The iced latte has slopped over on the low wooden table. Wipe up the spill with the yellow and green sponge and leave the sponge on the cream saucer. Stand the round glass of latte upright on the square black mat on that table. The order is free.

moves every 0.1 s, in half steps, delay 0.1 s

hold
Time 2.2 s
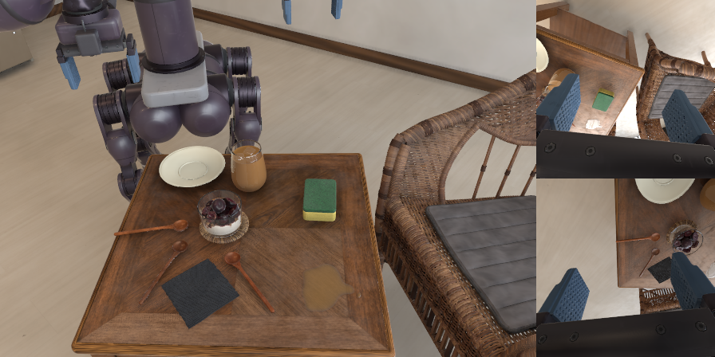C541 R421597428500600500599500515094e338565445 L517597488500600499599500515094e575554553

hold
hold
hold
hold
hold
hold
hold
R500500500
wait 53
R482498497e480482498 L500508481498502501500
R463496495e460464500 L500518460497506499500
R446494489e446466508 L501528431496508500500
R437494490 L503536411493510500500
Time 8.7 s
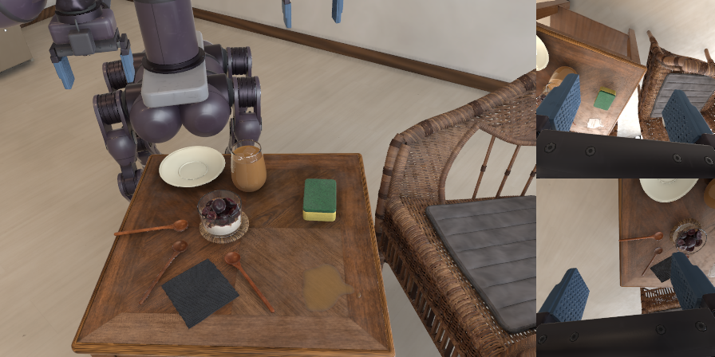C541 R416596427500600499599500515094e331560446 L517600483500600498599500512094e574558547

R433494491 L502540399493512500500
R434494490 L502542395493514500500
R447494491 L502544392491514501500
R461494494 L502544392490514499500
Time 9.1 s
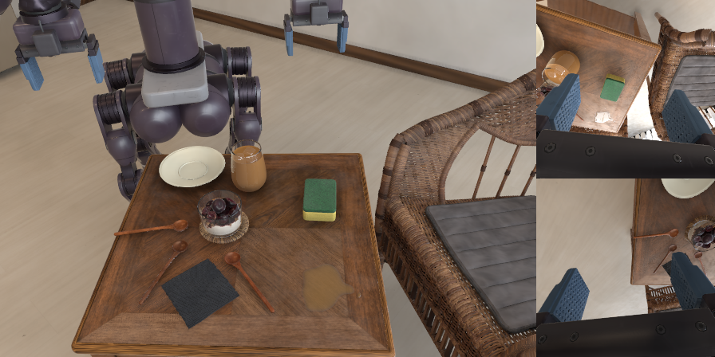C541 R403595425500600499599500515094e319556450 L517608462500600494600501503094e568569533

R479496497 L502544392490512499500
R492500498 L501542393491512501500
L501542397491512501500
L502538406493512500500
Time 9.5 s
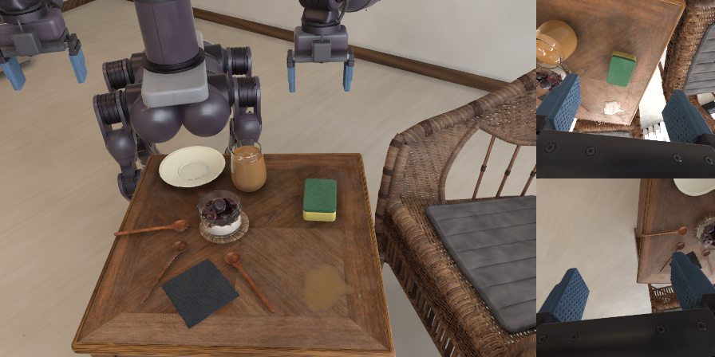C541 R399594424500600499599500515094e317555451 L517617440498599488600501494094e560577519

L502530428494510499500
L502518451494506499500
L501510476
hold
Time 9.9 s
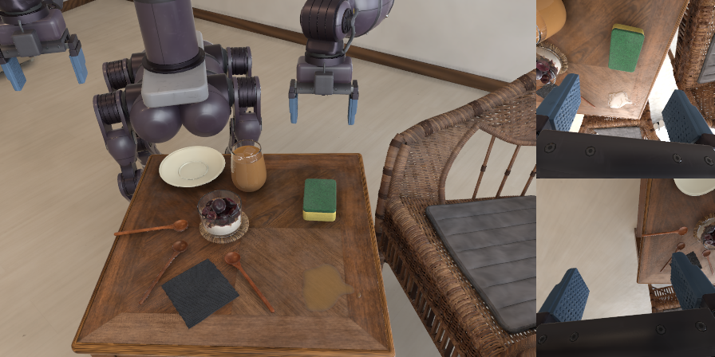C541 R399594424500600499599500515094e317555451 L517622426498599485599500488094e556579512

hold
hold
R500504500 L500504500
R500520500503500501500e498518494 L499522503501500502500e500524500
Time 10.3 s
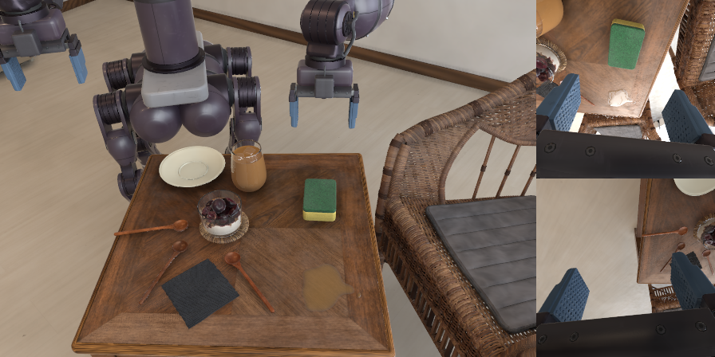C541 R399594424500600499599500515094e317555451 L517623426498599484599500488094e556579512

R500542500e496540483 L499542506504500502500e503548498
R500560500504500500500e495562477 L499562506e507564496
R499560498503500501500e495566477 L502562499502500499500e508564495
R499550503e495560477 L500550500e508558495
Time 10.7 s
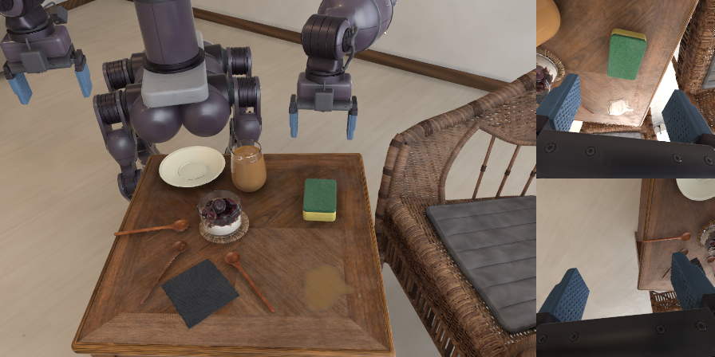C541 R399606424500600503599500515094e316567448 L517635427498599487599501488094e557591511

R501542502e496556479 L500540500e510552494
R499538498e496556479 L500538500e513548494
R500538500e496556479 L500538500e513548494
R500536500e497556481 L500536500e510548494
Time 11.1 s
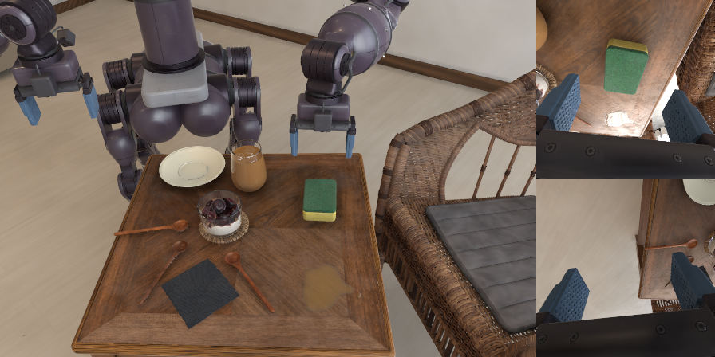C541 R399614425500600502599500515094e316579443 L517643427498599487599501488094e559602510

R500534500e498554482 L501534497e510546494
R499530498497500499500e498552482 L500530496497500499500e510544494
R502524499e498548482 L501522494e512540493
R501512497497500499500e499536484 L501510494497500499500e510530494
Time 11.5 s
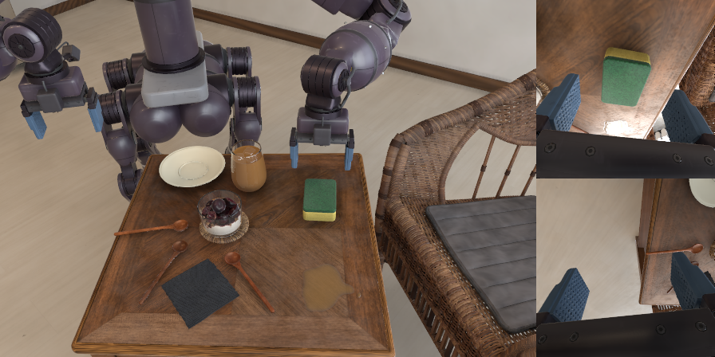C541 R399621425500600501599500515094e315590439 L517650427498599486599500488094e561611509

R501498497497500499500 L501498494e504514495
L499494498
hold
L499506503500500500500
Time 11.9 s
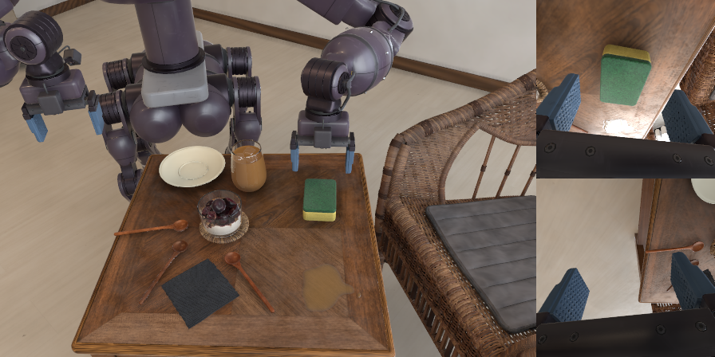C541 R399620424500600499599500515094e315591438 L517649426498599485599500488094e561613508

hold
hold
L500502500
hold
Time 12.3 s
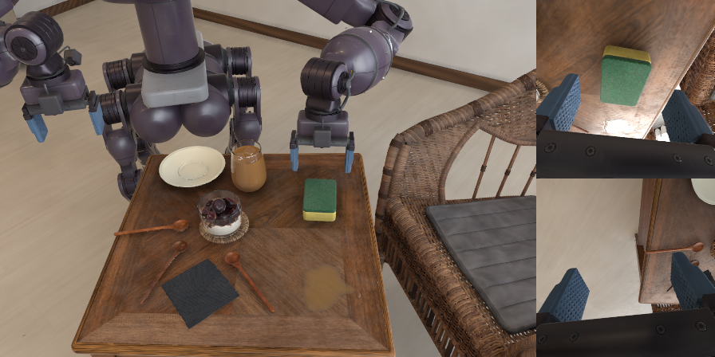C541 R399621424500600500599500515094e315591438 L517649426498599484599500488094e562613508

hold
hold
hold
hold
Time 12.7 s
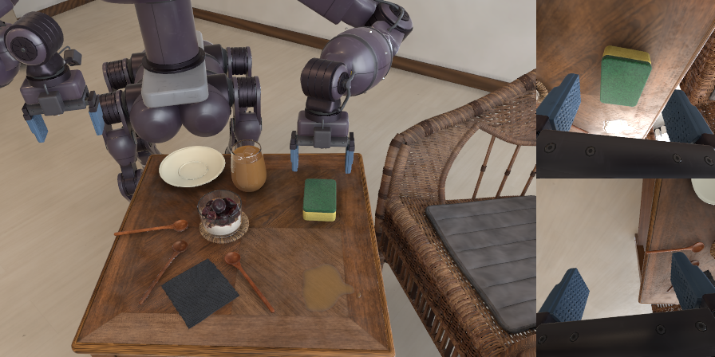C541 R399621424500600500599500515094e315591438 L517650426498599484599500488094e561613508

hold
hold
hold
hold
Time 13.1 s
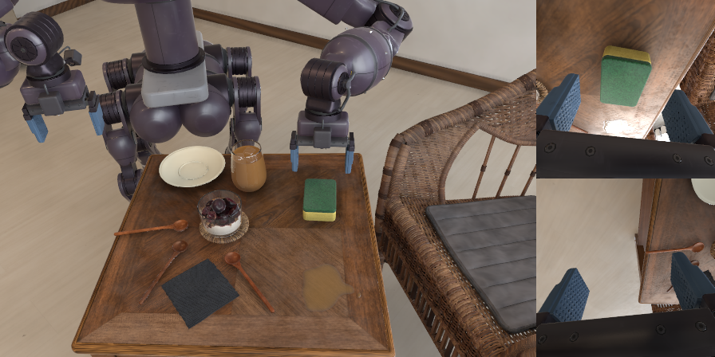C541 R399621424500600500599500515094e315591438 L517650426498599484599500488094e561613508

hold
hold
hold
hold
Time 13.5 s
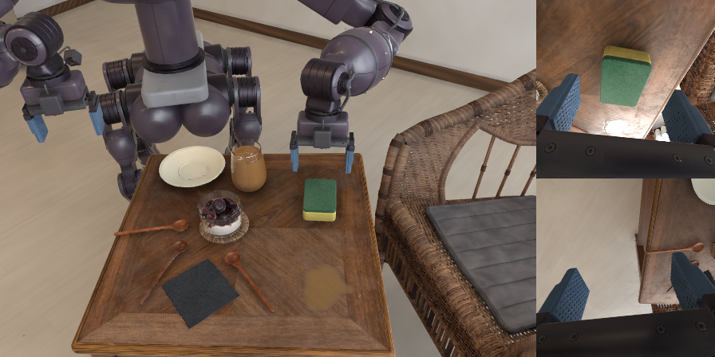C541 R399621424500600500599500515094e315591438 L517650426498599484599500488094e561613508

hold
hold
hold
hold
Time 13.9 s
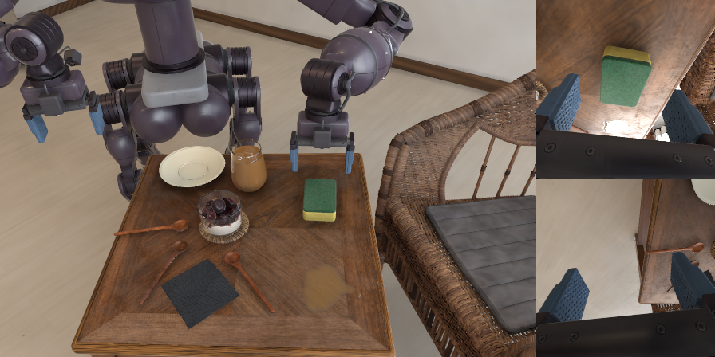C541 R399621424500600500599500515094e315591438 L517650426498599484599500488094e561613508

hold
hold
hold
hold
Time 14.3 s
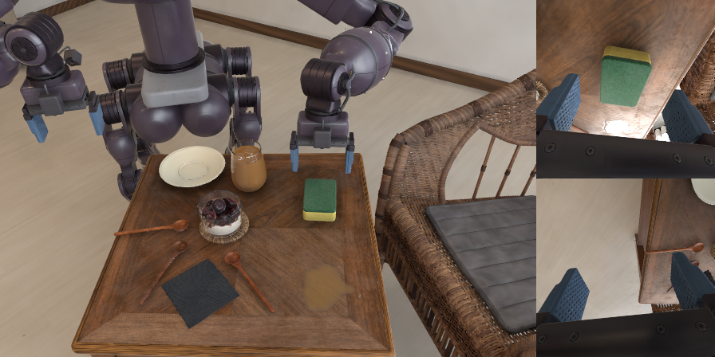C541 R399621424500600500599500515094e315591438 L517650426498599484599500488094e561613508

hold
hold
hold
hold
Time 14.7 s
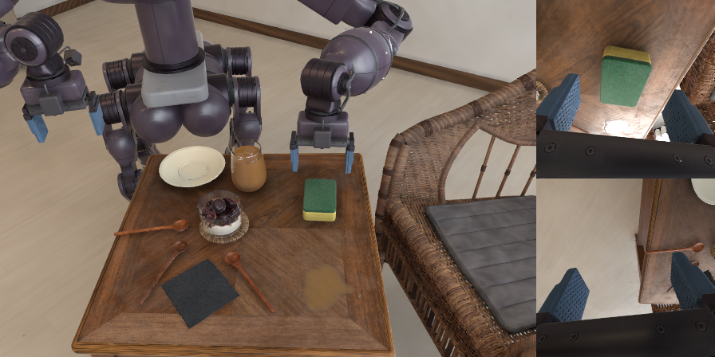C541 R399621424500600500599500515094e315591438 L517650426498599484599500488094e561613508

hold
hold
hold
hold
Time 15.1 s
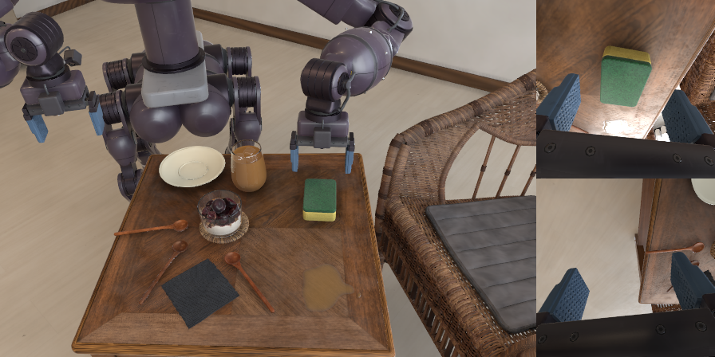C541 R399621424500600500599500515094e315591438 L517650426498599484599500488094e561613508

hold
hold
hold
hold
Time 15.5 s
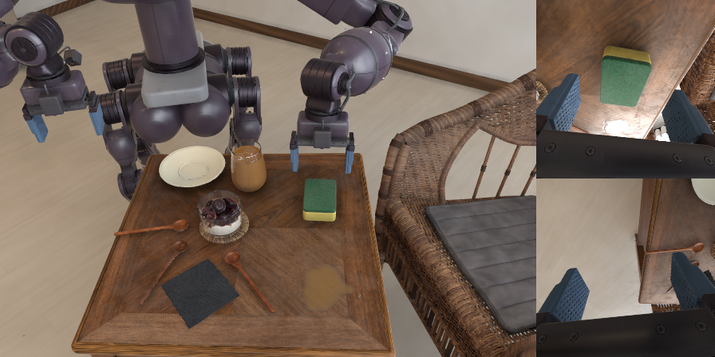C541 R399621424500600500599500515094e315591438 L517650426498599484599500488094e561613508

hold
hold
hold
L499516491
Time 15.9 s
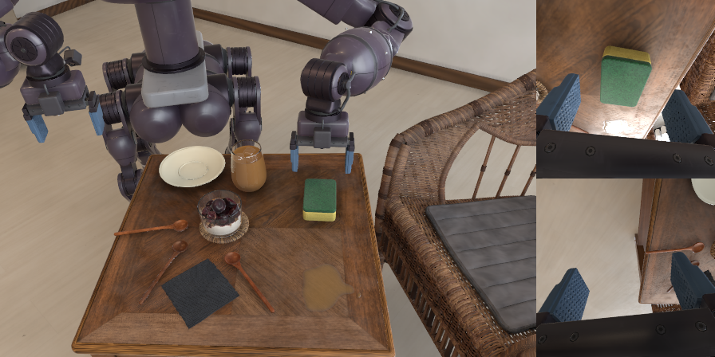C541 R399621424500600500599500515094e315591438 L517650426498599484599500488094e561613508

L497534481
L496554467
L495560463
L495554470
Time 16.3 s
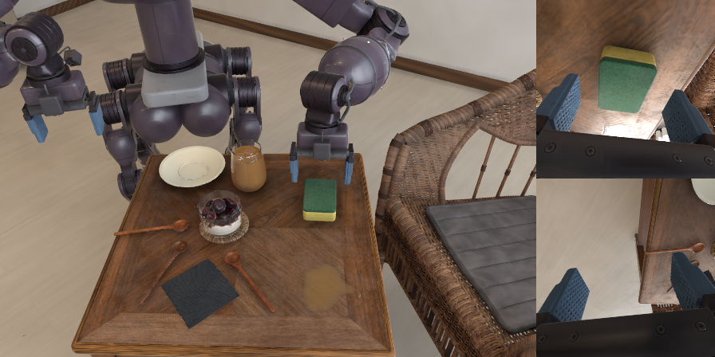C541 R399621424500600500599500515094e315591438 L517658421498599485599500488094e557618505

L497540481
L499520491498500501500
hold
hold
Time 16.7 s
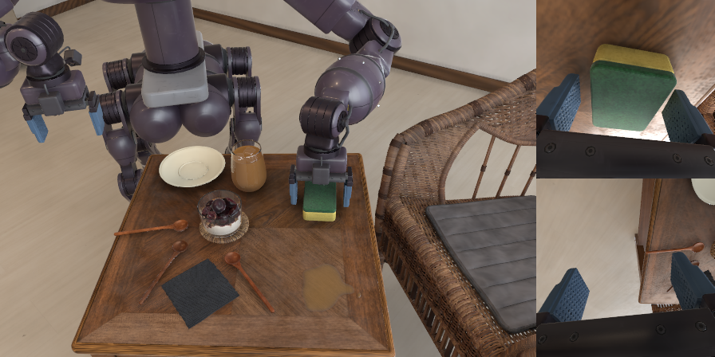C541 R399621424500600500599500515094e315591438 L516665418498599484599500488094e555620504

L500500500500500500460
L500500500500500500460
L500500500500500500460
hold
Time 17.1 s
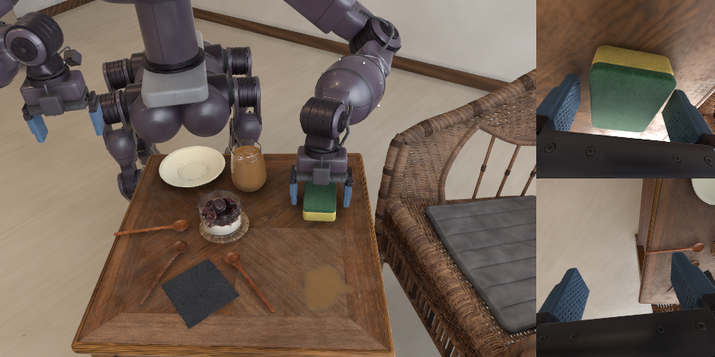C541 R399621424500600500599500515094e315591438 L516665418498599484599500488092e555620504

L500500500500500500464
hold
hold
L500502500500500500495
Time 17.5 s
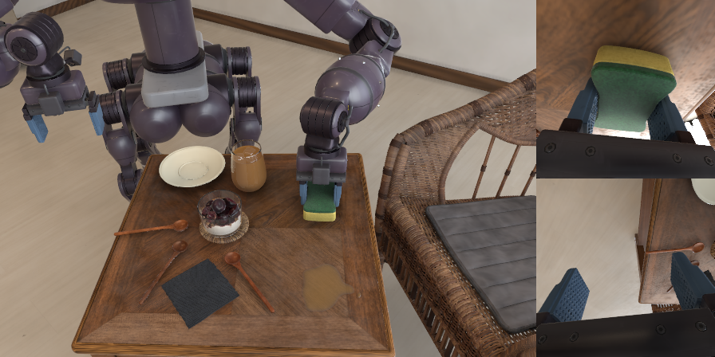C541 R399621424500600500599500515094e315591438 L516665418498599484599500488051e555620504

L501500497
L498486485500496500500
L492470469500494500500
L486458445500490500500
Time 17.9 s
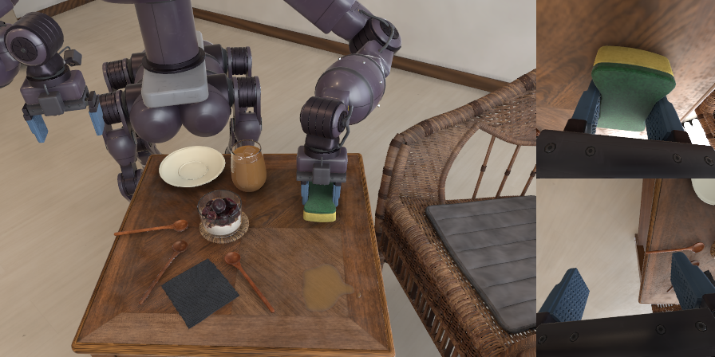C541 R399621424500600500599500515094e315591438 L516663416498599484599500490049e554619501

L481456422500488500496
L477470401500484500509
L476486399500484500500
L484496434
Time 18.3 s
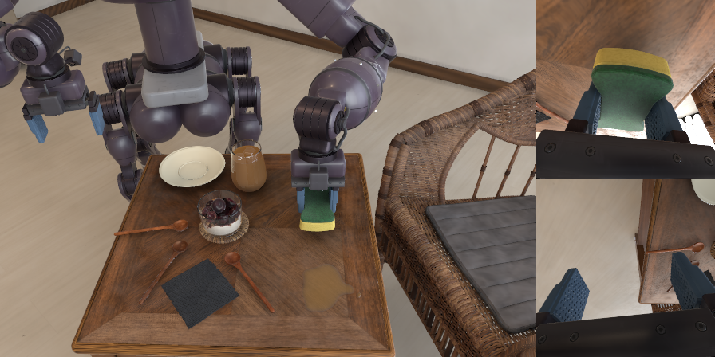C541 R399621424500600500599500515094e315591438 L511655396499599484600501500050e544619484

hold
hold
L501502502499500498497
L500502500
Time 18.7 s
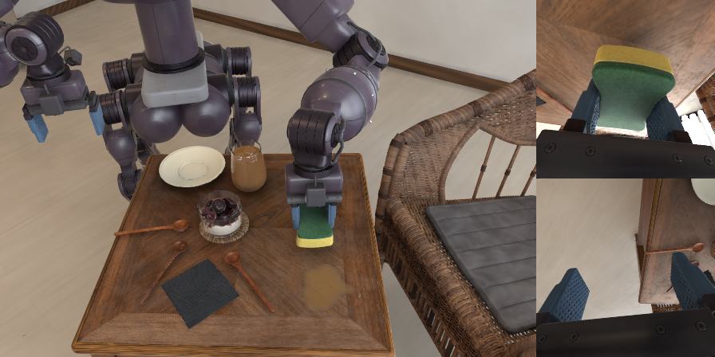C541 R399621424500600500599500515094e315591438 L510655393500599484600500502050e543619481

L500500500500500500500
hold
hold
hold
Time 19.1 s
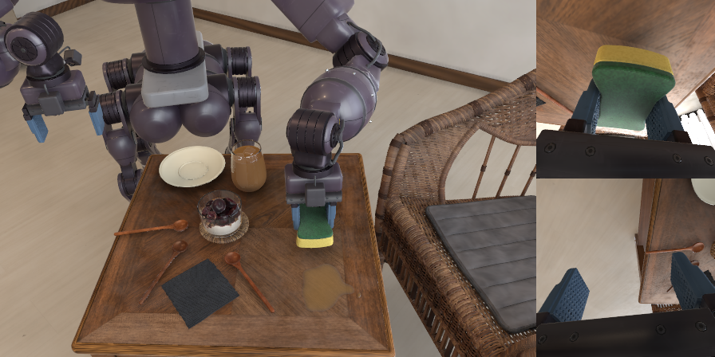C541 R399621424500600500599500515094e315591438 L510655393500599484600500502049e543619481

hold
hold
hold
hold
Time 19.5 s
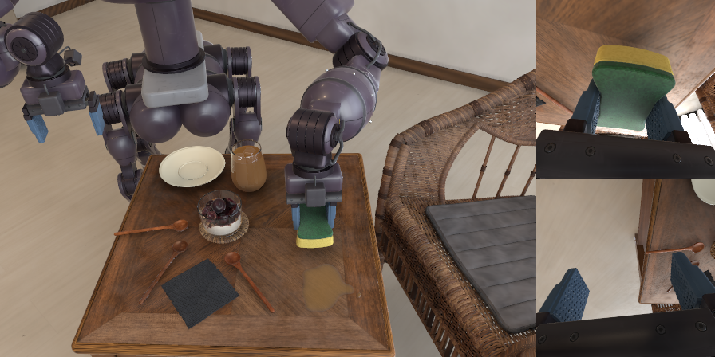C541 R399621424500600500599500515094e315591438 L510655393500599484600500502049e543619481

hold
hold
hold
hold
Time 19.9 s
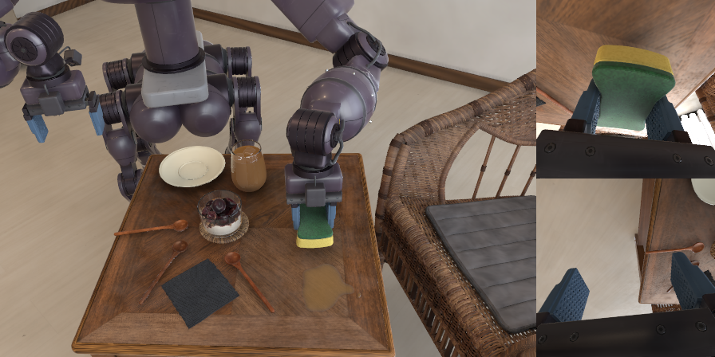C541 R399621424500600500599500515094e315591438 L510655393500599484600500502049e543619481

hold
hold
hold
hold
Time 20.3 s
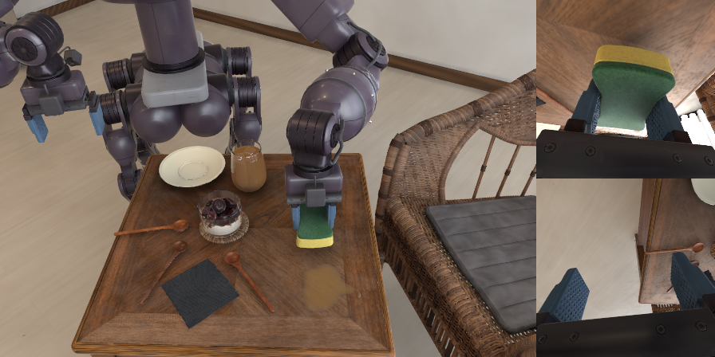C541 R399621424500600500599500515094e315591438 L510655393500599484600500502049e543619481

hold
hold
hold
hold
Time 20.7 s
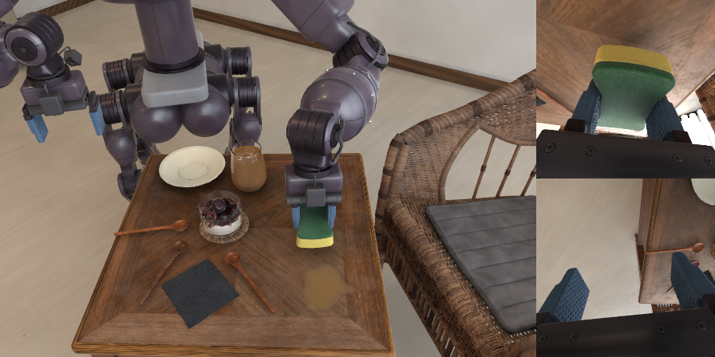C541 R399621424500600500599500515094e315591438 L510655393500599484600500502049e543619481

hold
hold
hold
hold
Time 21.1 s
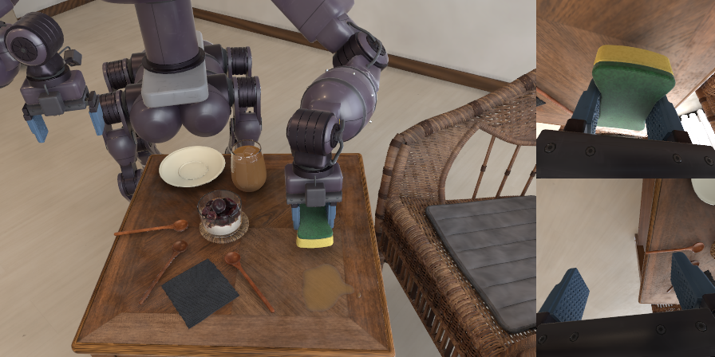C541 R399621424500600500599500515094e315591438 L510655393500599484600500502049e543619481

hold
hold
hold
hold
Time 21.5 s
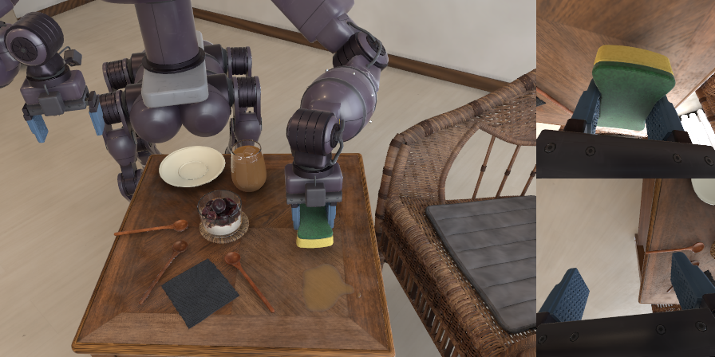C541 R399621424500600500599500515094e315591438 L510655393500599484600500502049e543619481

hold
hold
hold
hold
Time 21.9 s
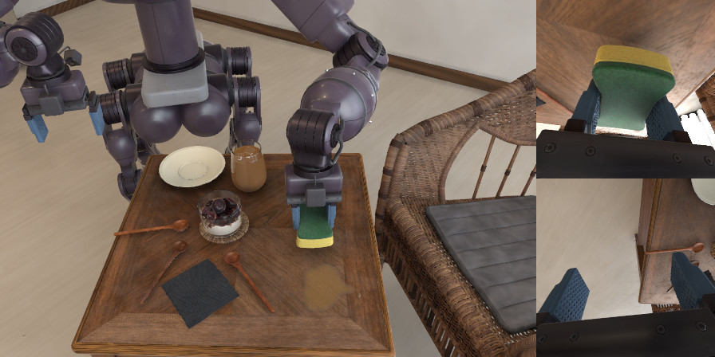C541 R399621424500600500599500515094e315591438 L510655393500599484600500502049e543619481

hold
hold
hold
hold
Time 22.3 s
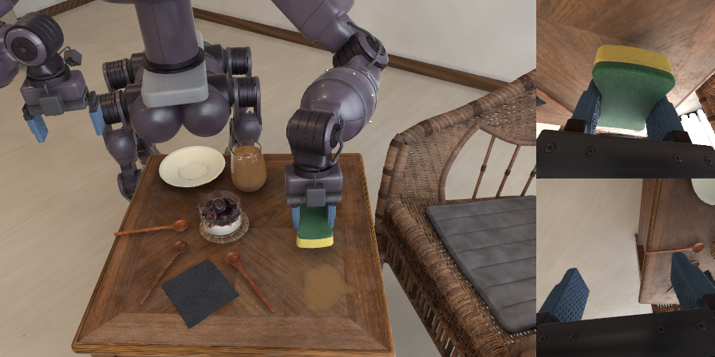C541 R399621424500600500599500515094e315591438 L510655393500599484600500502049e543619481

hold
hold
hold
hold
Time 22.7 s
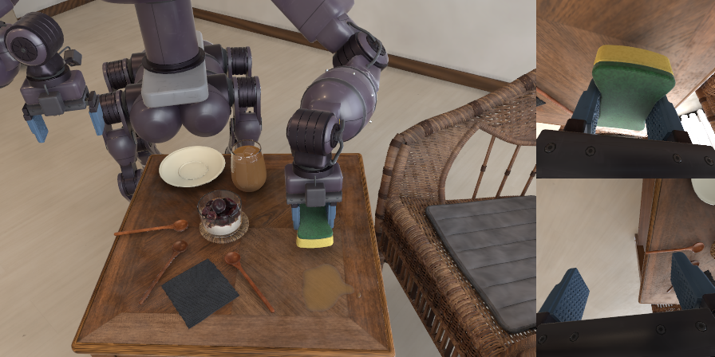C541 R399621424500600500599500515094e315591438 L510655393500599484600500502049e543619481

hold
hold
hold
hold
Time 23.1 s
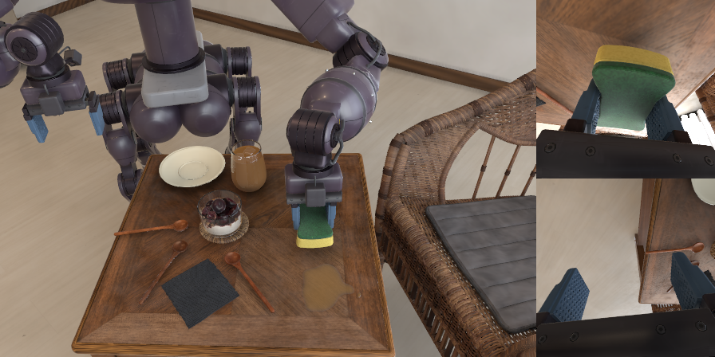C541 R399621424500600500599500515094e315591438 L510655393500599484600500502049e543619481

hold
hold
hold
hold
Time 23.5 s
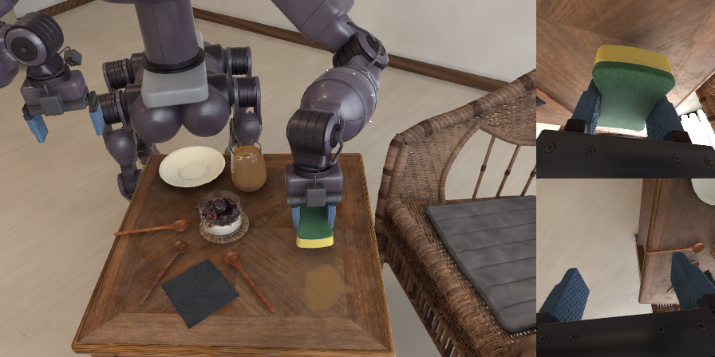C541 R399621424500600500599500515094e315591438 L510655393500599484600500502049e543619481

hold
hold
hold
hold
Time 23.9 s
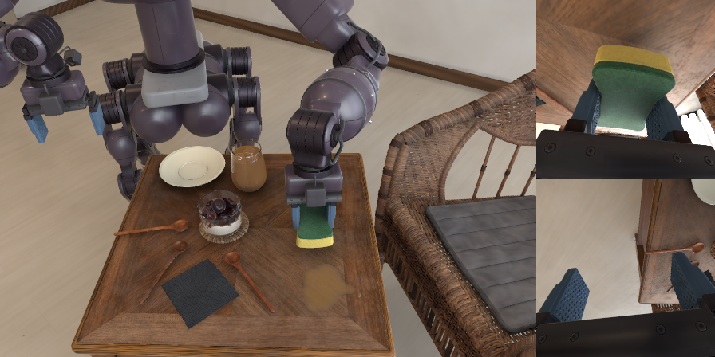C541 R399621424500600500599500515094e315591438 L510655393500599484600500502049e543619481

hold
hold
hold
hold
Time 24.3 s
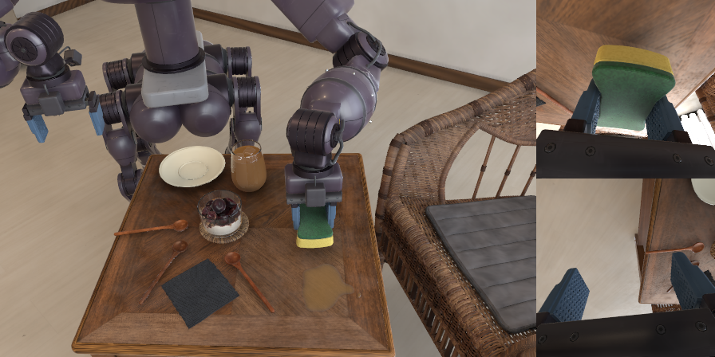C541 R399621424500600500599500515094e315591438 L510655393500599484600500502049e543619481

hold
hold
hold
hold
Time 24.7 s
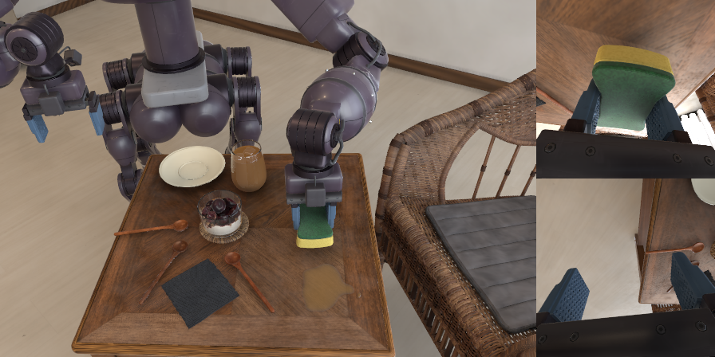C541 R399621424500600500599500515094e315591438 L510655393500599484600500502049e543619481

hold
hold
hold
hold
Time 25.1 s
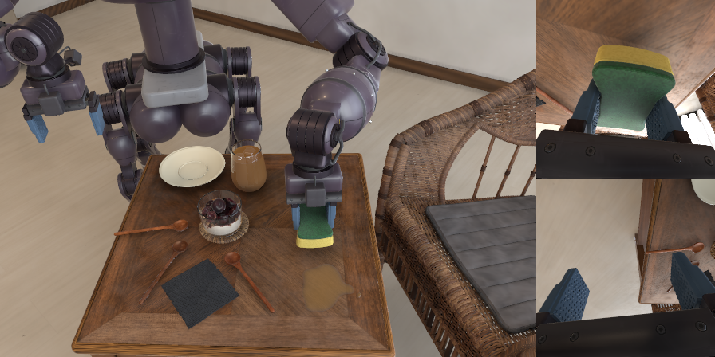C541 R399621424500600500599500515094e315591438 L510655393500599484600500502049e543619481

hold
hold
hold
hold
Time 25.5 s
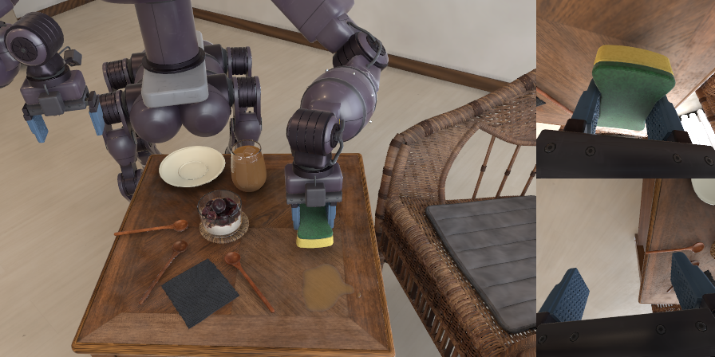C541 R399621424500600500599500515094e315591438 L510655393500599484600500502049e543619481

hold
hold
hold
hold
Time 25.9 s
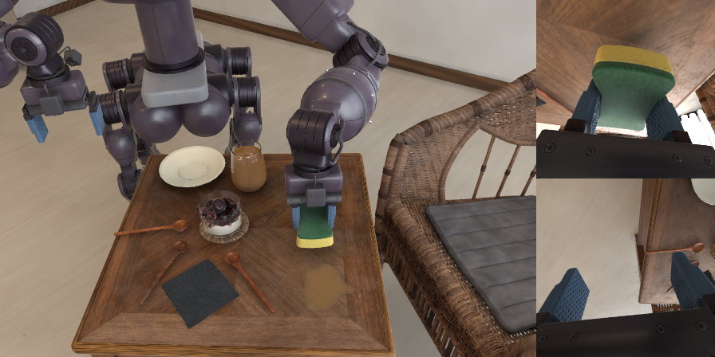C541 R399621424500600500599500515094e315591438 L510655393500599484600500502049e543619481

hold
hold
hold
hold
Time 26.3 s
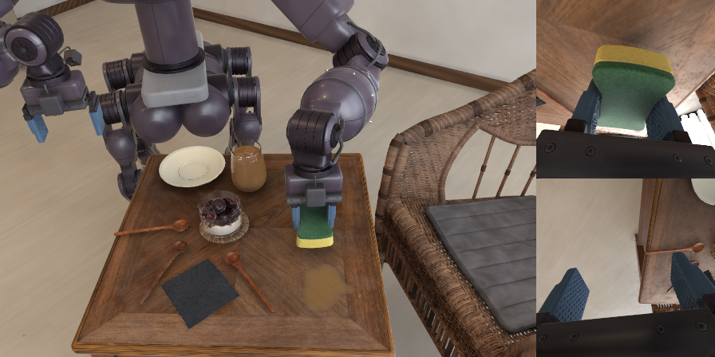C541 R399621424500600500599500515094e315591438 L510655393500599484600500502049e543619481

hold
hold
hold
hold
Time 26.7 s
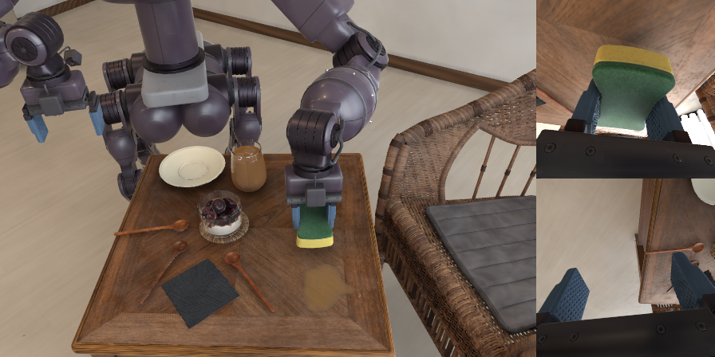C541 R399621424500600500599500515094e315591438 L510655393500599484600500502049e543619481

hold
hold
hold
hold
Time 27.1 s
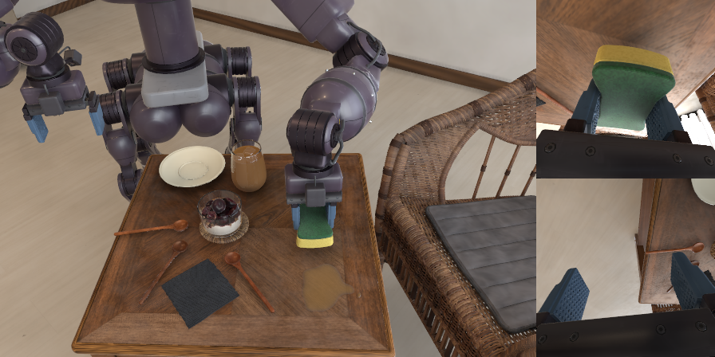C541 R399621424500600500599500515094e315591438 L510655393500599484600500502049e543619481

hold
hold
hold
hold
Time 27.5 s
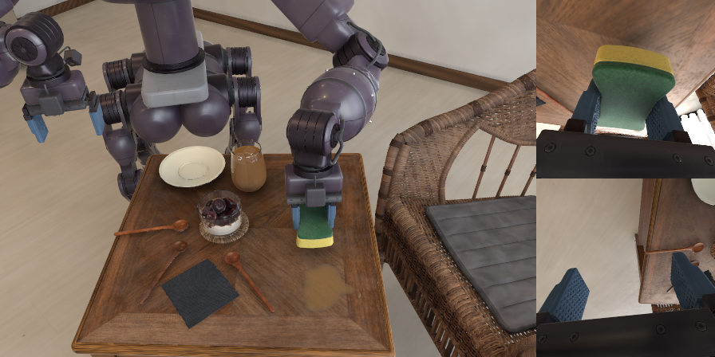C541 R399621424500600500599500515094e315591438 L510655393500599484600500502049e543619481

hold
hold
hold
hold
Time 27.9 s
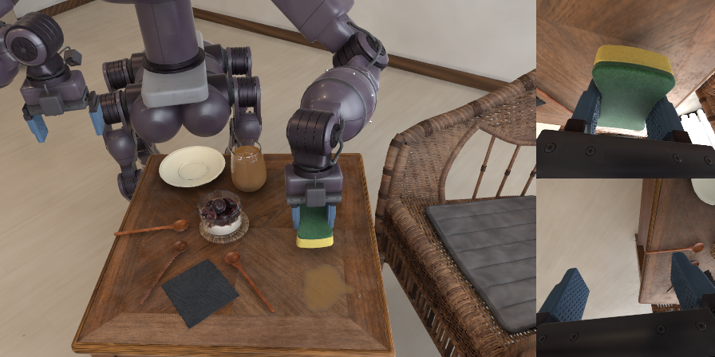C541 R399621424500600500599500515094e315591438 L510655393500599484600500502049e543619481

hold
hold
hold
hold
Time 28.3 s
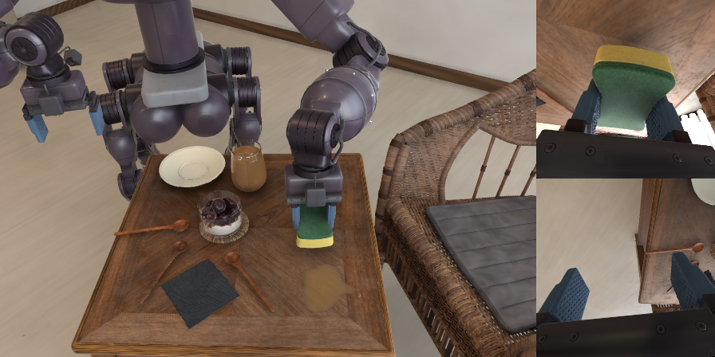C541 R399621424500600500599500515094e315591438 L510655393500599484600500502049e543619481

hold
hold
hold
hold
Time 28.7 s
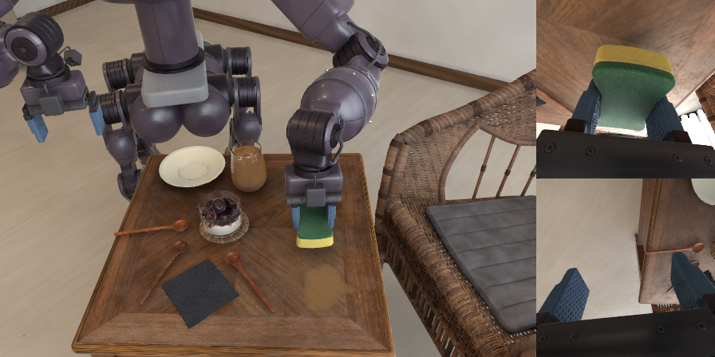C541 R399621424500600500599500515094e315591438 L510655393500599484600500502049e543619481

hold
hold
hold
L494502480
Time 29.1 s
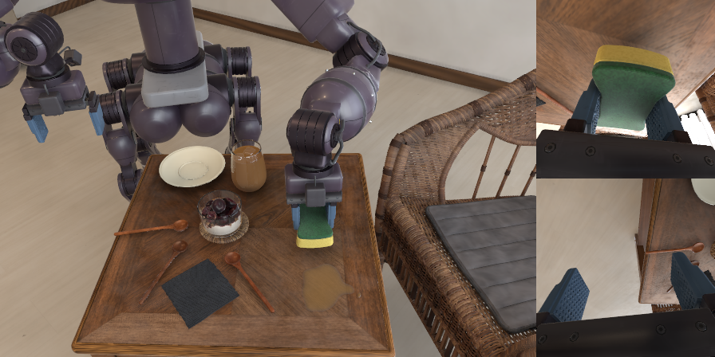C541 R399621424500600500599500515094e315591438 L510655393500599484600500502049e543619481

L488504458
L480508432
L478512417
L477516411
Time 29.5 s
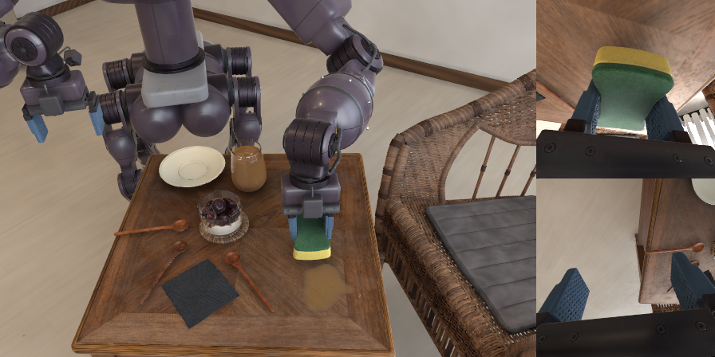C541 R399621424500600500599500515094e315591438 L507657383500599484600500502049e534617471

L484524418
L503536448
L522544479
L541532498
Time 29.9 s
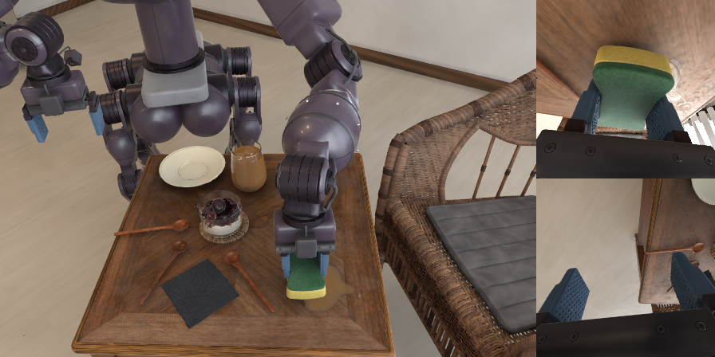C541 R399621424500600500599500515094e315591438 L506663370500599485600500501049e525615462

L554512499
L566506503
L565506501
L562506496
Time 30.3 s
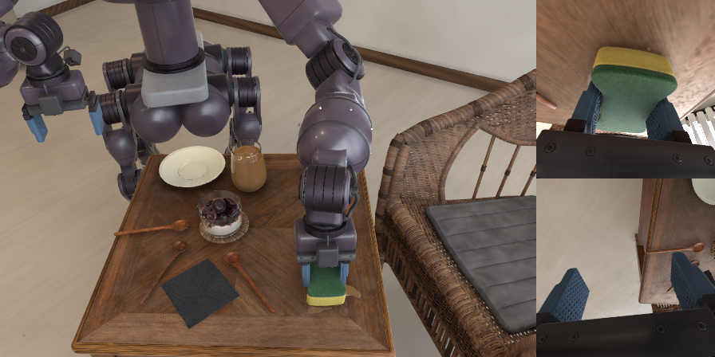C541 R399621424500600500599500515094e315591438 L516665369500599484600501501049e528614463

L555504486
L529504472
L498504463
L466504472
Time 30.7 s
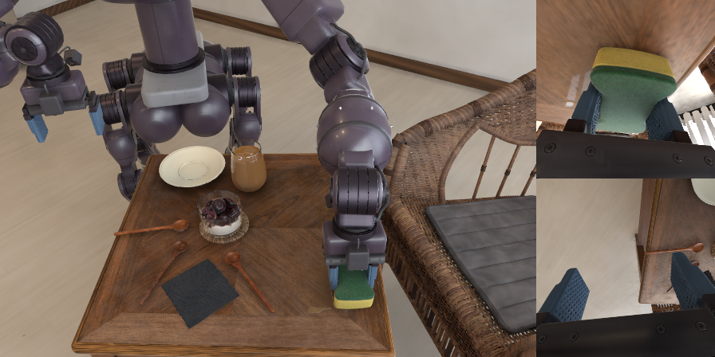C541 R399621424500600500599500515094e315591438 L524665365500599484600501501049e525609458

L448504486
L438504496
L435502499
L439492508
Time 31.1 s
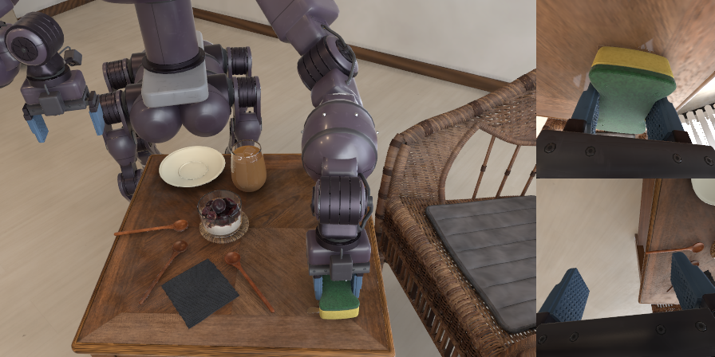C541 R399621424500600500599500515094e315591438 L514665363500599484600500501049e520611456

L442474518
L450446534e528508522
L455420545e540502526
L457410556e540502526
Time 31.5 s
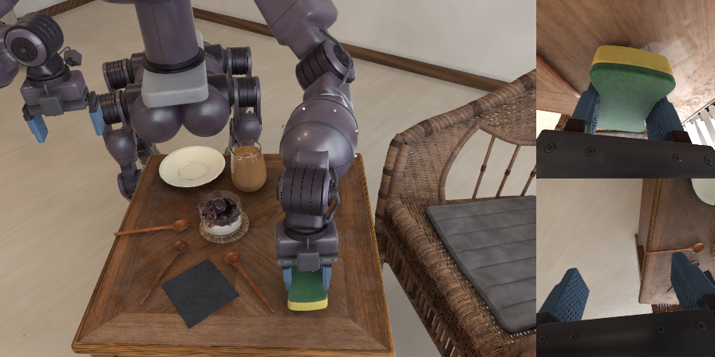C541 R399621424500600500599500515094e315591438 L503657367501599484600500501049e525613460

L455414559
L450426567
L443436574
L437454583
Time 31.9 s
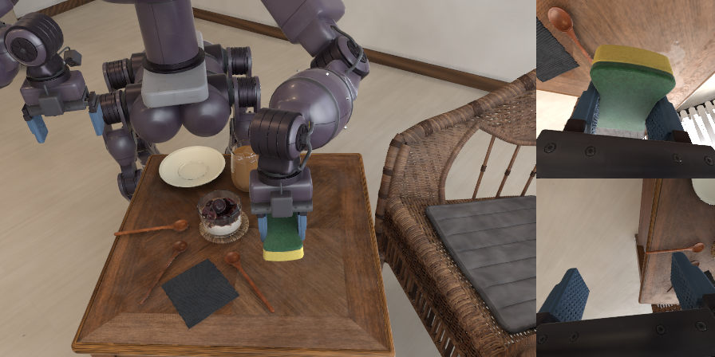C541 R399621424500600500599500515094e315591438 L491639382500599483600500502049e530615465

L436466586e516510518
L434480589e530490514
L432488591e537470505
L429492593503500501500e534462497
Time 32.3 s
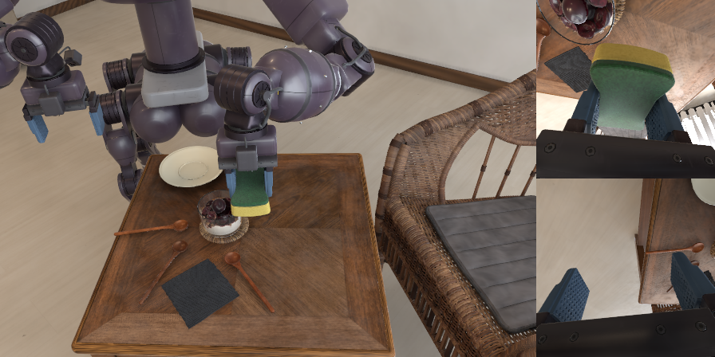C541 R399621424500600500599500515094e315591438 L480634398501599483600500502049e536613469

L430494594e522470493
L431496593e511476491
L431500593e501480487
L435510591e494490487
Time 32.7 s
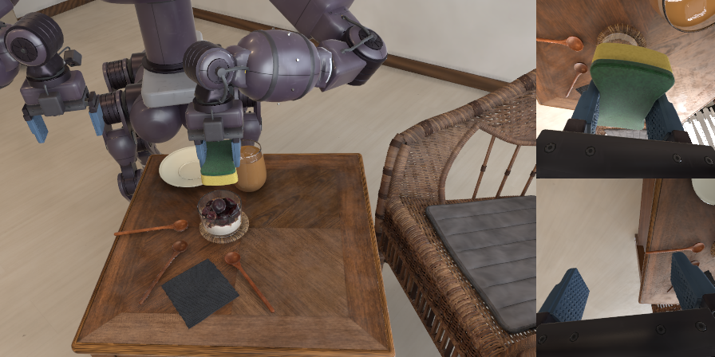C541 R399621424500600500599500515094e315591438 L465633417501599484600500502049e538608467

L440528592e483516496
L447546588e476540511
L452558585e475550521
L460564575
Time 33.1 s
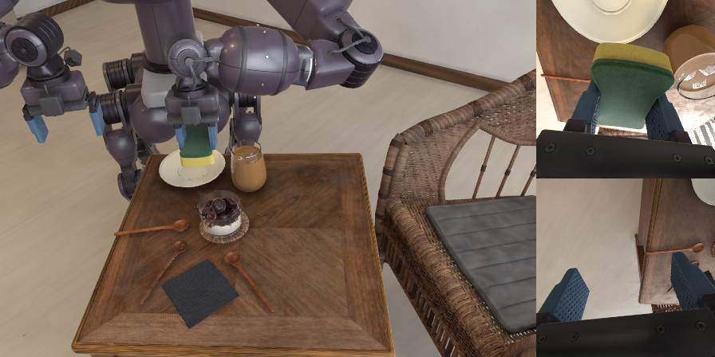C541 R399621424500600500599500515094e315591438 L453640435501599484600500502049e534614468

L468568565
L479556549
L485536533
L494516516
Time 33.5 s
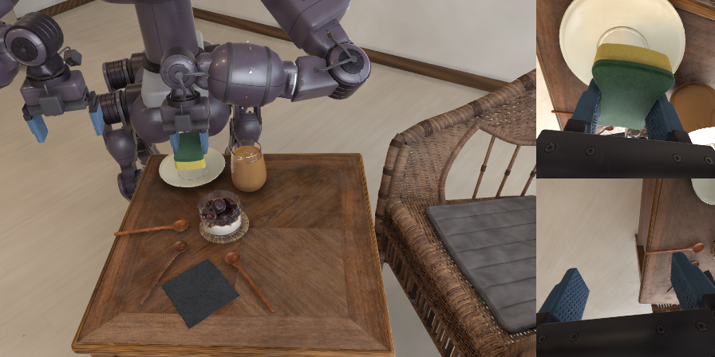C541 R399621424500600500599500515094e315591438 L448652448500599484600500502049e531622473

hold
hold
hold
hold
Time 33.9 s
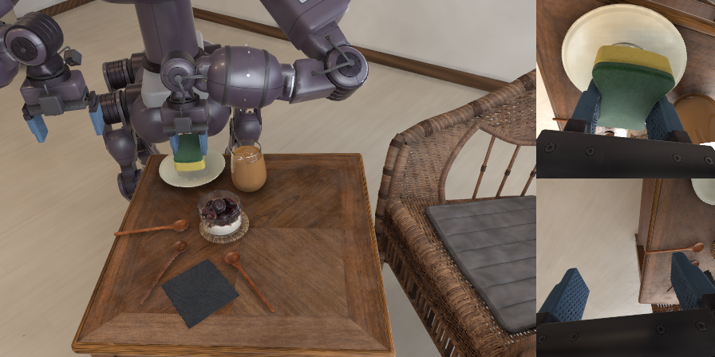C541 R399621424500600500599500515094e315591438 L447654449500599484600500502049e531623474

hold
hold
hold
hold
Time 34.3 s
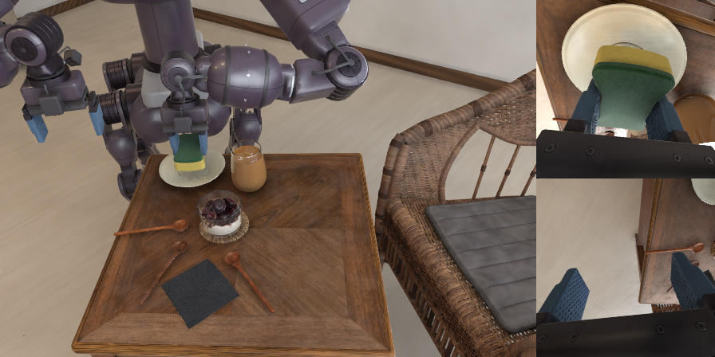C541 R399621424500600500599500515094e315591438 L447654449500599484600500502049e531623474

hold
hold
hold
hold
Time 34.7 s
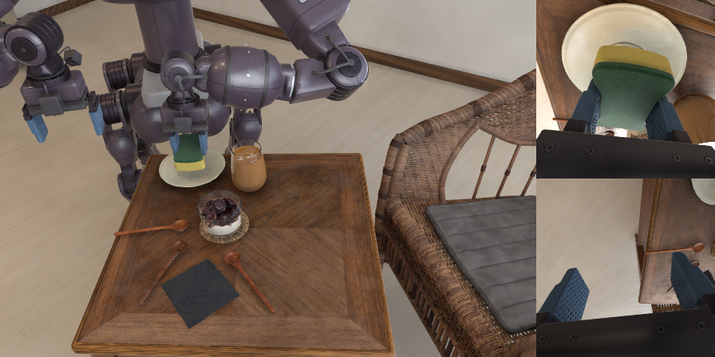C541 R399621424500600500599500515094e315591438 L447654449500599484600500502049e531623474

hold
hold
hold
hold
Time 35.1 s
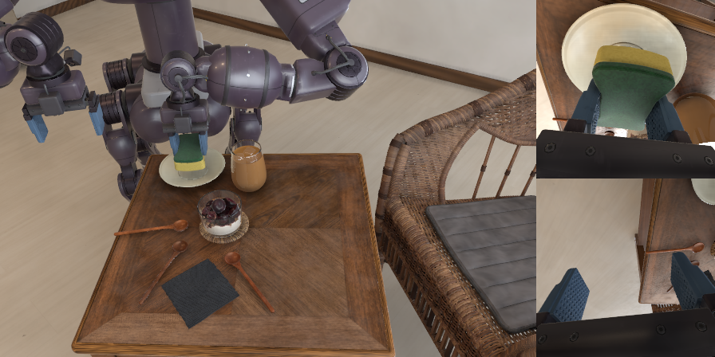C541 R399621424500600500599500515094e315591438 L447654449500599484600500502049e531623474

hold
hold
hold
hold
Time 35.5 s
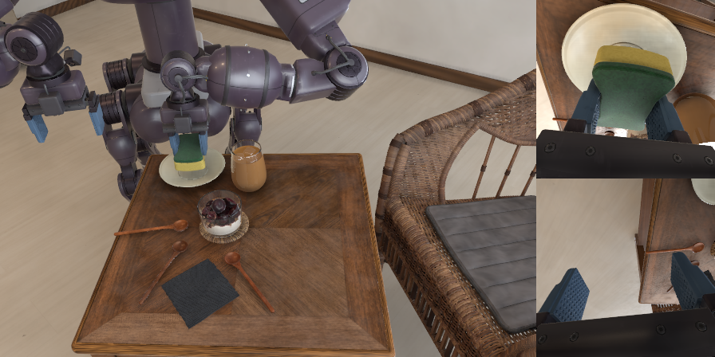C541 R399621424500600500599500515094e315591438 L447654449500599484600500502049e531623474

hold
hold
hold
hold
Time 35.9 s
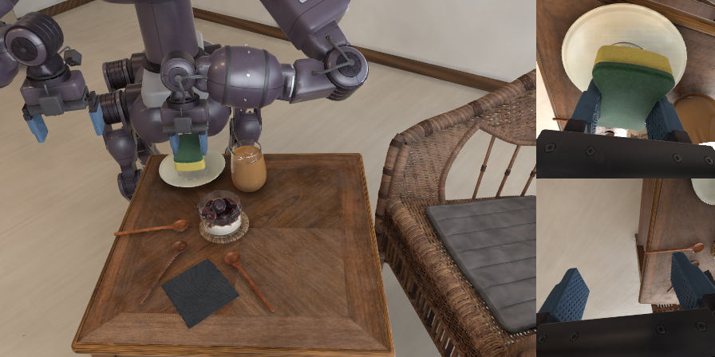C541 R399621424500600500599500515094e315591438 L447654449500599484600500502049e531623474

hold
hold
hold
hold
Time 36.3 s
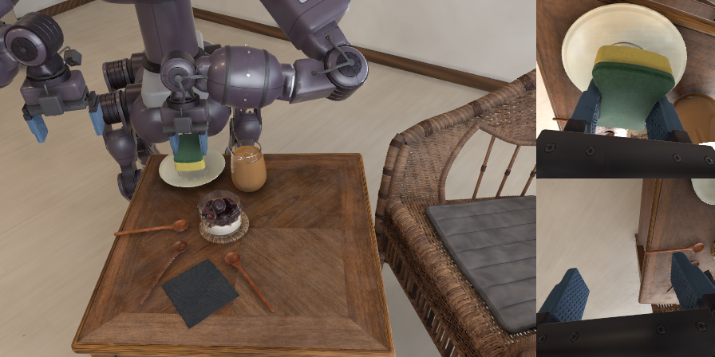C541 R399621424500600500599500515094e315591438 L447654449500599484600500502049e531623474

hold
hold
hold
hold
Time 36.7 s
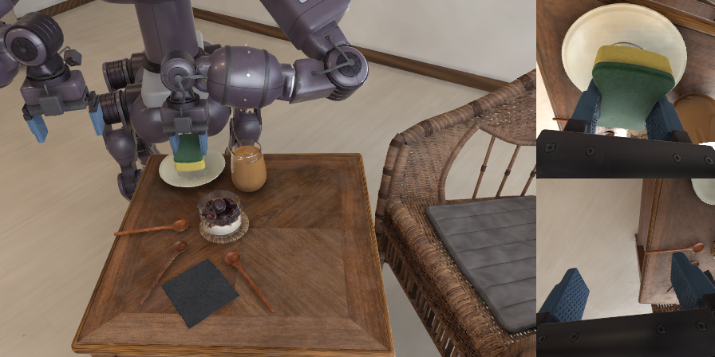C541 R399621424500600500599500515094e315591438 L447654449500599484600500502049e531623474

hold
hold
L497518499
L496536498
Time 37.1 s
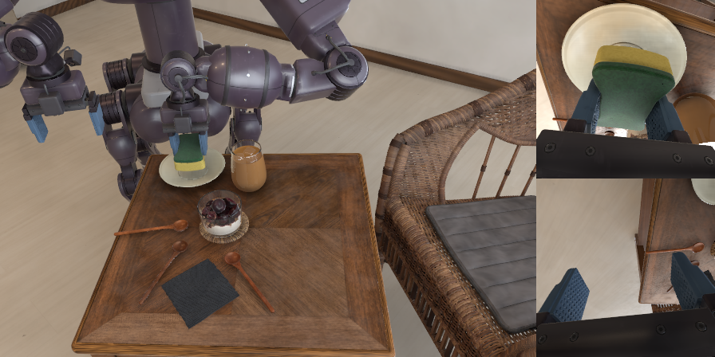C541 R399621424500600500599500515094e315591438 L447654449500599484600500502049e531623474

L499544498
L500536500500500500529
L500522500
hold
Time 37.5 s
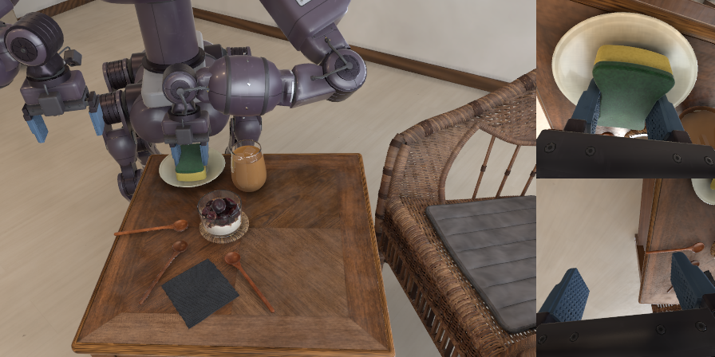C541 R399621424500600500599500515094e315591438 L447662449500599484600500502049e531625476

hold
hold
hold
hold
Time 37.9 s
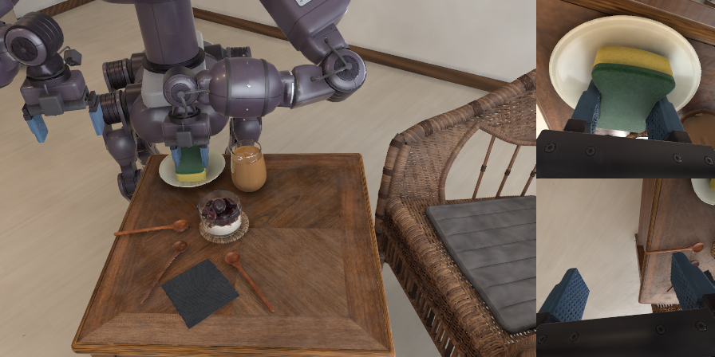C541 R399621424500600500599500515094e315591438 L447662449500599484600500502049e531625477

hold
hold
hold
L500496500
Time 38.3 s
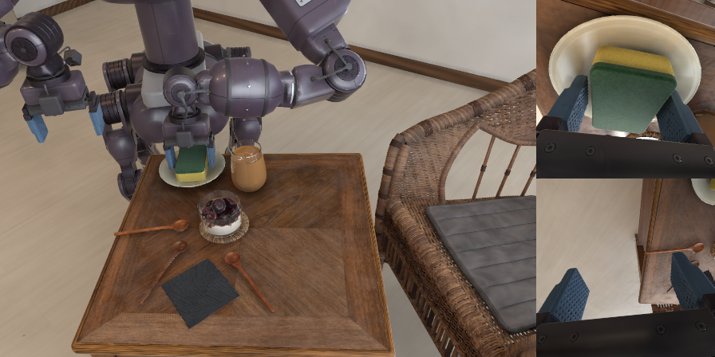C541 R399621424500600500599500515094e315591438 L447662449500599484600500502078e531625477

L500478500e502488489
L500456500500500500516
L500426500
L504406500e504456457
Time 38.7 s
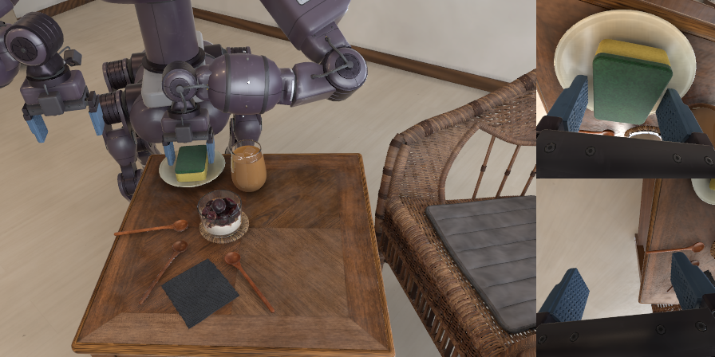C541 R399621424500600500599500515094e315591438 L447656449500599484600500502078e531622474

L525400494503500501500e530414443
L551412491506500498500e557396459
L582444488512500500500e580414503
L601476483514500500500e592434541
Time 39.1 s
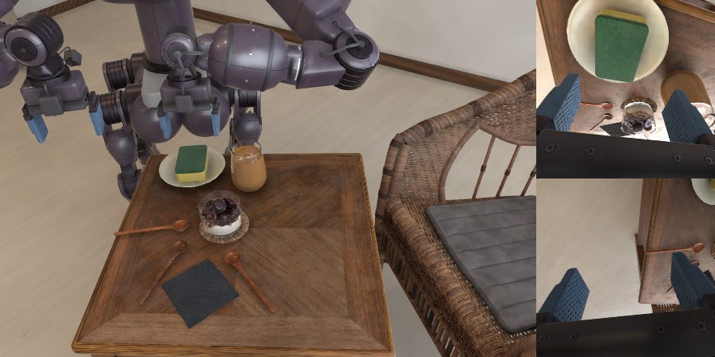C541 R399621424500600500599500515094e315591438 L456636447500599488600500502094e541605467

L610496483517500501500
L601500483516500499500
L578500488512500500500
L553502490507500500500
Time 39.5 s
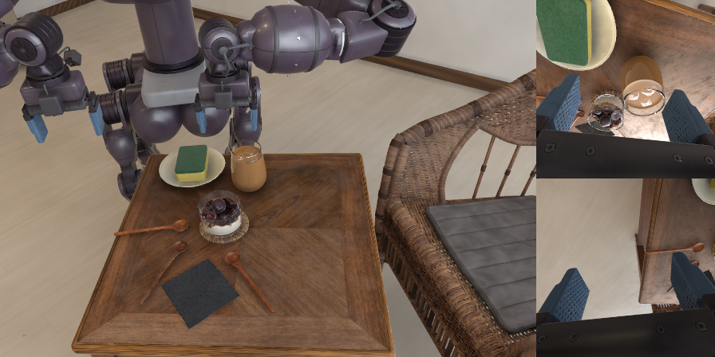C541 R399621424500600500599500515094e315591438 L475635444500600498600500501094e557595478

L527502495
hold
hold
hold
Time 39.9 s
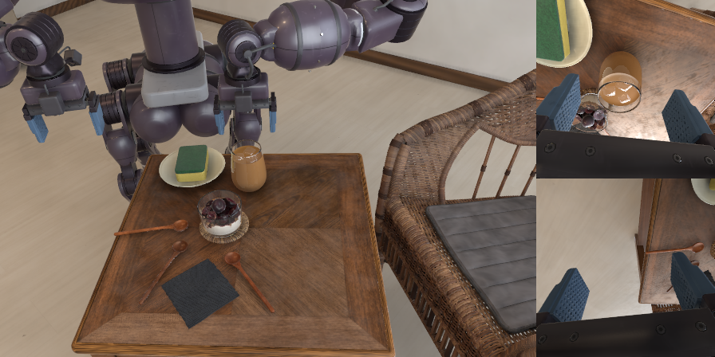C541 R399621424500600500599500515094e315591438 L480636443500600500600500501094e559593480

hold
hold
L500500500
hold
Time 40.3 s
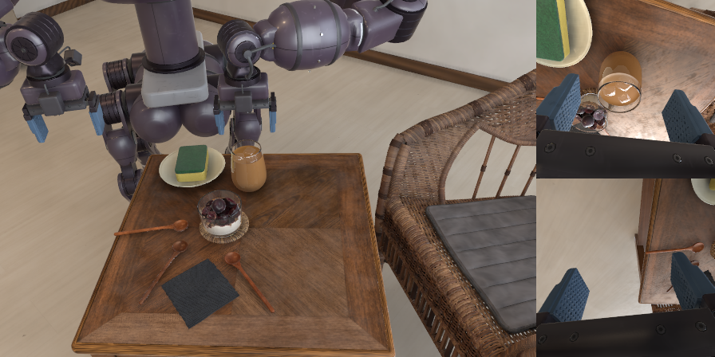C541 R399621424500600500599500515094e315591438 L480636443500600500600500501094e559593480

hold
hold
hold
hold
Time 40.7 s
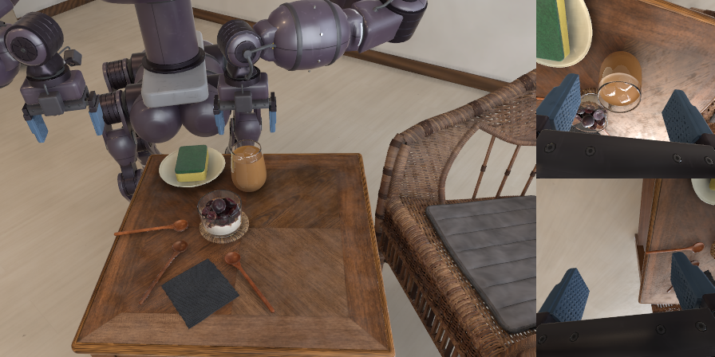C541 R399621424500600500599500515094e315591438 L480636443500600500600500501094e559593480

hold
hold
hold
hold
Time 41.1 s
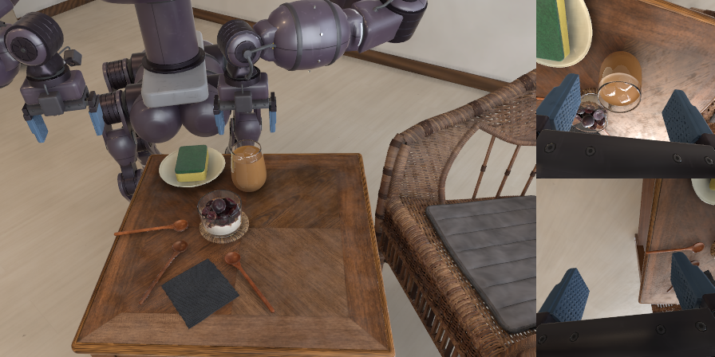C541 R399621424500600500599500515094e315591438 L480636443500600500600500501094e559593480

hold
hold
hold
hold
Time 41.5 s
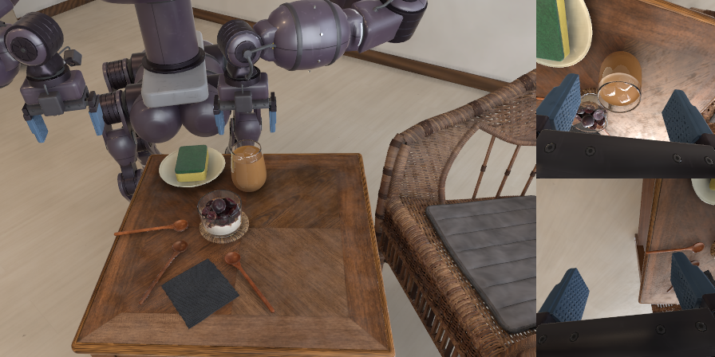C541 R399621424500600500599500515094e315591438 L480636443500600500600500501094e559593480

hold
hold
hold
hold
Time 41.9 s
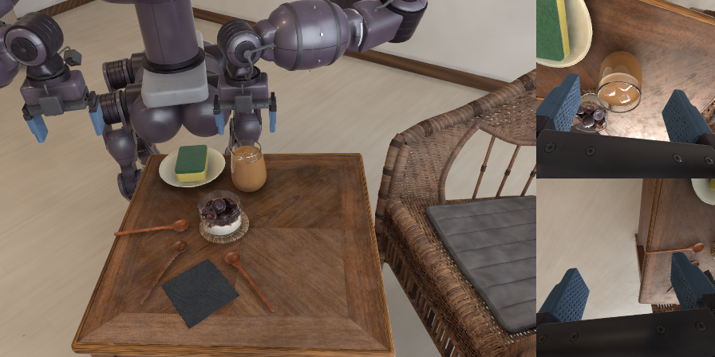C541 R399621424500600500599500515094e315591438 L480636443500600500600500501094e559593480

hold
hold
hold
hold
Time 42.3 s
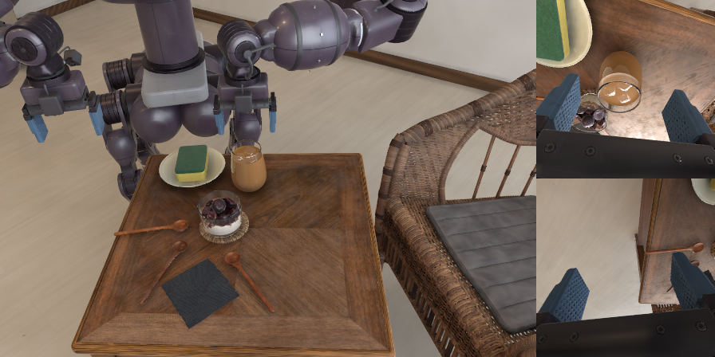C541 R399621424500600500599500515094e315591438 L480636443500600500600500501094e559593480

hold
hold
hold
L498512494
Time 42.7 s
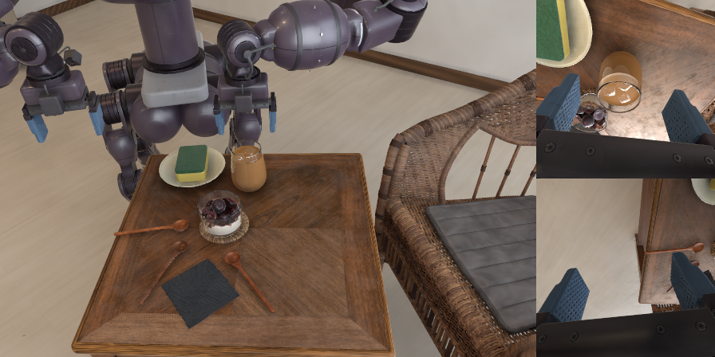C541 R399621424500600500599500515094e315591438 L480636443500600500600500501094e559593480

L496528486
L496548479
L497558473
L500564474
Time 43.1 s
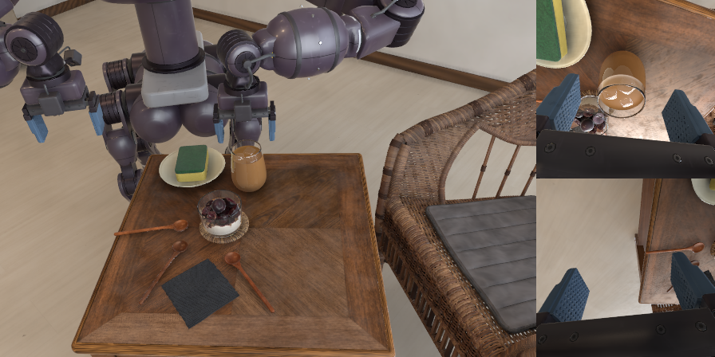C541 R399621424500600500599500515094e315591438 L479643440500600500600500501094e557597480

L500562478500500500500
L500548486e490516499
L499532491
L500514496
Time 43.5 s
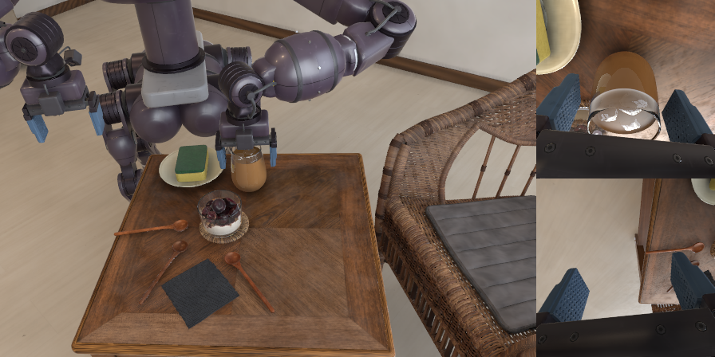C541 R399621424500600500599500515094e315591438 L479654436500600500600500501094e554601480

hold
hold
L500500500500500500467
hold
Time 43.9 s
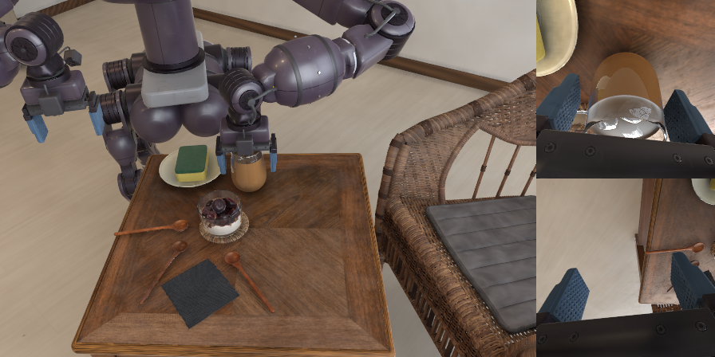C541 R399621424500600500599500515094e315591438 L479655435500600500600500501094e554602480

hold
hold
hold
hold
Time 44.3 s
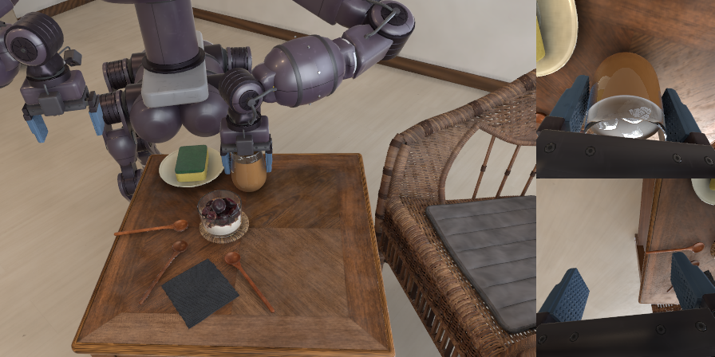C541 R399621424500600500599500515094e315591438 L479655435500600500600500501072e554602480

L500498500
L500488500
L500476500
L500460500
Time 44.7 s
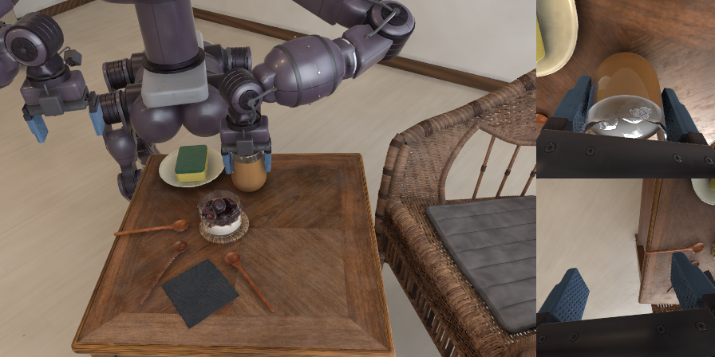C541 R399621424500600500599500515094e315591438 L479654435500600500600500501072e555601479

L500446500
L499434498
L499428498
L497422492
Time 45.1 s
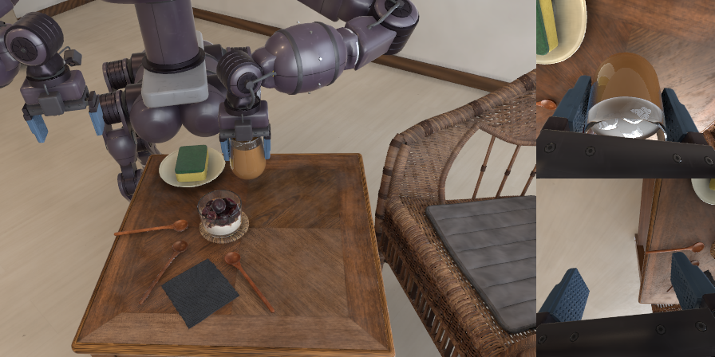C541 R399621424500600500599500515094e315591438 L479641435500600500600500501072e556596478

L494420480
L487432456e481472460
L482452434e469482451
L477474420e458494449
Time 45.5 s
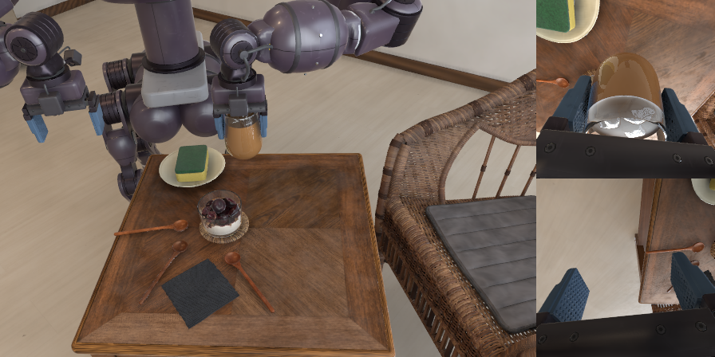C541 R399621424500600500599500515094e315591438 L477627427500600500600500501072e552591470

L476490413e453502449
L476496413e450502451
L475498412e448500452
L475498412e445498454
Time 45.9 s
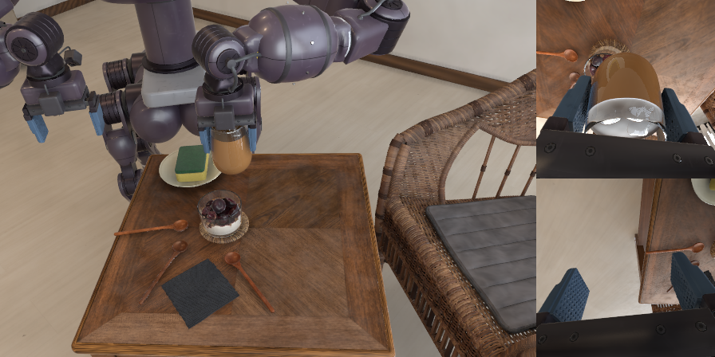C541 R399621424500600500599500515094e315591438 L472626409500600501600500501072e542591460

L475498412e443496455
L475500412e441494455
L475498412e439490456
L475498412e434488456
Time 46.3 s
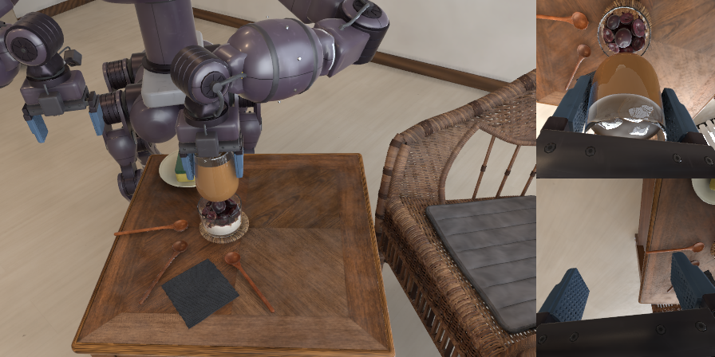C541 R399621424500600500599500515094e315591438 L467626393500600501600500501072e530590451

L475498412e431484458
L476508413e428486461
L477518415e424488466
L482540434e432500475
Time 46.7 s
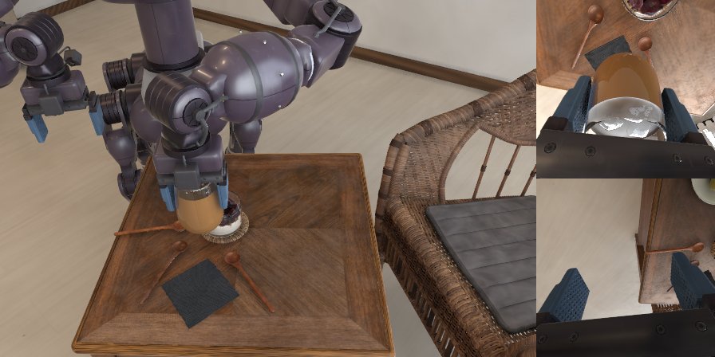C541 R399621424500600500599500515094e315591438 L461628373500600501600500501072e514587442

L487556454e445510488
L494566475e463522497
L498562489e479524504
L500556500e489524505
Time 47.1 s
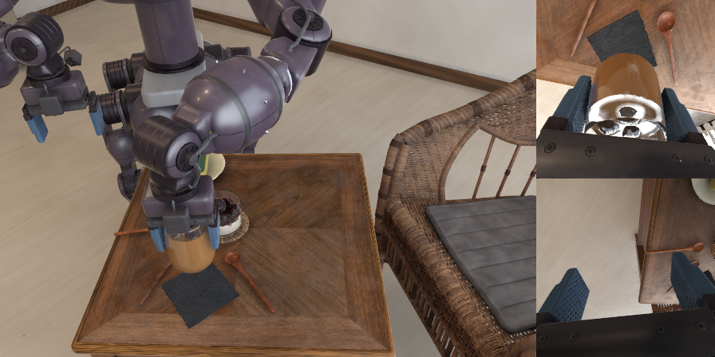C541 R399621424500600500599500515094e315591438 L459641367500600501600500501072e505591441

L500544500e492518505
L500532500e493514504
L501520502e497508502
L501510502
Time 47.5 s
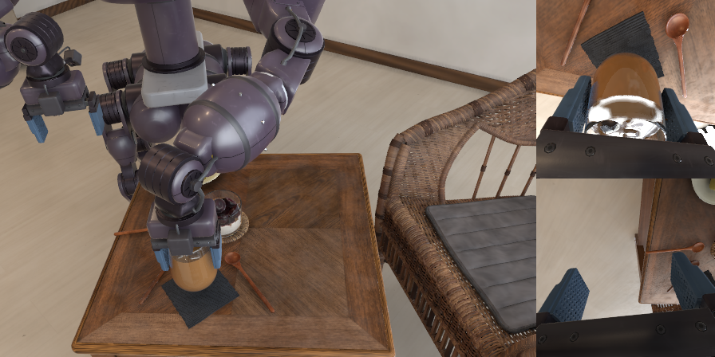C541 R399621424500600500599500515094e315591438 L459648367500600500600500501072e504594442

hold
hold
hold
hold
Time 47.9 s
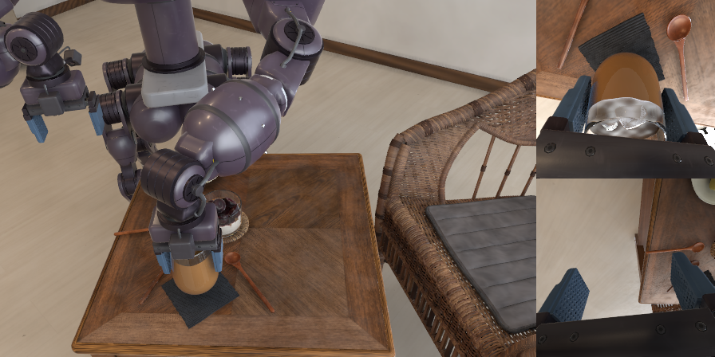C541 R399621424500600500599500515094e315591438 L459649367500600500600500501072e503594442

hold
hold
hold
hold
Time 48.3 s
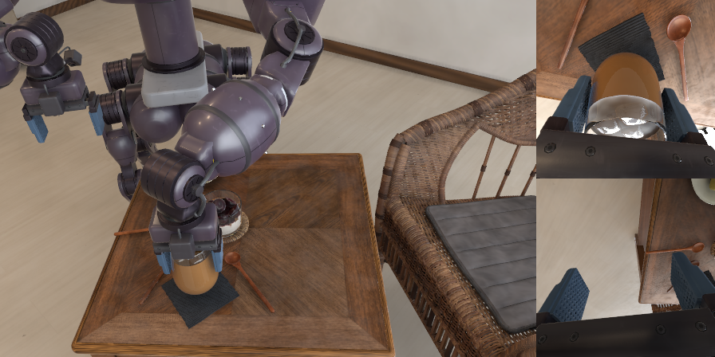C541 R399621424500600500599500515094e315591438 L459649367500600500600500501072e503594442

hold
hold
hold
hold
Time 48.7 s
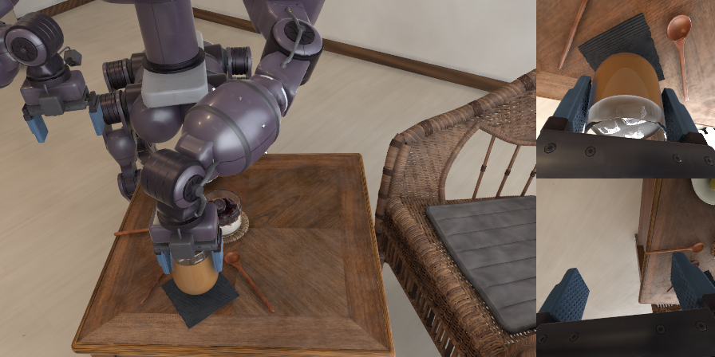C541 R399621424500600500599500515094e315591438 L459649367500600500600500501072e503594442

hold
hold
hold
hold
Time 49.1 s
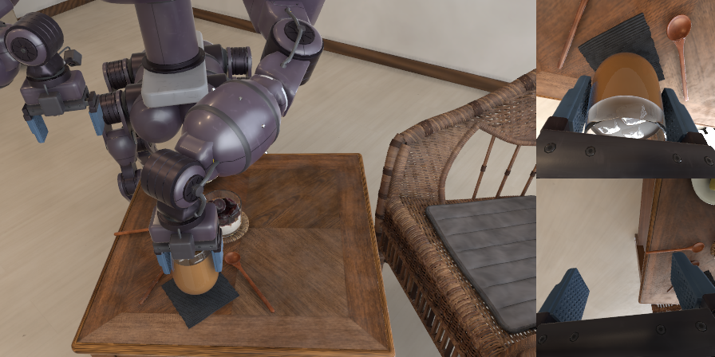C541 R399621424500600500599500515094e315591438 L459649367500600500600500501072e503594442

hold
hold
hold
hold
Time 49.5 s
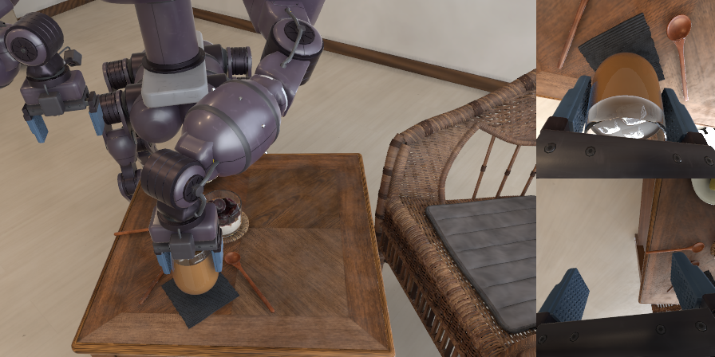C541 R399621424500600500599500515094e315591438 L459649367500600500600500501072e503594442

hold
hold
hold
hold
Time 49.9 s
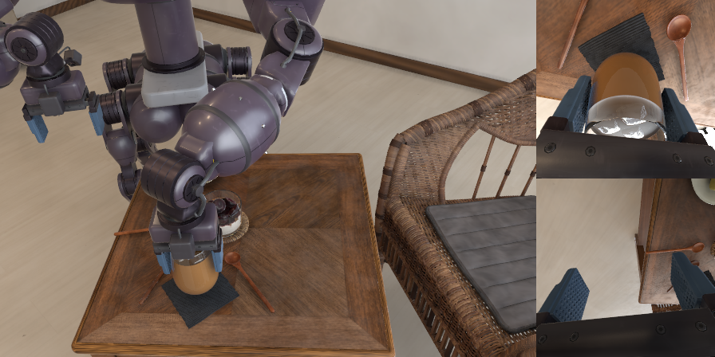C541 R399621424500600500599500515094e315591438 L459649367500600500600500501072e503594442

hold
hold
hold
hold
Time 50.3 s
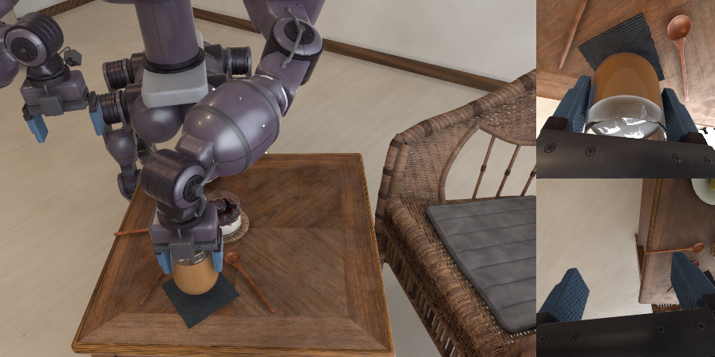C541 R399621424500600500599500515094e315591438 L459649367500600500600500501072e503594442

hold
hold
L500508500
L500520500
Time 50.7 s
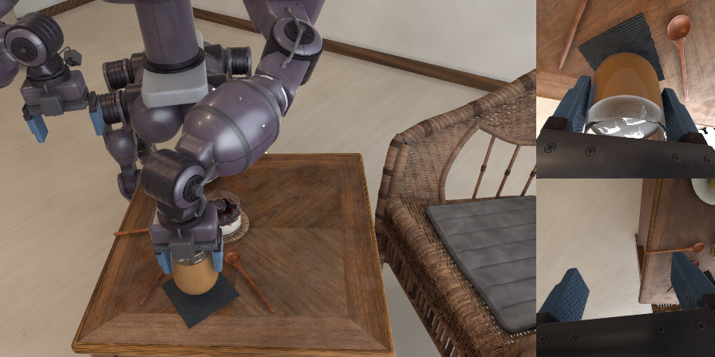C541 R399621424500600500599500515094e315591438 L459649367500600500600500501072e503594442

L498528501
L498524501
L498514501
hold
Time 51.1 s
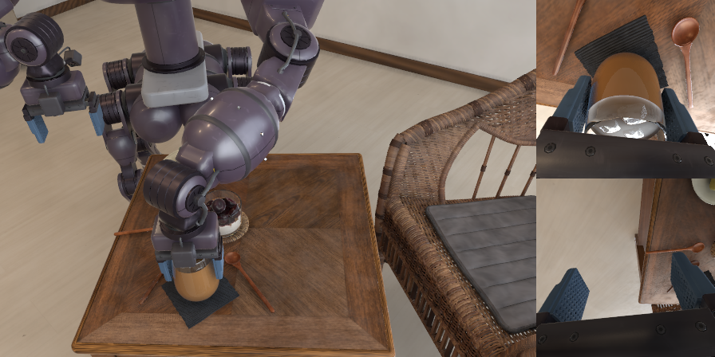C541 R399621424500600500599500515094e315591438 L459654367500600500600500501072e501596442

hold
hold
hold
L500506500500500500522
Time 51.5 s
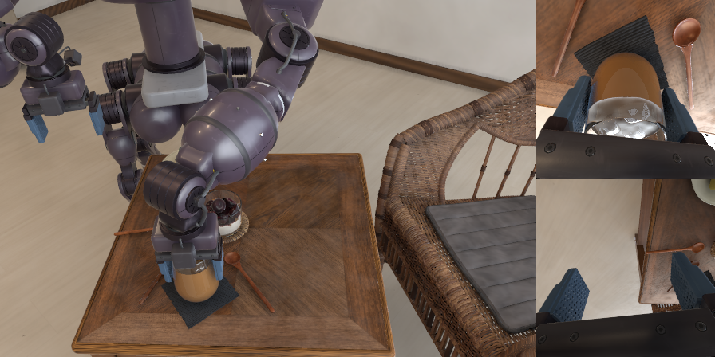C541 R399621424500600500599500515094e315591438 L459654367500600500600500501072e501596442

hold
hold
hold
hold
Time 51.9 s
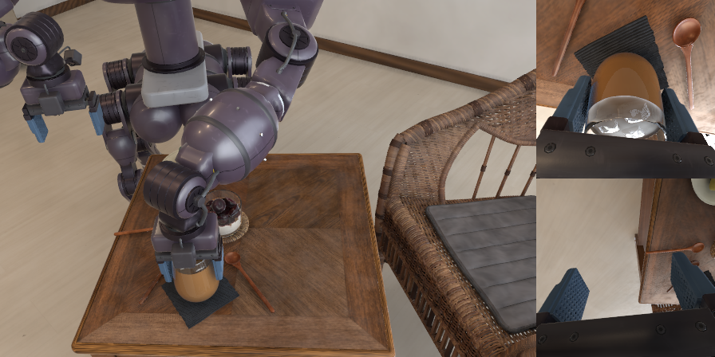C541 R399621424500600500599500515094e315591438 L459655367500600500600500501089e501597442

hold
L501486502
L500468504
L502442511
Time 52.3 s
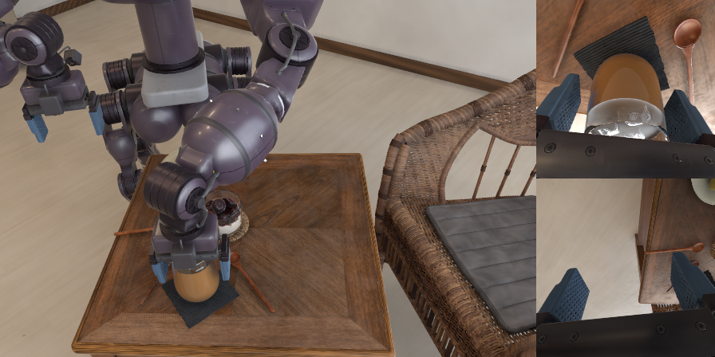C541 R399621424500600500599500515094e315591438 L459653367500600500600500501094e503596442

L501416516
L499402529e548466501
L498400542e553464505
L499408558
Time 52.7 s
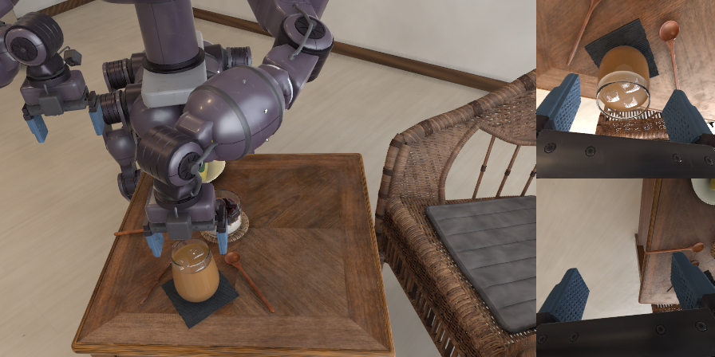C541 R399621424500600500599500515094e315591438 L459636372500600500600500501094e512590442

L500420567
L500440564
L499458548
L498476530
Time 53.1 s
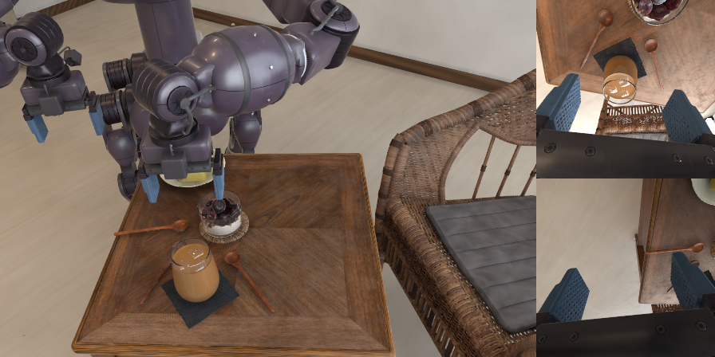C541 R399621424500600500599500515094e315591438 L459621384500600499600500501094e521587445

L499490513
hold
L500500500
hold
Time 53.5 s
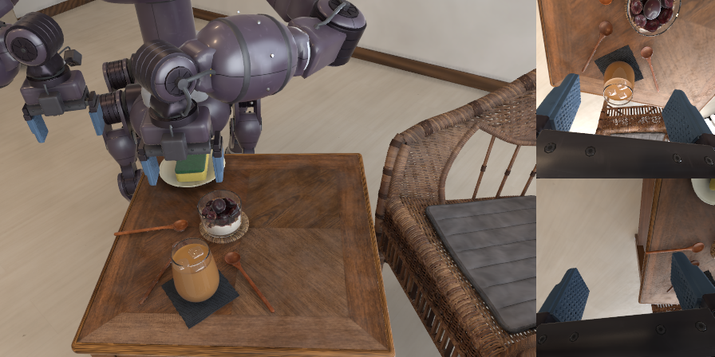C541 R399621424500600500599500515094e315591438 L459619387500600500600500501094e522587446

hold
hold
hold
hold
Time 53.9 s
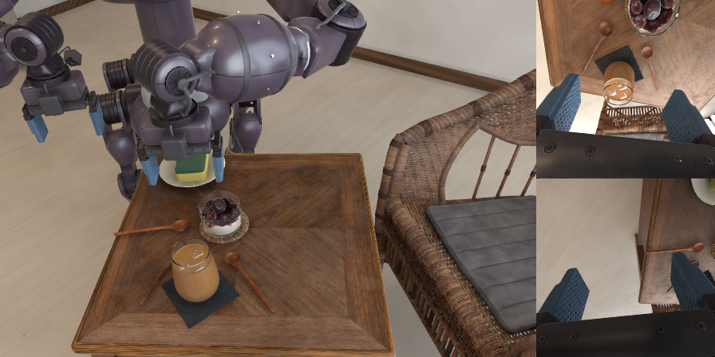C541 R399621424500600500599500515094e315591438 L459619387500600500600500501094e522587446

hold
hold
hold
hold
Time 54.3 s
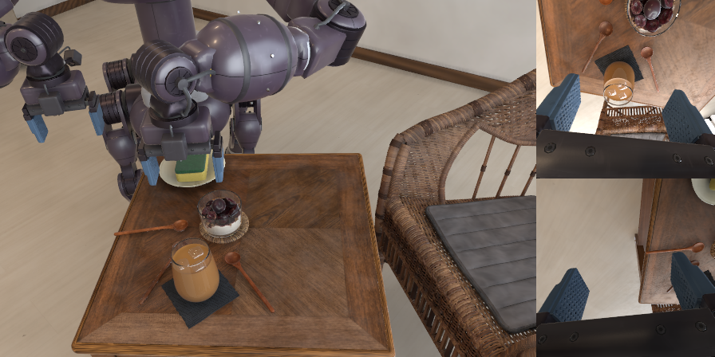C541 R399621424500600500599500515094e315591438 L459619387500600500600500501094e522587446

hold
hold
hold
hold
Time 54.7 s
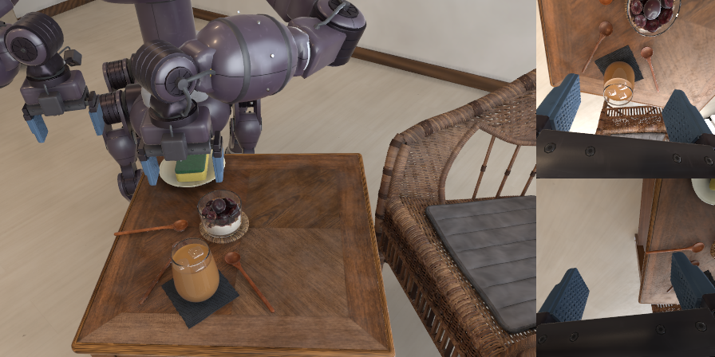C541 R399621424500600500599500515094e315591438 L459619387500600500600500501094e522587446

hold
hold
hold
hold
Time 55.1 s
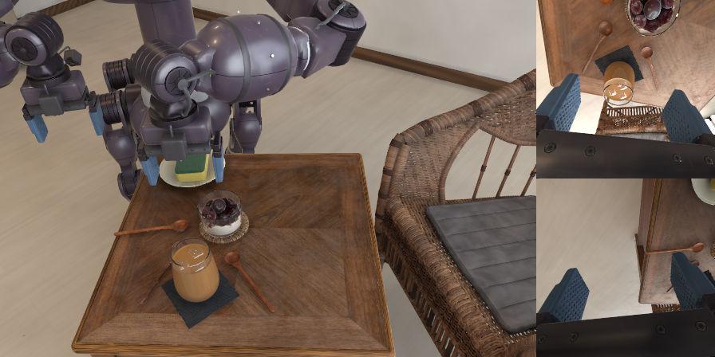C541 R399621424500600500599500515094e315591438 L459619387500600500600500501094e522587446

done
